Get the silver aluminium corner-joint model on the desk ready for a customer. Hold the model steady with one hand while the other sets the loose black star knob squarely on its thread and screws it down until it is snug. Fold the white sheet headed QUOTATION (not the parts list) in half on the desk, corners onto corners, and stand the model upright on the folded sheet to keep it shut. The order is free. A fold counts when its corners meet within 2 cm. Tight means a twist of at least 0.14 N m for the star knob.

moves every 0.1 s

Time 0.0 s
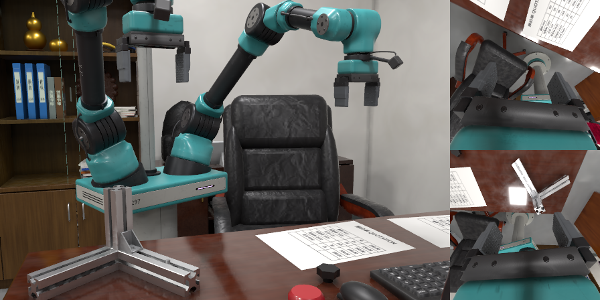C508 R465494432499600501413500451094 L580507512500600500413500451094

L500500500500500500460
R506507503500495500500 L499503502499499500460
R516519508500488500500 L499509505497498499460
R526531514500482500500 L498515508495497498460
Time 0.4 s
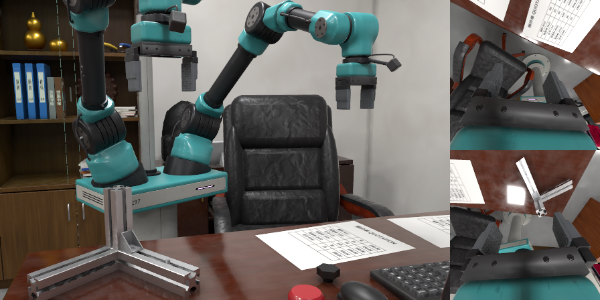C508 R469498433499600501417500444094 L580509513501600498413499450075

R532538517500477500500 L497519510493496497461
R535542519500474500500 L497523513489495497500
R536543520500473500500 L496526514486493497500
R536542521500473499500 L495526514484491498500
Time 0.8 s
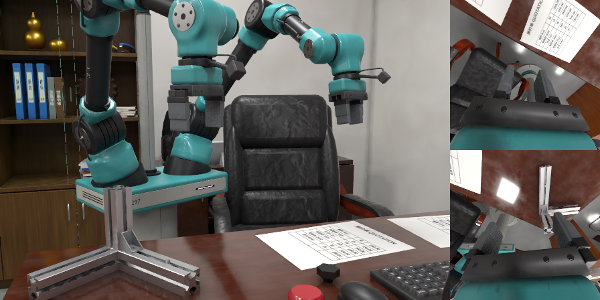C508 R485519443499600501449500414094 L578521519507598480419494442036

R536543520500473499500 L495527514482491499500
R537543520499473500500 L495527515480490500500
R537543519499474500500 L495526515479490502500
R536542519500474499500 L495525514479490504500
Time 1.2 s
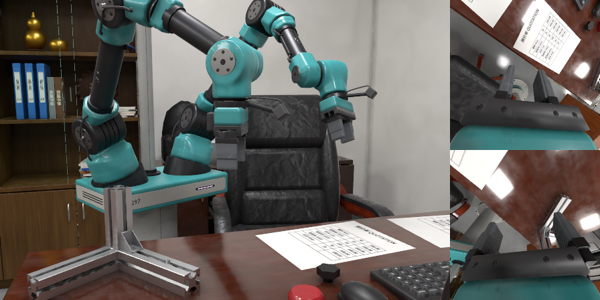C508 R501537451499600500487500401094 L576532525511588453428474436036

R536543519500473499500 L495527514479489505500
R536543520500473500500 L496526514480489506500
R536544520500474500500 L495526514479489508500
R530546516500479499500 L494526513479489509500
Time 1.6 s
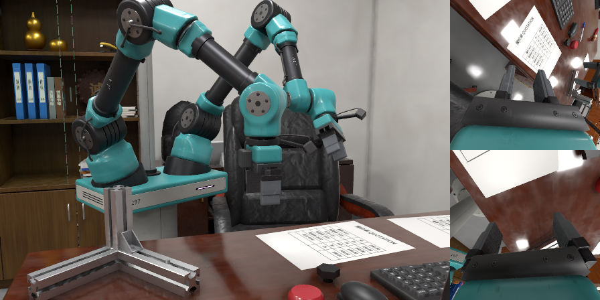C508 R517557460499600500527500404094 L574544531512571430443447437036

R521550511500485499500 L495527511479489511500
R511548506500491500500 L497529509478489512500
R504537503 L498529506478489513500
R500522500 L499529502478489513500
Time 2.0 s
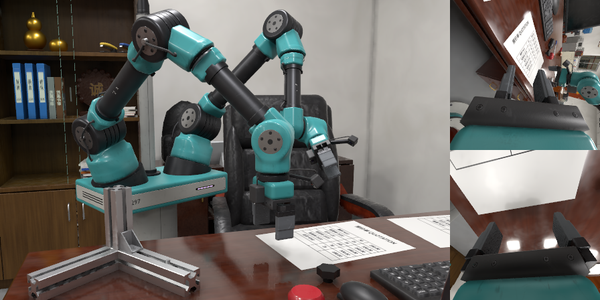C508 R521575462499600500538501407094 L573556534515547413466420451036

R500510500 L500530499477490513500
L501530497476490513500
L502530495476491513500
L503527494478492512500
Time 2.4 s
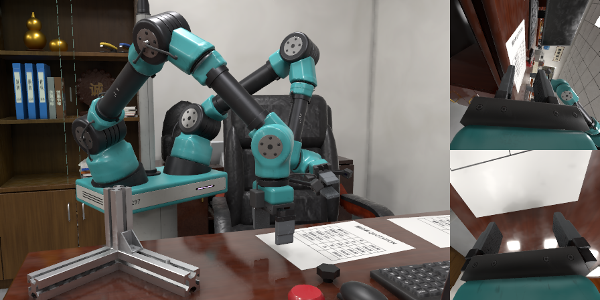C508 R521576462500600500537500407094 L573569533521519404489403479036

R500500500 L503524495481493509500
L502520495485495507500
L501515497489497505500
L501509498493498503500
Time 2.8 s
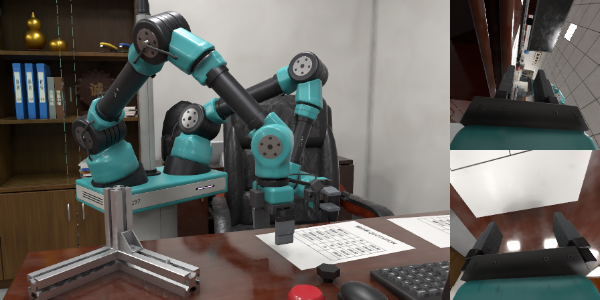C508 R521576462500600500537500407094 L574577531527501404500400499036

L500504499
hold
hold
R501509501
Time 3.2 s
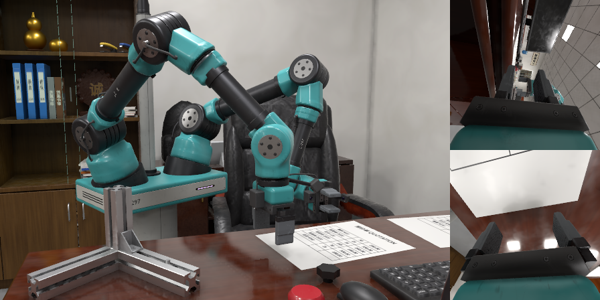C508 R521577462500600500537500407094 L574577531527500404500400500036

R501517502
R501519502500501500500
R501516502
R500513501
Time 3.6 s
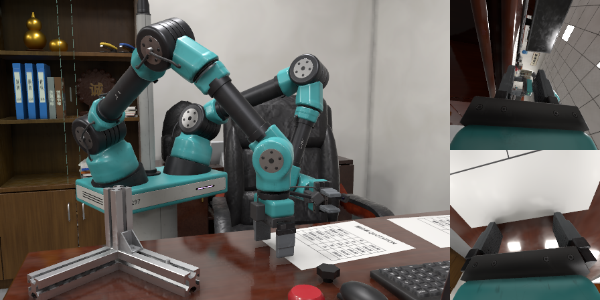C508 R522584463500600500536500407094 L574577531527500404500400500036

R499511502
R497507508500501500500
R495504516499503500500
R494504523499504500500
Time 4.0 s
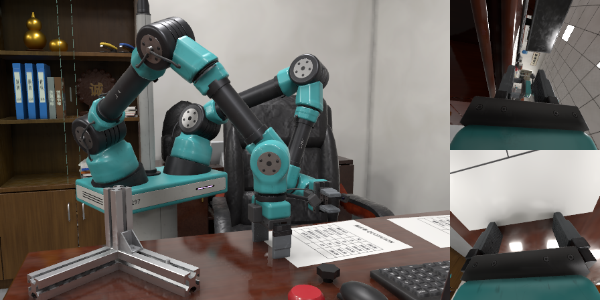C508 R520586468500600500534500406093 L574577531527500404500400500036

R493504526500504500500
R493504527500504500500
R492504526499503500500
R493504524499503500500
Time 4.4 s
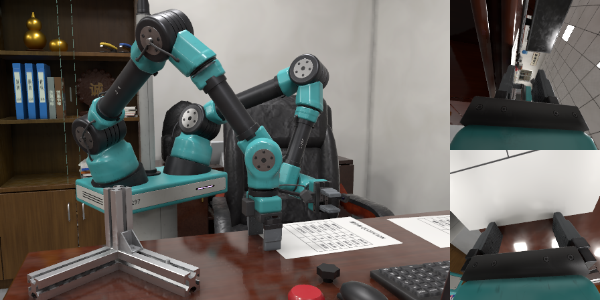C508 R518586477500600500529500404093 L574577531527500404500400500036

R494504521500503500500
R496504512
R498504504
hold
hold
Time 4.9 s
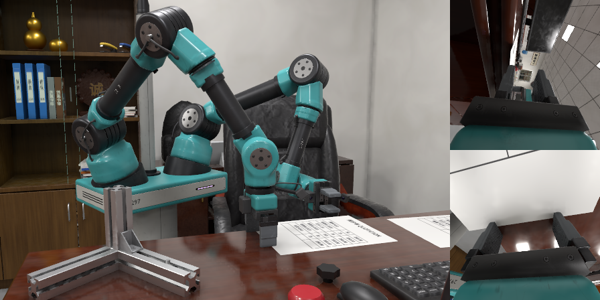C508 R516586483501600501526500404094 L574577531527500404500400500036

L502511496
R499504501 L504520491
L506518486
L506511484
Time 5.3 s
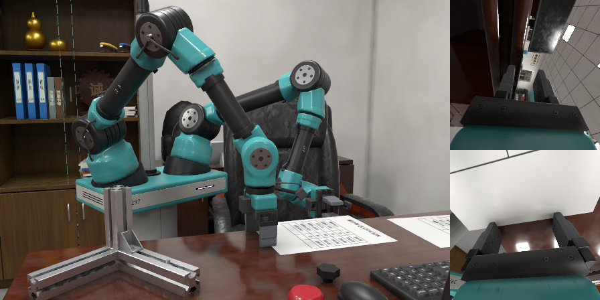C508 R516586483501600501526500404094 L576583528527500404500400500036

L505505482
L504501484
L503500490
hold
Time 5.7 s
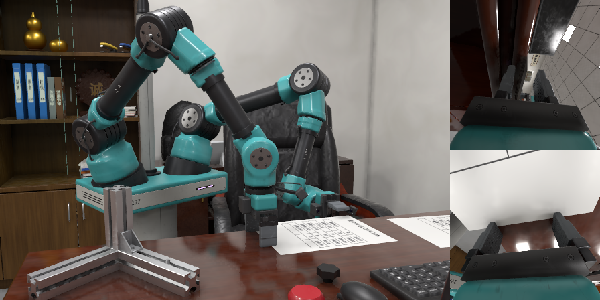C508 R516586483501600501527500404094 L578585521527500404500400500036

L500500499
hold
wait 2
L500500500500500500464
hold
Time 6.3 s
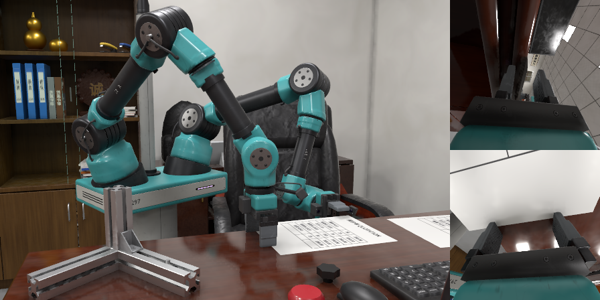C508 R516586483501600501526500404094 L578585521527500404500400500031

hold
hold
hold
hold
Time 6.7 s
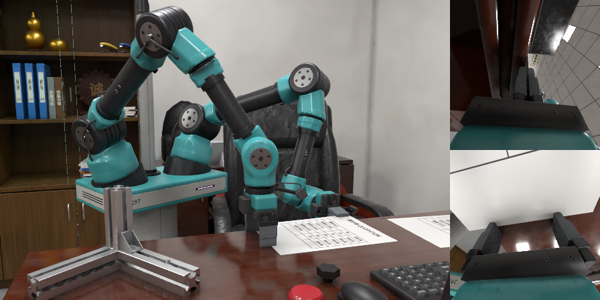C508 R516586483501600501526500404094 L578585521527500404500400500002

hold
hold
L500498500501500497500
L500493500502500491500
L499486500504500484500
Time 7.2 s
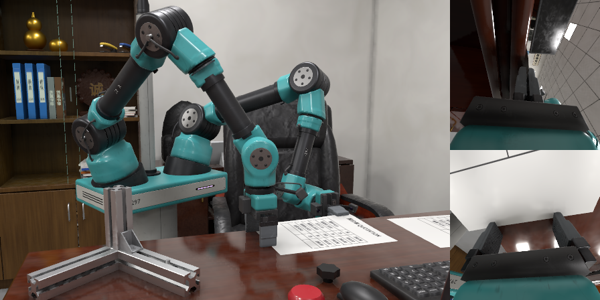C508 R516586483501600501527500404094 L578583521527500404494400498002

L498480499506500478500
L496476498508500472500
L493474498510500467500
L489473497510500464500
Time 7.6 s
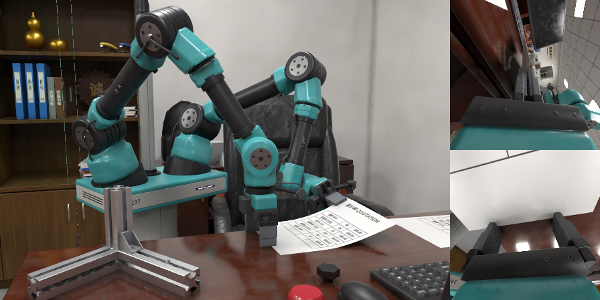C508 R516586483501600501527500404094 L576573520527500404454412487002

L487473496510500463500
R500504499 L484474493511500463500
R501504496 L483477490511500463500
R501504493 L481480487510500463500
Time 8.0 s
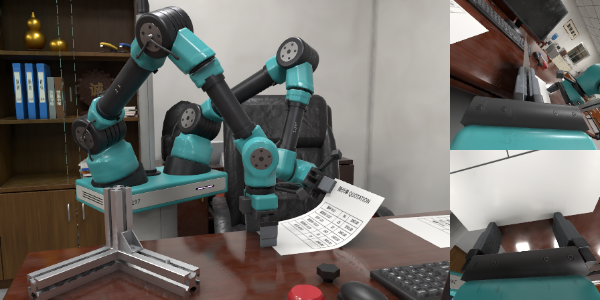C508 R517586482501600501527500404094 L569562518527500404415453476002

R502504491 L481483485510500464500
R502504489 L480485482510500464500
R503504487 L478488480510500463500
R503504486 L477491479511500462500
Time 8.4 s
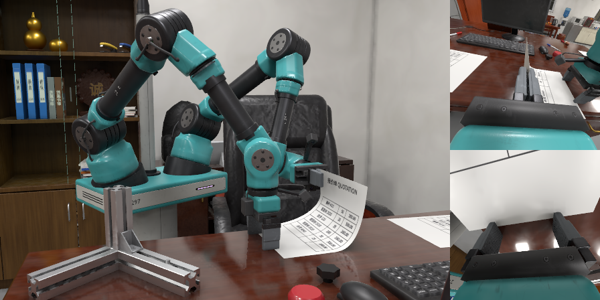C508 R518586478501600501527500404094 L560555510527500404404509473002

R503504486 L477494479511500463500
R503504487 L478498480510500464500
R503504487 L478501481511501463500
R503504489 L478503483511501463500
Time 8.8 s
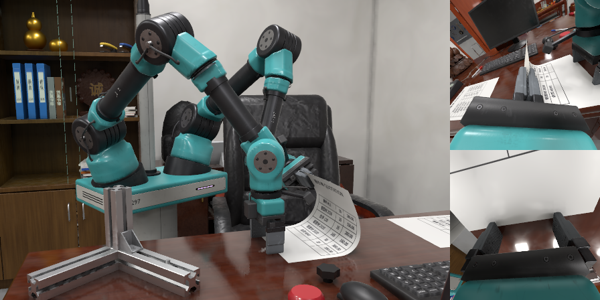C508 R519586472501600501527501404094 L550554501527500404425563479002

R502504490 L478506484510500463500
R502504492 L480509487510500463500
R501504496 L481511490511500463500
R500504498 L481518493509500467500
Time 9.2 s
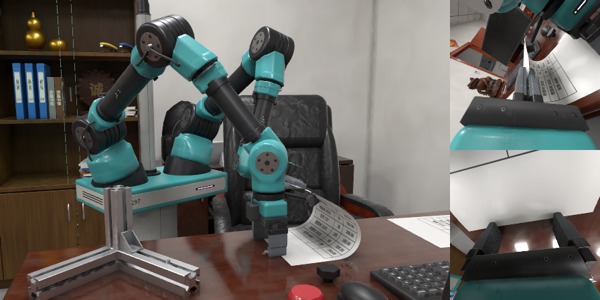C508 R520586469500600501527501404094 L541557496527500404471595492002

L482529495507500475500
R500504499 L486535496505500483500
L489533497503500490500
L492527498501500496500
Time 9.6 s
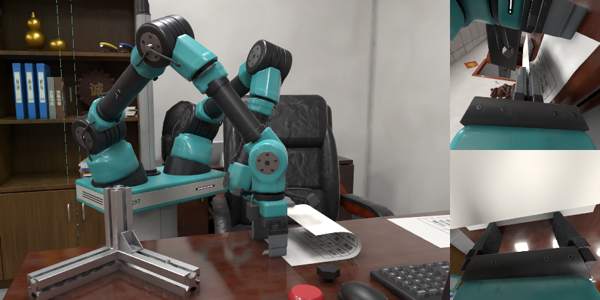C508 R520586469501600501527501404094 L534571494527500404499600500002

L495520498
L497512499
L499504500
hold
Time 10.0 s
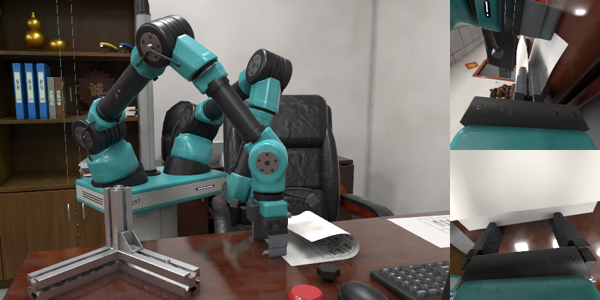C508 R520586469501600501527501404094 L533577493527500404500600500002

hold
hold
hold
L494502498
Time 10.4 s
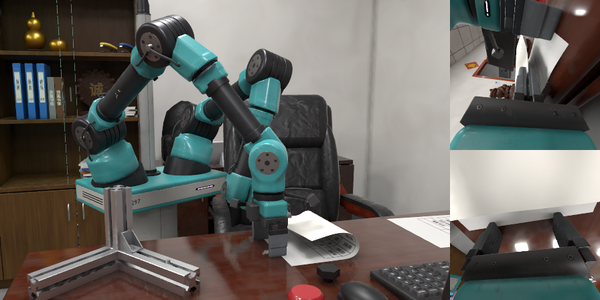C508 R520586469501600501527501404094 L533577493527500404500600500002

R500502500 L488504496
R499492500 L486504496
R498479499 L487504497
R498462499499500500500 L492502498
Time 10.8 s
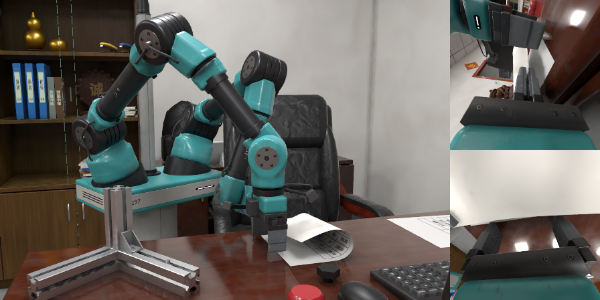C508 R520582469500600501526500404094 L527578492527500404500600500002

R498452499 L498501499
R504450501
R515456504 L499500500
R532473510 L497500499
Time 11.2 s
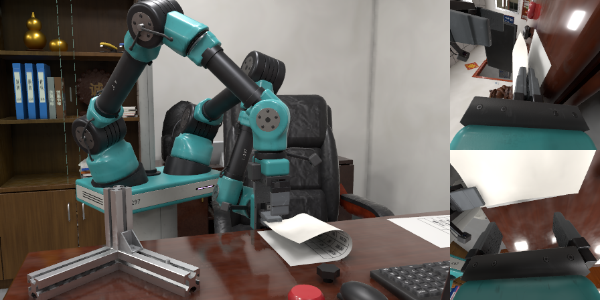C508 R522561470500600500527500404094 L526578491527500404500600500002

R545491513 L494500498
R551501514 L492500498
R549503513500499500500 L491500498
R537505510 L492500497
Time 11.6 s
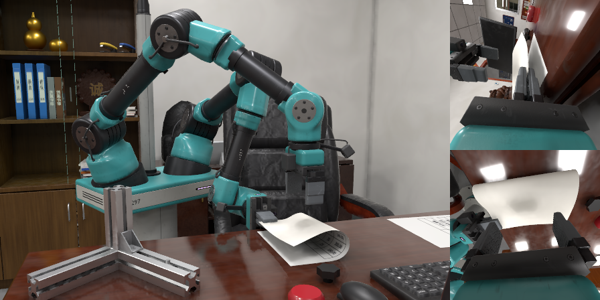C508 R543559475500600500527500404094 L523578491527500404499600500002

R524506507 L493500497
R512504504
hold
L500500500
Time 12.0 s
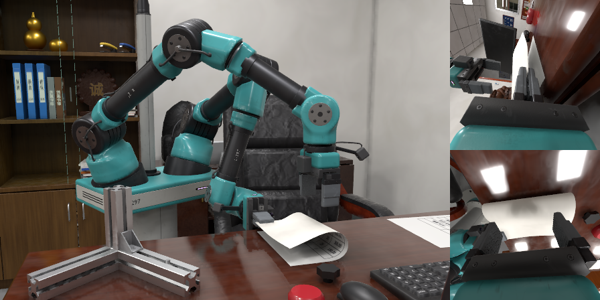C508 R549561477500600500527500404094 L521579490527500404499600500002

hold
R500502500
R500510500
R501521500
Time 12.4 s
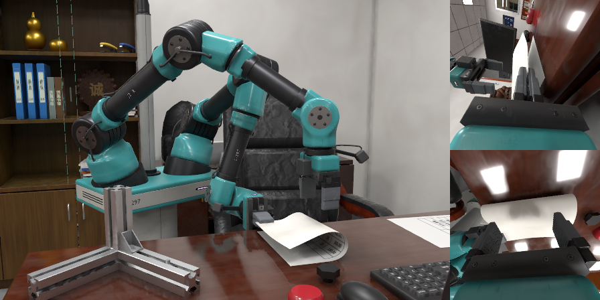C508 R549564477500600500527500404094 L521579490527500404499600500002

R504529500
R506532501
R506530502
R506527502
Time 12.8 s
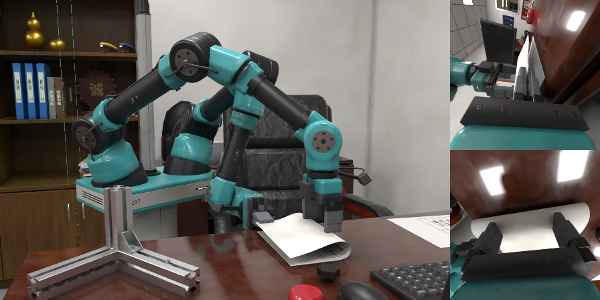C508 R552577478500600500527500404094 L521579490527500404499600500002

R505522502
R503517501
R502515501
R502514500
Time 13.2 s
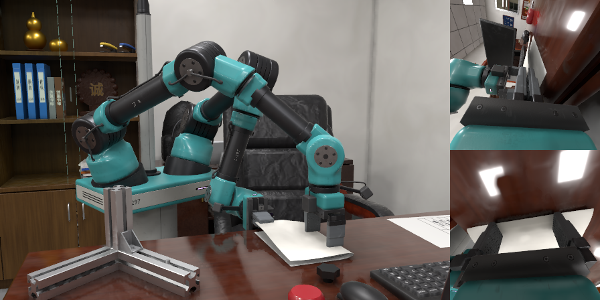C508 R553585478500600500527500404094 L521579490527500404499600500002

R501509500
R500503500
hold
hold
R500503500499500500490 L499500500500500499512
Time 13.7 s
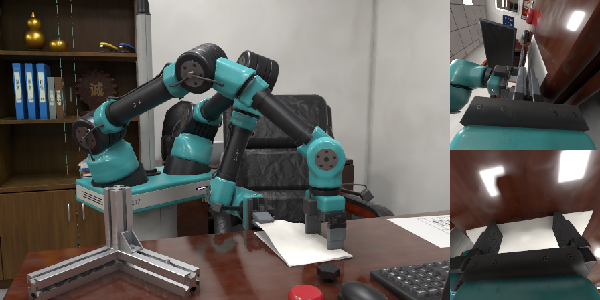C508 R553586478500600500527500404093 L521579490527500404500600500002

R500503500499500500490
R500503500499500499490 L500500500
R500503499500500499490
R500503499500500500490
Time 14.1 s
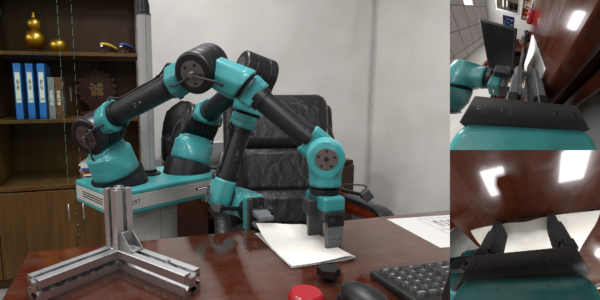C508 R553586478500600501527501404070 L521579490527500404500600500014

R500503499499500500491
hold
hold
L498500506
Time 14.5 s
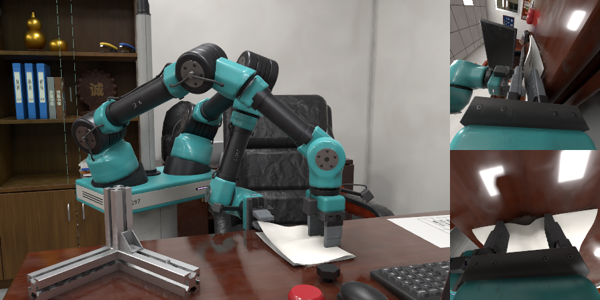C508 R553586478500600500527500404065 L521579490527500404500600500014

L495500516
R500495500 L494496521
R500482500500500499503 L495490520
R495465499500501499500 L498484516501501504500
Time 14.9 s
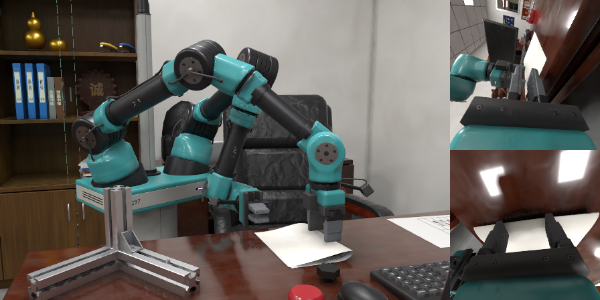C508 R553580478500600500527500404068 L519576499527500404499600500014

R487452496499503500500 L504481510503502509500
R474453493500506499500 L509479506505503516500
R458463489500510498500 L510478505507504524500
R448471487500512498500 L509479505510505530500
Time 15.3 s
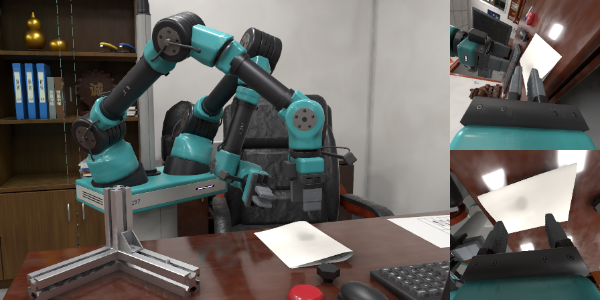C508 R539562475503600499516499401068 L522566502519516403470595510014

R446474486500513499500 L509479505513504534500
R446474486501513499500 L510479503516501534500
R445474485501513498500 L511479499517499533500
R446474485500513498500 L511481489517497530500
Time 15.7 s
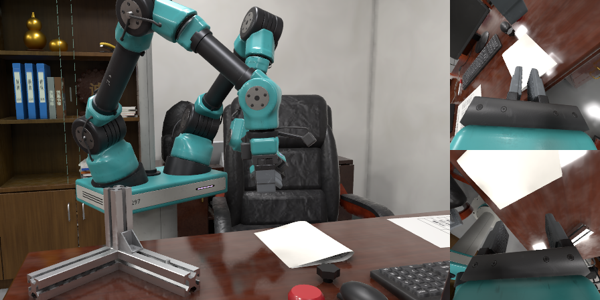C508 R515551468505600499496499400068 L527557502504543410429565528014

R446474486500513499500 L512484474517495527500
R444475485500513499500 L512489460517493524500
R445478485500512498500 L510497451517491520500
R447480486500512498500 L507501449517490516500
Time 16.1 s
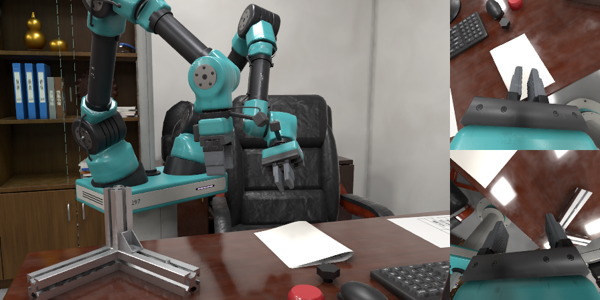C508 R490540462508600497477499403068 L531554483495564424409529530014

R454484488500511499500 L507502455515490512500
R459486489500510499500 L506502460512490510500
R458488488500510499500 L506502460511488508500
R454489487500511499500 L508502456512486507500
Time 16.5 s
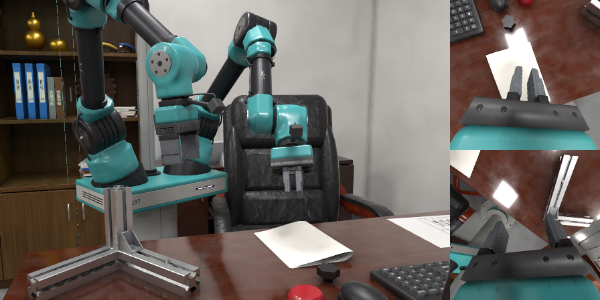C508 R471534456510599496461500408068 L534555465496577437402510518014

R453489487499511499500 L509501454511485506500
R450489487499512499500 L510501452510483505500
R447491486499512499500 L510503451509481504500
R449497485499512499500 L509512456508481503500
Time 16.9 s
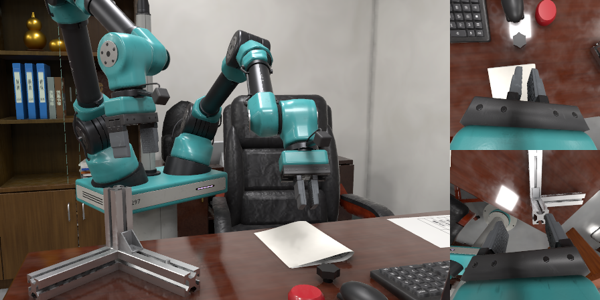C508 R449530450511599492445500416068 L538556444505586449400501492014

R456506487500511499500 L509522463507482502500
R475517492500506499500 L507528474505485501500
R493524497 L505528484504489501500
R501517499 L504519492
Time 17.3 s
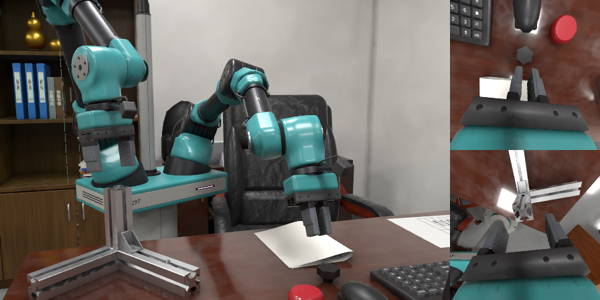C508 R440538447511599492439500421068 L541567434511590458404500473014

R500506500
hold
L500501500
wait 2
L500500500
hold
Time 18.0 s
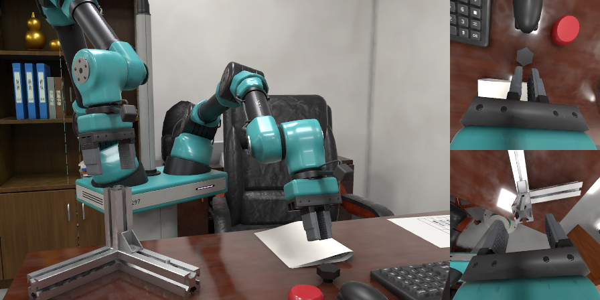C508 R440538447511599491439500421068 L541567434512590458404500473014

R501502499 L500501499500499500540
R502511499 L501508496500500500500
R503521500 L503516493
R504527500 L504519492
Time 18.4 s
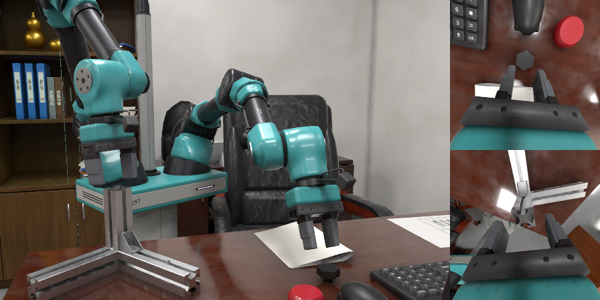C508 R441544447511599491439500421068 L542572432512590458404500473040

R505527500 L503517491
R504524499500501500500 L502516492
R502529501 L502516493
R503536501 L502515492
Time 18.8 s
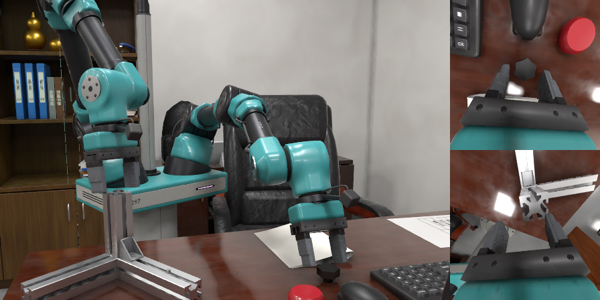C508 R442547446511598485438495422069 L543579429512590458404500473054

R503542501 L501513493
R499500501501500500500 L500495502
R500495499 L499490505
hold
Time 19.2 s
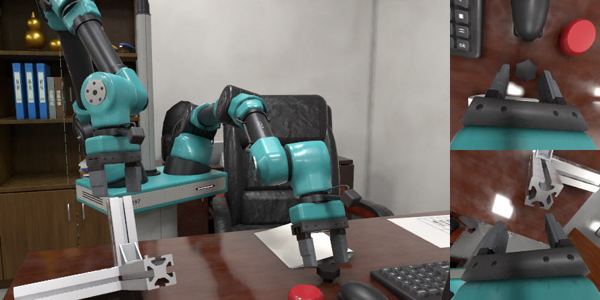C508 R443546445510598482438492422068 L543578429512590458404500473054

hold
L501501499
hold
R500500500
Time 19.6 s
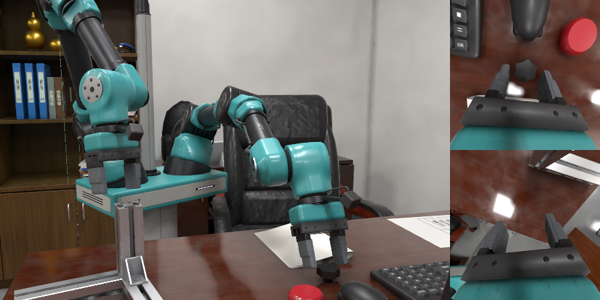C508 R443547445511598484438494422068 L543578429512590458404500473054

R501497498500501499500 L500501500
R502489494499505498500 L500504499
R505483486497509496500 L500507497
R509484475496514494500 L500508496
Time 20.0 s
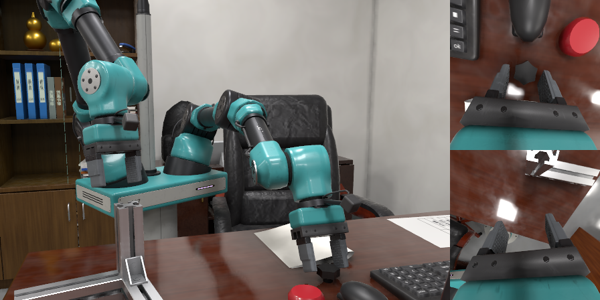C508 R444543442513597481432495427068 L543580428512590458404500473054

R512488466495516493500 L501507497
R513492462495516493500
R512495463495515493500
R510497470496513494500
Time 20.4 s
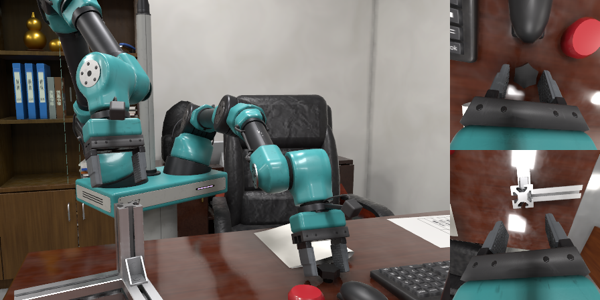C508 R450539425517594470415499448068 L543582427512590458404500473054

R507498478497509496500
R503499489
R501499497499501500500
R500499500500501500500
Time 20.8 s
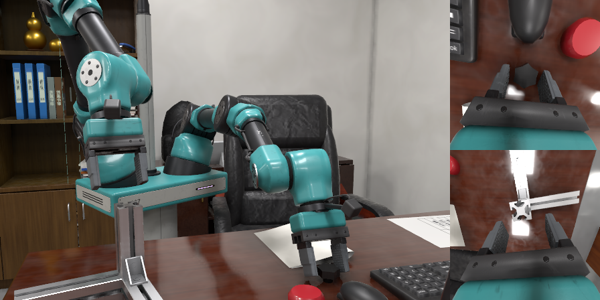C508 R451539421517593467412500453068 L543582427512590458404500473054

R500500500
hold
hold
R503510498497500499500
R506520496495500497500
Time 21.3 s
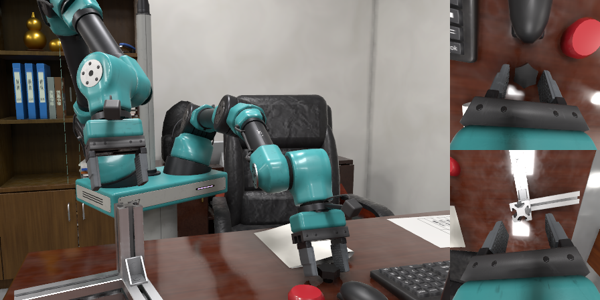C508 R452540420518592466412499453068 L543581427512590458404500473054

R507523495495500497500
R506521495495500497500
R505520496496500497500
R504518495
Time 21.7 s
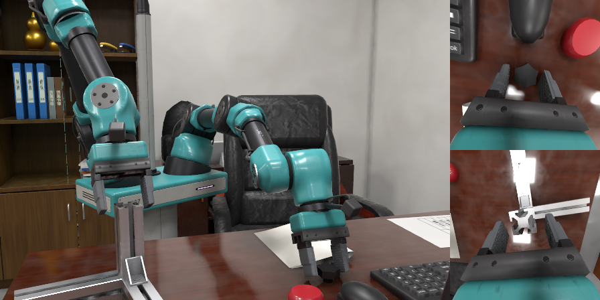C508 R454549418521589460411500454068 L543582427512590458404500473054

R504518494
R504516493
R503514494
R502507496
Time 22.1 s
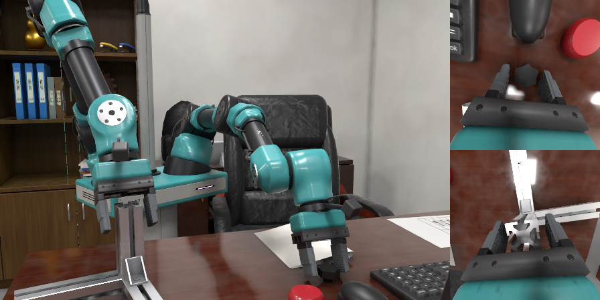C508 R456557415522588459411500454068 L543582427512590458404500473054

hold
hold
R500500500500500500460 L500500500500501500460
R500500500500500500460 L500500500500501500460
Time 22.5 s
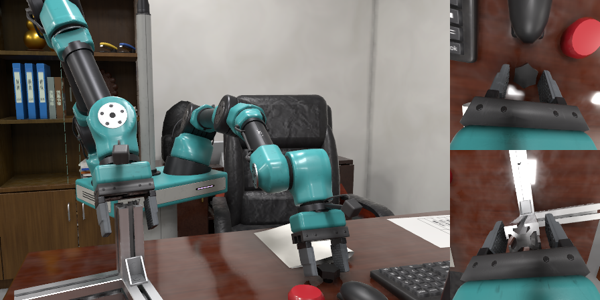C508 R456557415522588459411500454064 L543582427511590458404500474052

R500500500500500500460 L500500500500500500460
R500500500500500500460 L500500500500500500460
R500500500500500500460 L500500500500500500490
R500500500500500500490 L500500500500500500490
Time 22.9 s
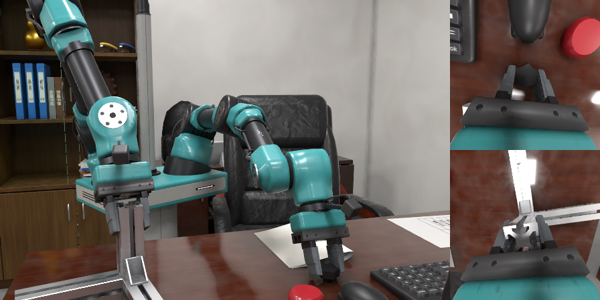C508 R456557415522588459411500454040 L543582427511590458404500474035

R500500500500500500490 L500500500500500500490
R500500500500500500490
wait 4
R500487500 L498486502
R501475501500499500500 L496471505
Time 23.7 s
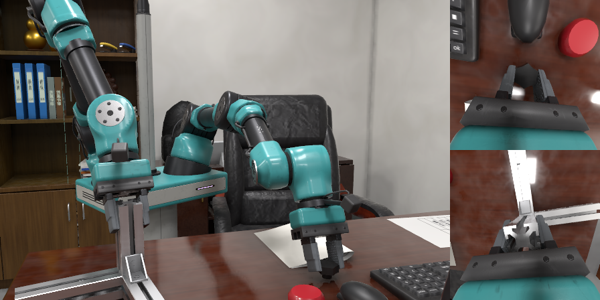C508 R456555415522589460411501454040 L543577428511590458404500474035

R505463504498498500500 L495455510
R510459508498496500500 L496450515501499500500
R520468518498489500500 L499451524501498500500
R530483528497482500500 L502460532500497500500
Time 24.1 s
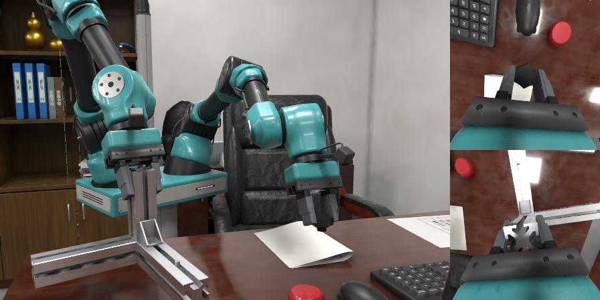C508 R463543422527589463418501443040 L542557436513590458404500472035

R534492534498479500500 L506470540500495500500
R535494537499479500500 L509479548501493501500
R538495538498478500500 L511487553501492501500
R540495539498477500500 L512491558500492500500
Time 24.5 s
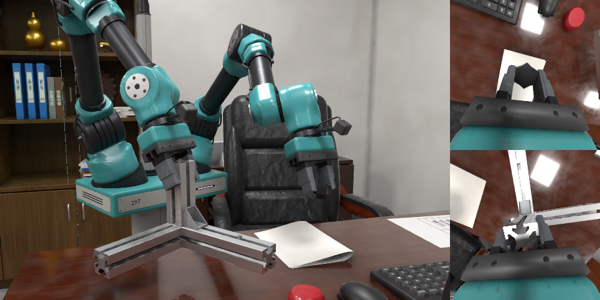C508 R478542439538589474441501419040 L546549457517590460408500461035

R541495540498477500500 L511495560500492500500
R540494541498477500500 L509498561500493500500
R540495541498477500500 L508502562501493500500
R541496541498477500500 L508504561501493501500
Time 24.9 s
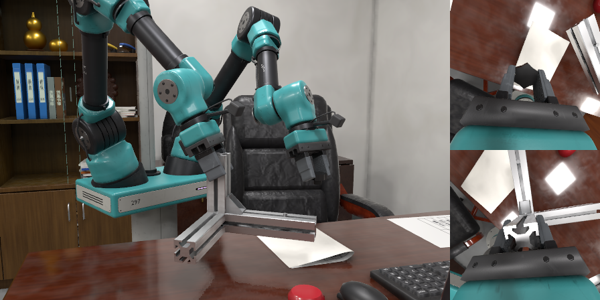C508 R497542458545589490474502403040 L550548484522590462413501451035

R539497540498477500500 L506505554500493501500
R539497542498476499500 L505504545500494500500
R540497542498477499500 L503503531
R539496542498477499500 L502502514
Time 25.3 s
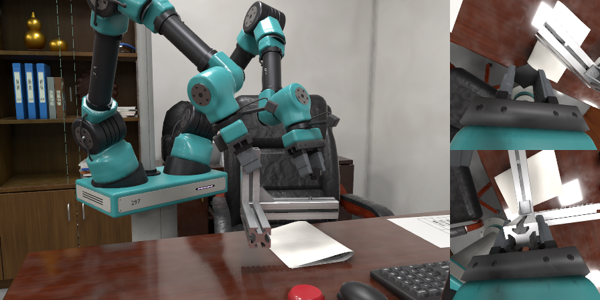C508 R514542477546589506510501401040 L552550501524590463416500446035

R534501537498480499500
R525510527498486499500 L500500499500499500500
R515517516499491499500
R507520507 L500500500500500500500
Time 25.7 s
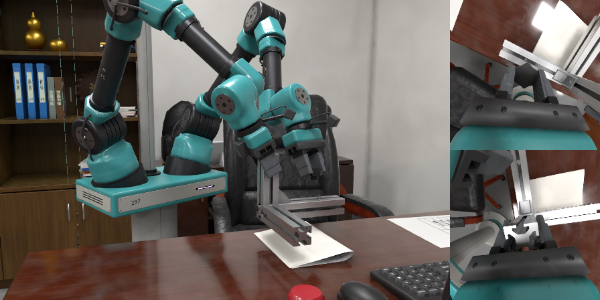C508 R523548488544589515530501405040 L552550501524590464416500445035

R502517501
hold
R499500499
R500497499499500498500
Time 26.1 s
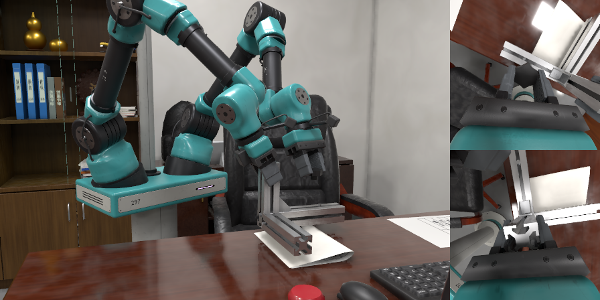C508 R523551488544589514530501405040 L552550501524590464416500445035

hold
R500497500
R499499500 L500503500
R500503500499500498500 L500510500
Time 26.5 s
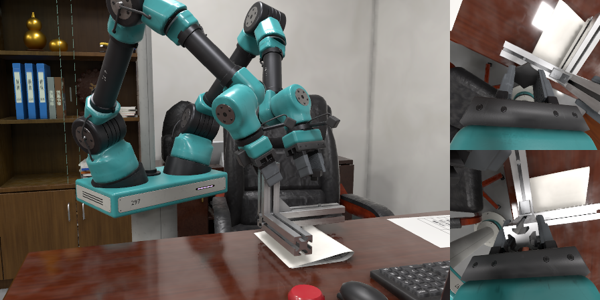C508 R523552488544589514530500405040 L552551501524590464416500445035

R500506500 L500517500
R500506500 L500520500
R499506500 L500521500
R500507500 L499519500
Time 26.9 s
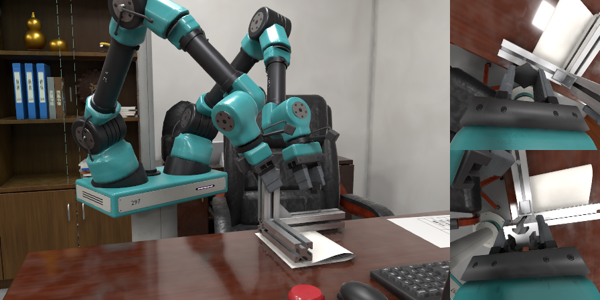C508 R523556488545588514530500405040 L552560501524590464416500445035

R500505500 L500513501
R500501500 L500507501
hold
hold
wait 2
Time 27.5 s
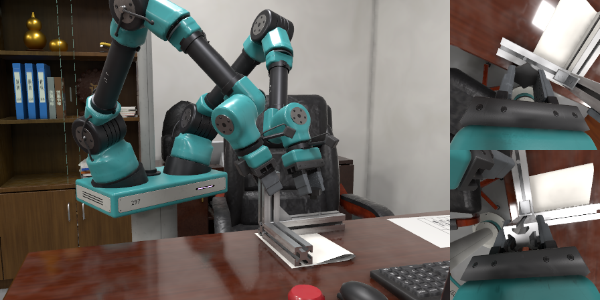C508 R523557488545588514530500405040 L552562501524590464416500445035

L504503495
L507507490
L507510489
L506510491
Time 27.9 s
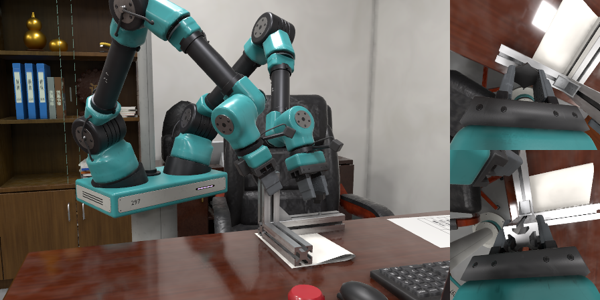C508 R523557488545588514530500405040 L554565498524590464416500445035

L503511496
L501509499
L500508500
L500506500
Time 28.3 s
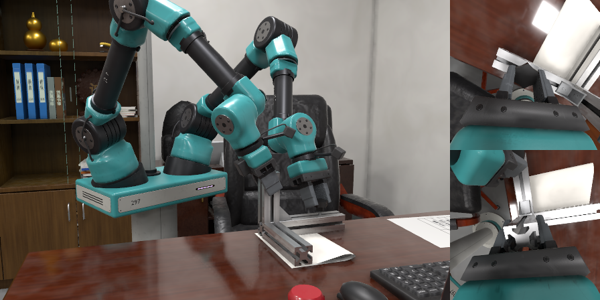C508 R523557488545588514530500405040 L555569497524590464416500445035

hold
L500502500500502500500
L500502500500513500500
L500502500500525500500
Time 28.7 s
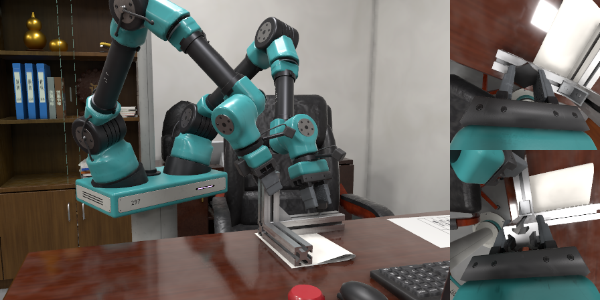C508 R523557488545588514530500405040 L555570497521590462412500452035

L500501500500528500500
L500501500500521500500
L499501500499515500500
L500501499500512500500
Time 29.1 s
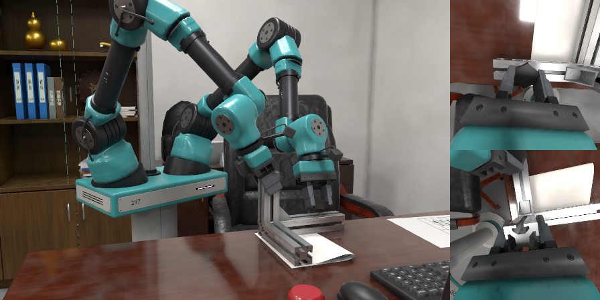C508 R523557488545588514530500405040 L555570497508590457402500483035

L501501499500510500500
L500501499500509500500
L501501500500508500500
L501501500500507500500
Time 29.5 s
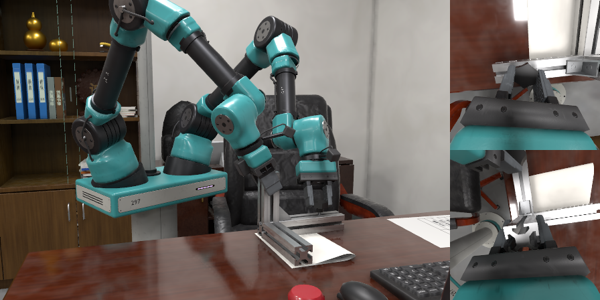C508 R523557488545588514531500405040 L555570497502590456400501496035

L501501499500508500500
L501501499501510501500
L501501499501513501500
L500502499500517501500
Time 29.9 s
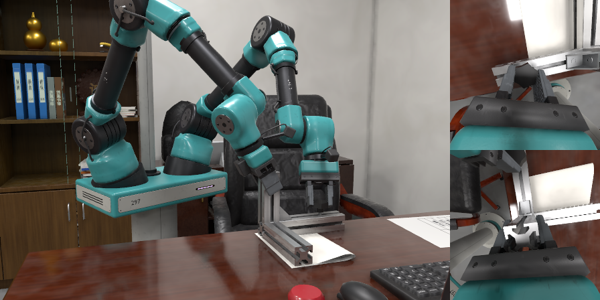C508 R524557488545588514530500405040 L555570497496590457401500510035

L499502499500518500500
L499501500500522500500
L499501500500527501500
L499501499500532501500
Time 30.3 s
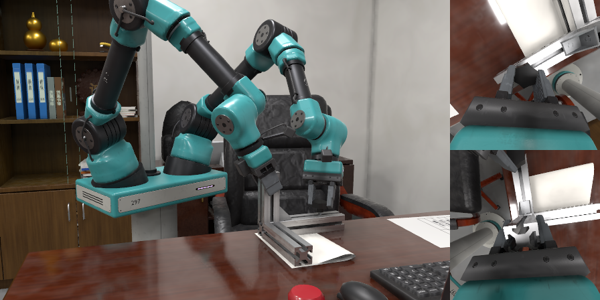C508 R523557488545588514530500405040 L555570497482590461410500543035

L499501499500538501500
L499501499500544501500
L499501499500549501500
L499501499500553501500
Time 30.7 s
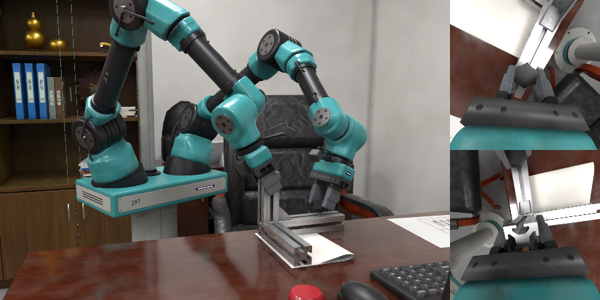C508 R523557488545588514530500405040 L556570497462590480454500589035

L498501499500555501500
L498501499500555501500
L498501499501554501500
L498501499501554501500
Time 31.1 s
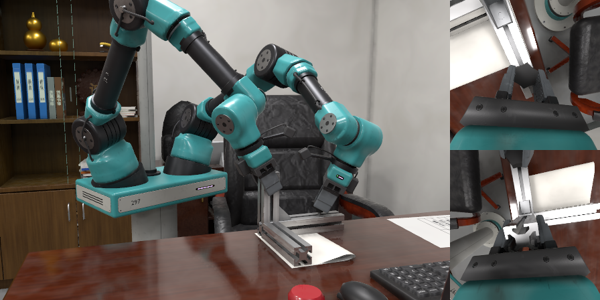C508 R523557488544589515530501405040 L556570496460590515535500594035

L498501500500554501500
L498501500501550501500
L499501500501530501500
hold
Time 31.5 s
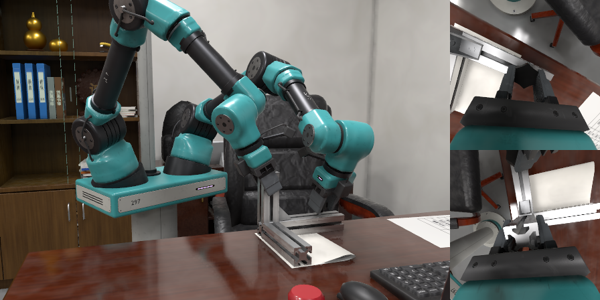C508 R523557488544589515530501405040 L555570496477590537585500553035

L499501501
hold
hold
L499501501501500501515
hold
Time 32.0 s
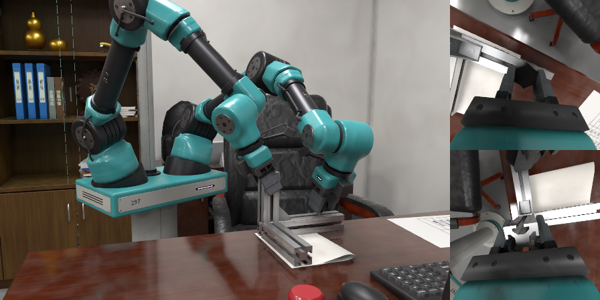C508 R523557488544588515530501405040 L555570496478590537586500552039

hold
hold
L499500499500495499500
L498500498497476497500
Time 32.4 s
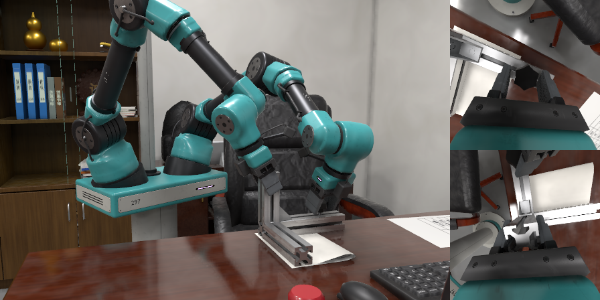C508 R523557488544588514530500405040 L555570496476590537584500554050

L498500498495457495500
L499499498496449494500
L499500498497449494500
L499500498498448493500
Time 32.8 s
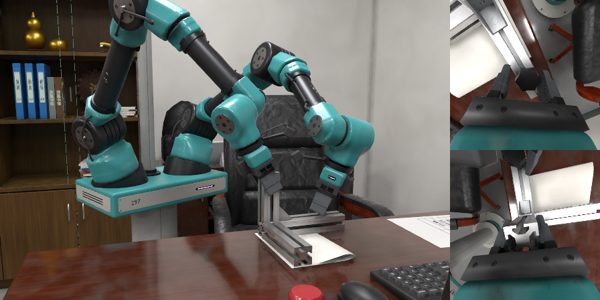C508 R523557488545588514530500405040 L554570495467593514538499593050

L500499498499450492500
L501499499501453492500
L501500499502456494500
L501500500502459495500
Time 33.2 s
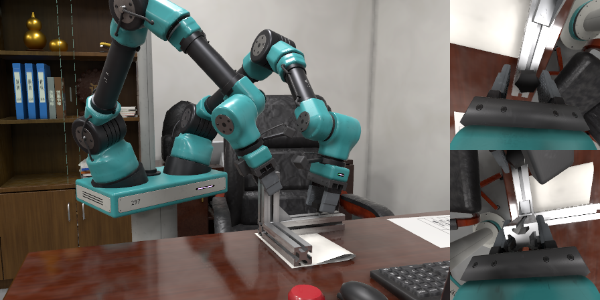C508 R523557488545588514530500405040 L555570494478597490457499590050

L501500500503461495500
L501500501504462495500
L501500501505462496500
L501500502505461497500
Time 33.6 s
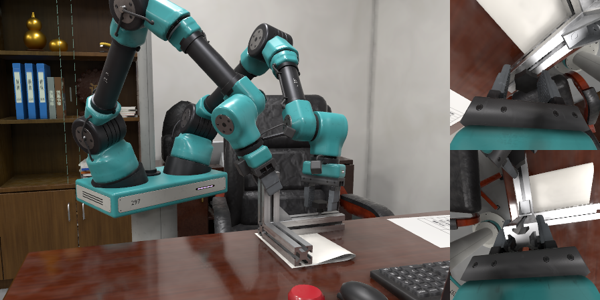C508 R523557488545588514530500405040 L555570495492599487414500551050

L500500502505460498500
L500500502506459499500
L500500502507457499500
L500500503507453500500
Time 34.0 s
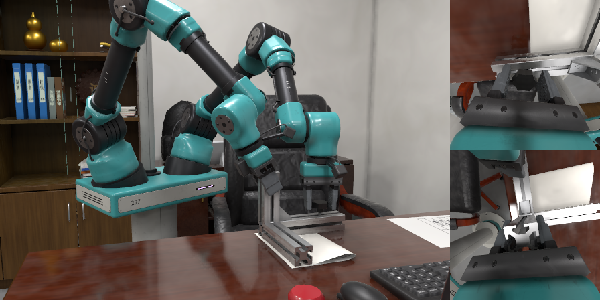C508 R523557488545588514530500405040 L555570496500600494400500491050

L499500503506453502500
L500500502504471501500
L500500500502490500500
hold
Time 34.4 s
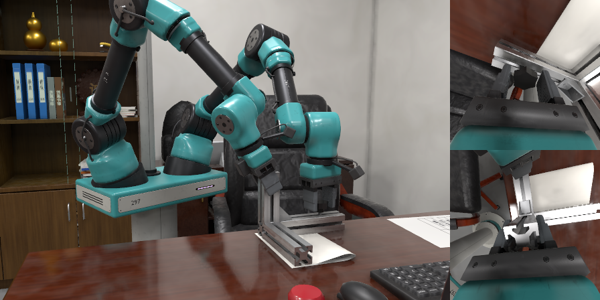C508 R523557488545588514530500405040 L555570496500600501415501448050

hold
L500500501500500500484
hold
hold
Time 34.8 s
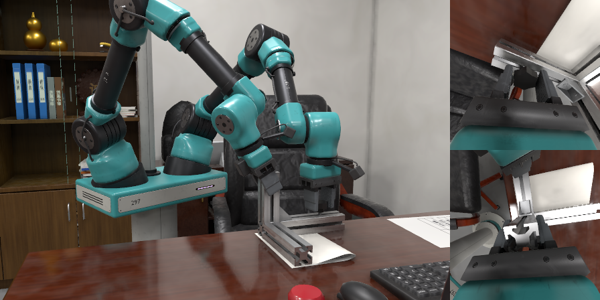C508 R523557488545588514530500405040 L555570496500600501415501448044

hold
L500500500500504500500
L500500500500522500500
L500500500500541501500
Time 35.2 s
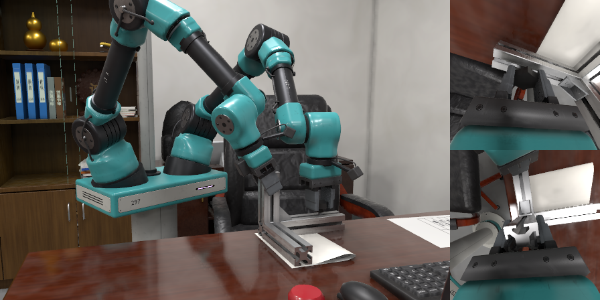C508 R523557488545588514530500405040 L555570497500600501408501461036

L500500499500550501500
L499500499499552501500
L499500500499551500500
L499500500500551500500
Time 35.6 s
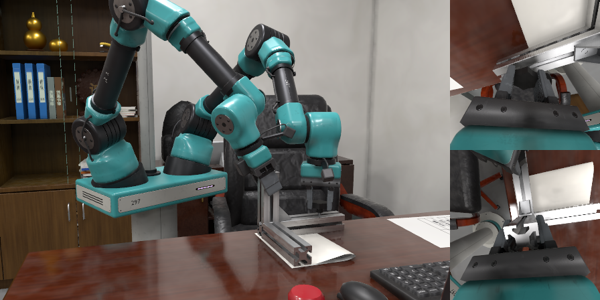C508 R523557488544588514530500405040 L555570496500600500407500536036

L499500500500551501500
L499500500500552501500
L499500500500552500500
L499499500500552500500
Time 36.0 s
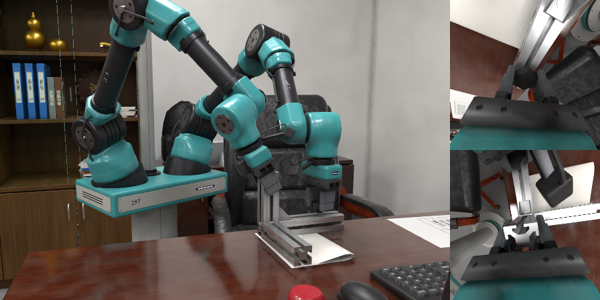C508 R523557488544589514530500405040 L555570496500600500459500591036

L499499500500552501500
L498500500500551501500
L499500500500551501500
L499499500500551501500
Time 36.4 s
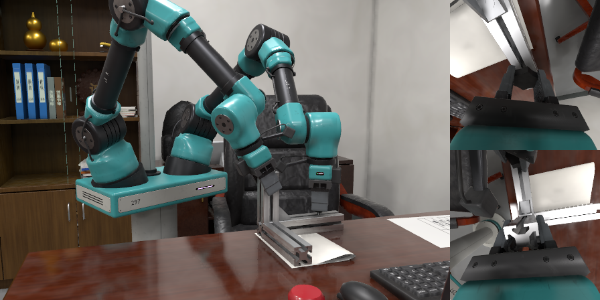C508 R523557488544588515531500405040 L555570496500600500536500593036

L499499500500551500500
L499499500500548500500
L499499501500529501500
L499500501500511501500
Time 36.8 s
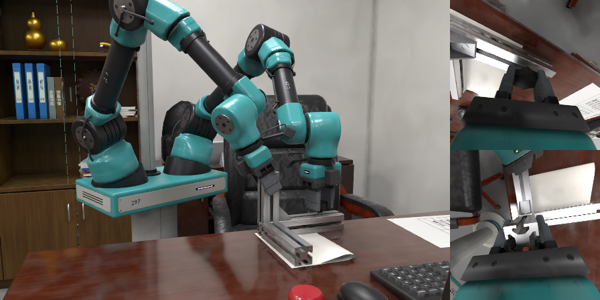C508 R523557488544588515531501405040 L555570496500600500585500553036

hold
hold
L499499500500499500514
hold
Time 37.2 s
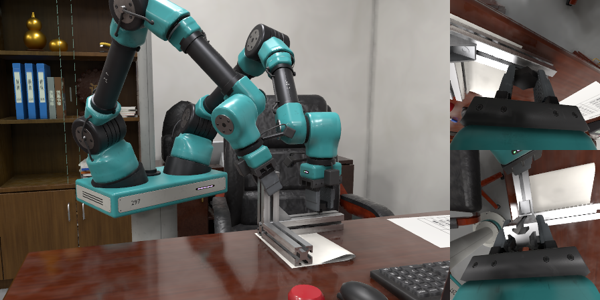C508 R523557488544588515531500405040 L555570496500600500586500552039

hold
hold
L500500500500496500500
L500500500500478500500
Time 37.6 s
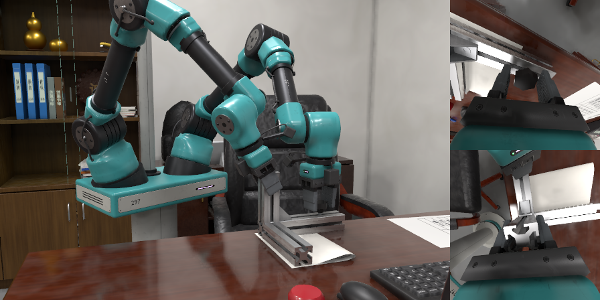C508 R523557488545588514530500405040 L555570496500600500584500554050

L500500500500459500500
L500500500500450500500
L500500500500449500500
L500500500500449500500
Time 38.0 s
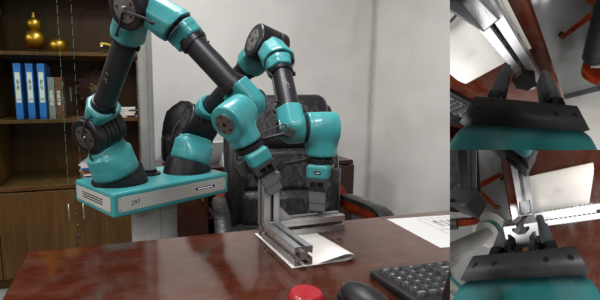C508 R523557488545588514530500405040 L555570496500600500530500595050

L501500500501449500500
L500500500501448500500
L500500500500449499500
L500500500500449499500
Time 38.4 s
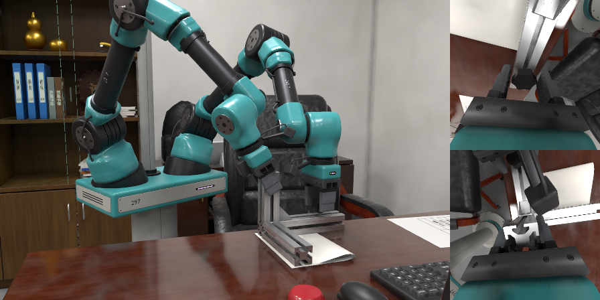C508 R523557488545588514530500405040 L555570496500600500453500589050

L500500500500449500500
L500500500500449500500
L500500501500449500500
L500500500500449500500
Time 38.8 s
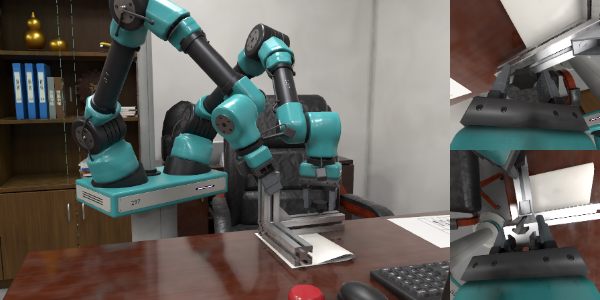C508 R523557488545588514530500405040 L555570496500600500405500530050

L500500500500449500500
L500500500501449500500
L500500500501452500500
L500500500500470500500
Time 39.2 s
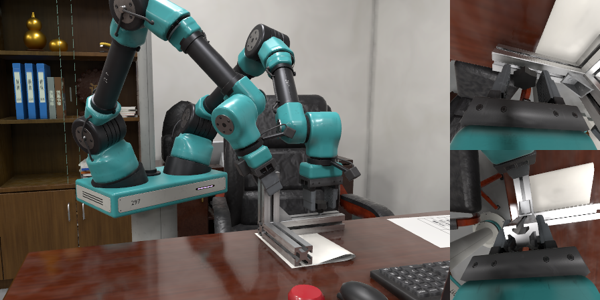C508 R523557488545588514530500405040 L555570496500600501410500456050

L500500500500490500500
hold
L500500500500500500500
hold
L500500500500500500484
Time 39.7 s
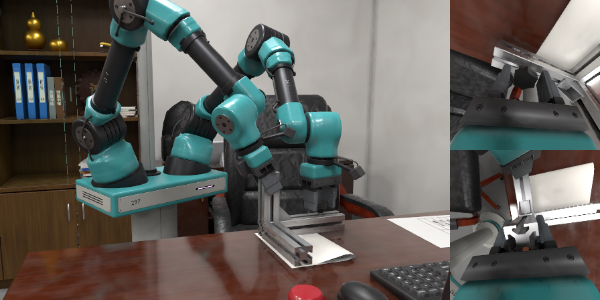C508 R523557488545588514530500405040 L555570496500600500415500448050

hold
hold
hold
L500500500500504500500
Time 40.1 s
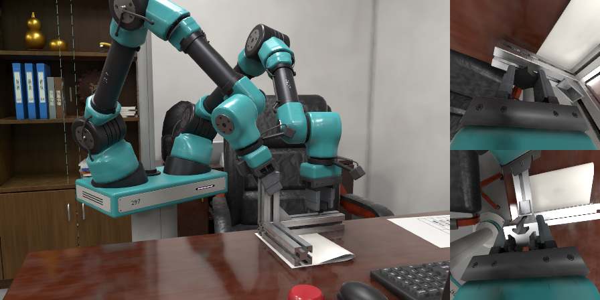C508 R523557488545588514530500405040 L555570496500600500415500448036

L500500500500522500500
L500500500500542500500
L499500500499550500500
L499500500499551500500
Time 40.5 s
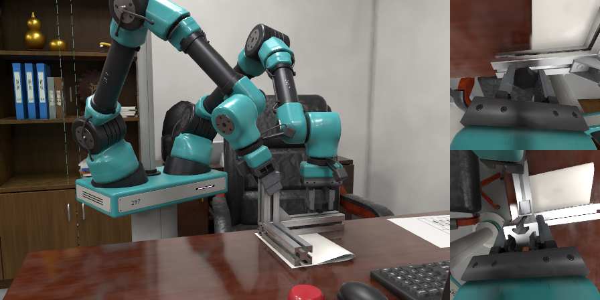C508 R523557488544588514530500405040 L555570496500600500400500507036

L499500500500553500500
L499500500500553501500
L499500500500551501500
L499500500500552501500
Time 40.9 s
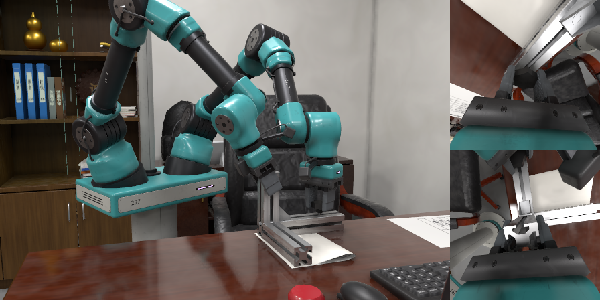C508 R523557488544588514530500405040 L555570496500600500436500577036

L499500500500551501500
L499500500500552500500
L499500500500552500500
L499500500500552501500
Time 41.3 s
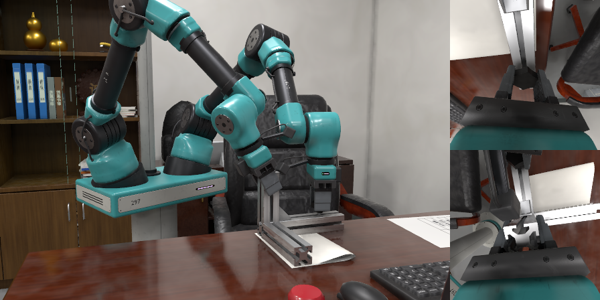C508 R523557488544588514530500405040 L555570496501600500509500600036

L499500500500552501500
L499500501500552501500
L499500501500549501500
L499500501500543501500
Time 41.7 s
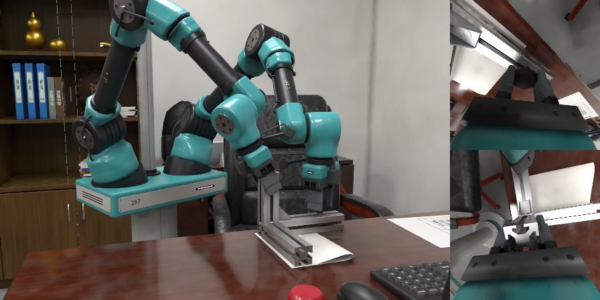C508 R523557488544588514531500405040 L555570496500600500575500566036

L499500501500531500500
L499500501500515500500
hold
hold
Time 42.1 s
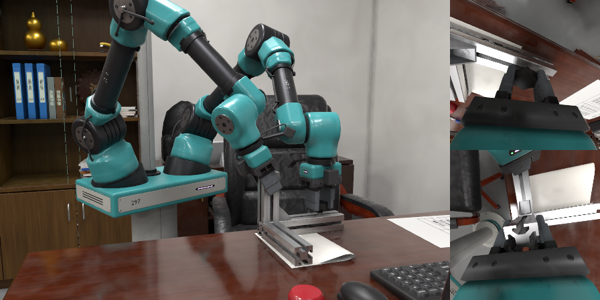C508 R523557488544588515531500405040 L555570496500600500587500548036

L500500500501506500500
L500499500500513501500
L499500500500515501500
L499500500500514500500
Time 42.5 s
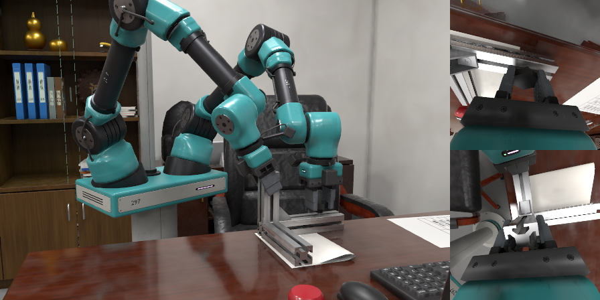C508 R523557488544588515531500405040 L555570496500600500595500532036

L500500500500509500500
hold
hold
L499500500500500500514
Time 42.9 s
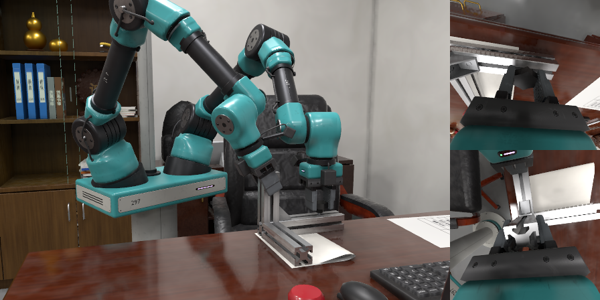C508 R523557488544588515531500405040 L555570496500600500596500527037

hold
hold
hold
L501499500500497500500
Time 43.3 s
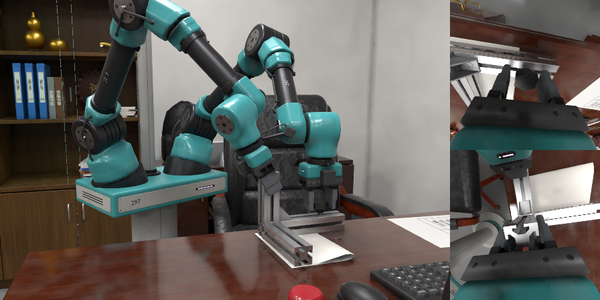C508 R523557488545588514530500405040 L555570496500600500596500527050

L501500500500478500500
L500500500500458500500
L500500500500449500500
L500500501500448500500
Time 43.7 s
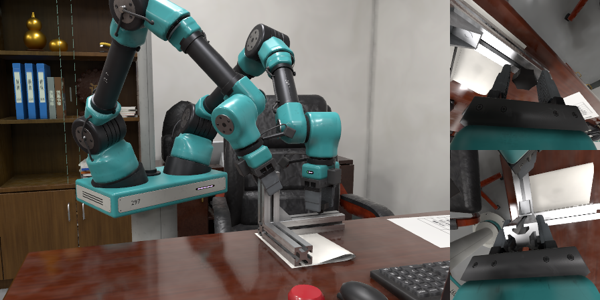C508 R523557488545588514530500405040 L555570496500600500563500578050

L500500501501448500500
L500500500501447499500
L500500499500448499500
L500500500500448500500
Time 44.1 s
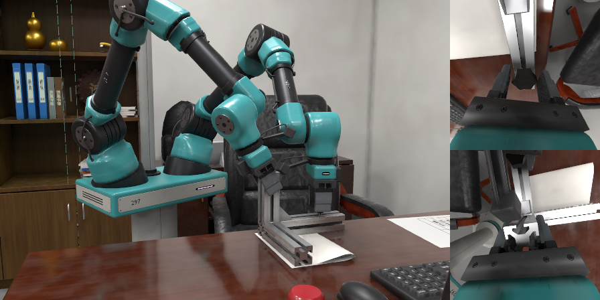C508 R523557488545588514530500405040 L555570496500600500488500599050

L500500500500448500500
L500500500500447500500
L499500500500460500500
L500500500500480500500
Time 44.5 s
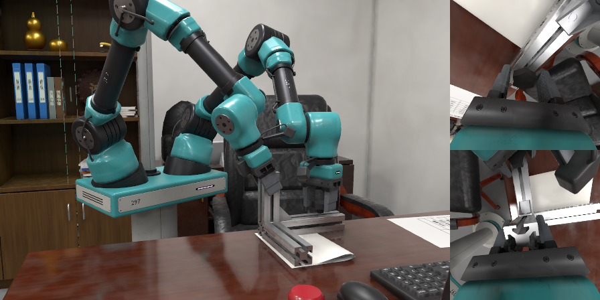C508 R523557488545588514530500405040 L555570496500600500430500571050

hold
hold
hold
L500500500500501500497
hold
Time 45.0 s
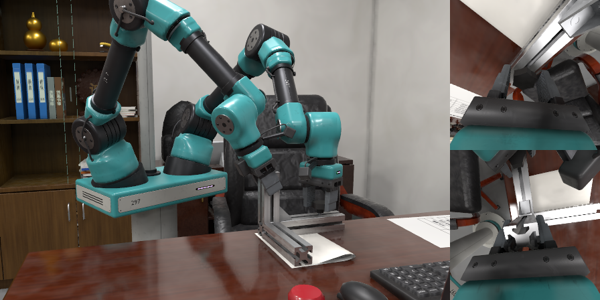C508 R523557488545588514530500405040 L555570496500600500429500570050

hold
L500500500500500500497
hold
L500500500500500500497
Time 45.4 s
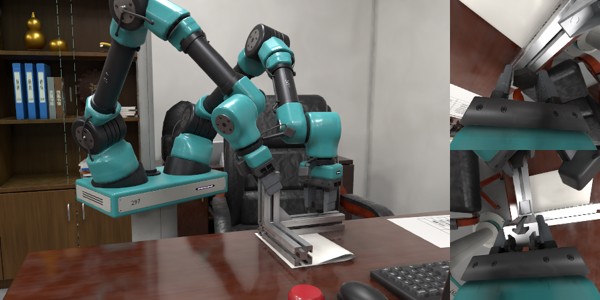C508 R523557488545588514530500405040 L555570496500600500429500570044

hold
L500500500500500500497
hold
L500500501500500500497
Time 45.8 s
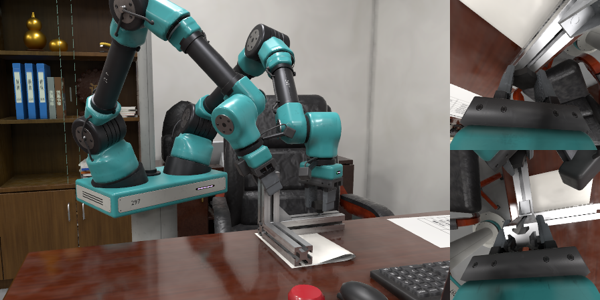C508 R523557488545588514530500405040 L555570496500600500429500570038

L500500501500512500500
L500500500500533500497
L500500500500537500500
L499500500500520500500
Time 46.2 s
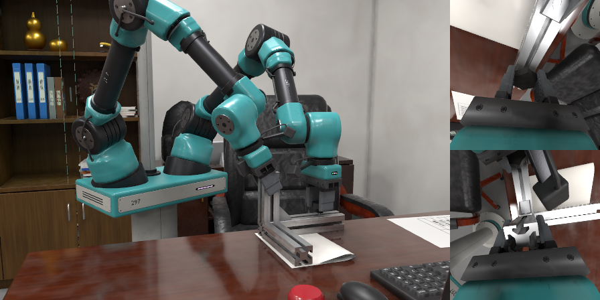C508 R523557488544588514530500405040 L555570496500600500459500591036

hold
hold
L500500500500509500500
L500500500500518500500
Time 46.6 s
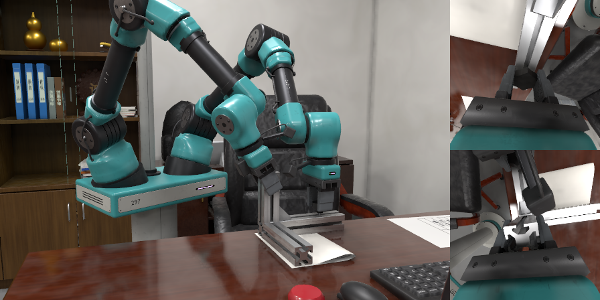C508 R523557488545588514530500405040 L555570496500600500469500595036

L499500500500513500500
hold
hold
L500500500500522501500
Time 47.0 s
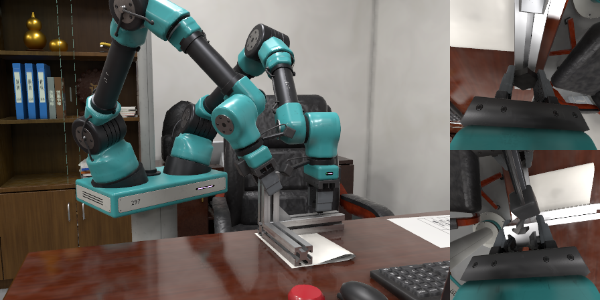C508 R523557488544588514530500405040 L555570496500600500480500598036

L500500500500540501500
L500500501500529500500
L499500501500511500497
hold
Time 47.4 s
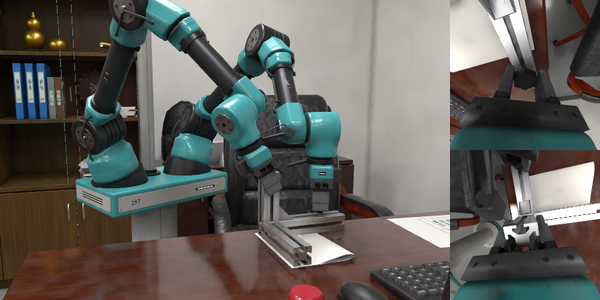C508 R523557488544588514530501405040 L555570496500600500517500599039

hold
hold
hold
R501501499499500500528 L500500501501501500519
hold
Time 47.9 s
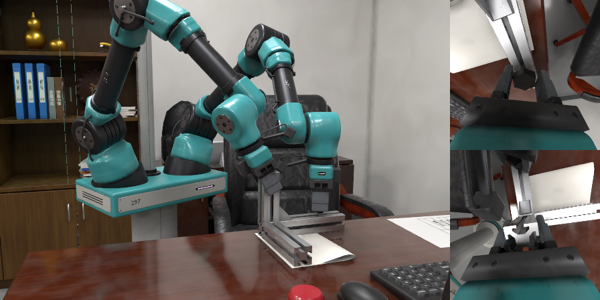C508 R523557488544589514530501405040 L555570496500600500518500598048

R500501500 L500500500500500500500
hold
hold
hold
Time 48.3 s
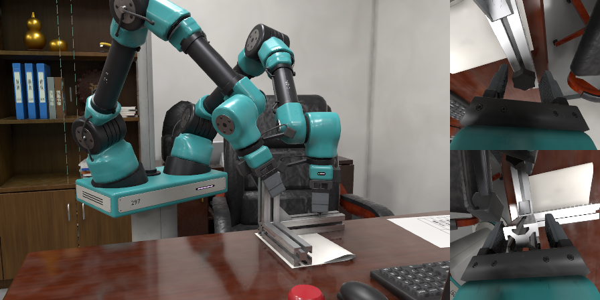C508 R524557488544589514530500405068 L555570496500600500518500598058

R497494499 L500494500500499500500
R492484498 L500483500500497500500
R486473496 L502470500500494500500
R480462494 L505459500500491500500
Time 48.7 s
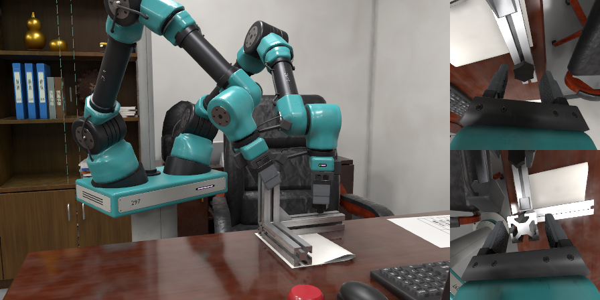C508 R520551487545588514530500405068 L555563497500600500513500599058

R478457493 L508452501500490500500
R477455493 L511449503500490500500
R479460494 L512455503500491500500
R484468495 L509465502500492500500
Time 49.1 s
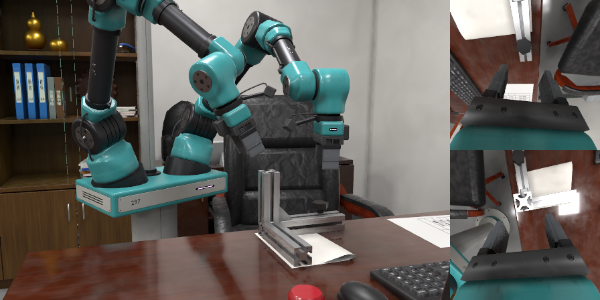C508 R510532484545588513530500405068 L559542498500600500499500600058

R490480496 L506479501500495500500
R496492498 L502491501
R499499500
L500500500
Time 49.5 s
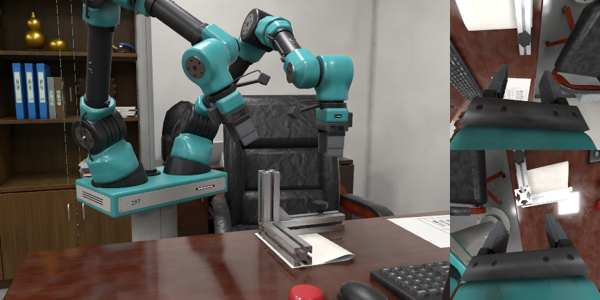C508 R508527483544589514530500405068 L561536498500600500494500600058

hold
hold
hold
hold
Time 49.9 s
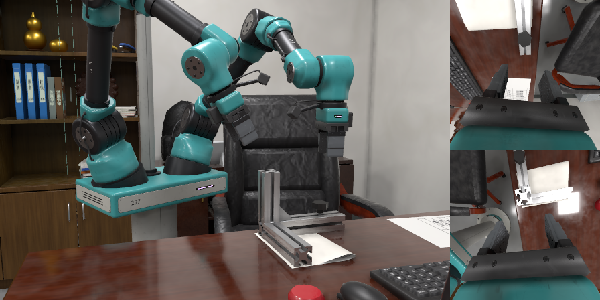C508 R508526483545589514530500405068 L561536498500600500494500600058

hold
hold
hold
hold
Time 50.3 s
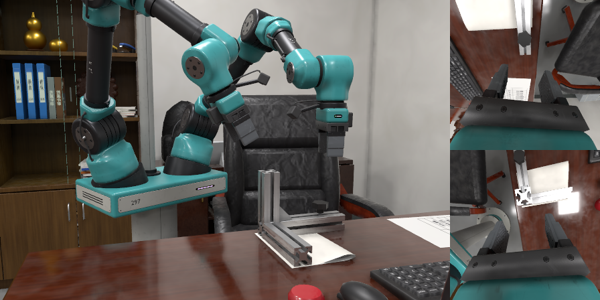C508 R508527483545589514530500405068 L561537498500600500494500600058

done
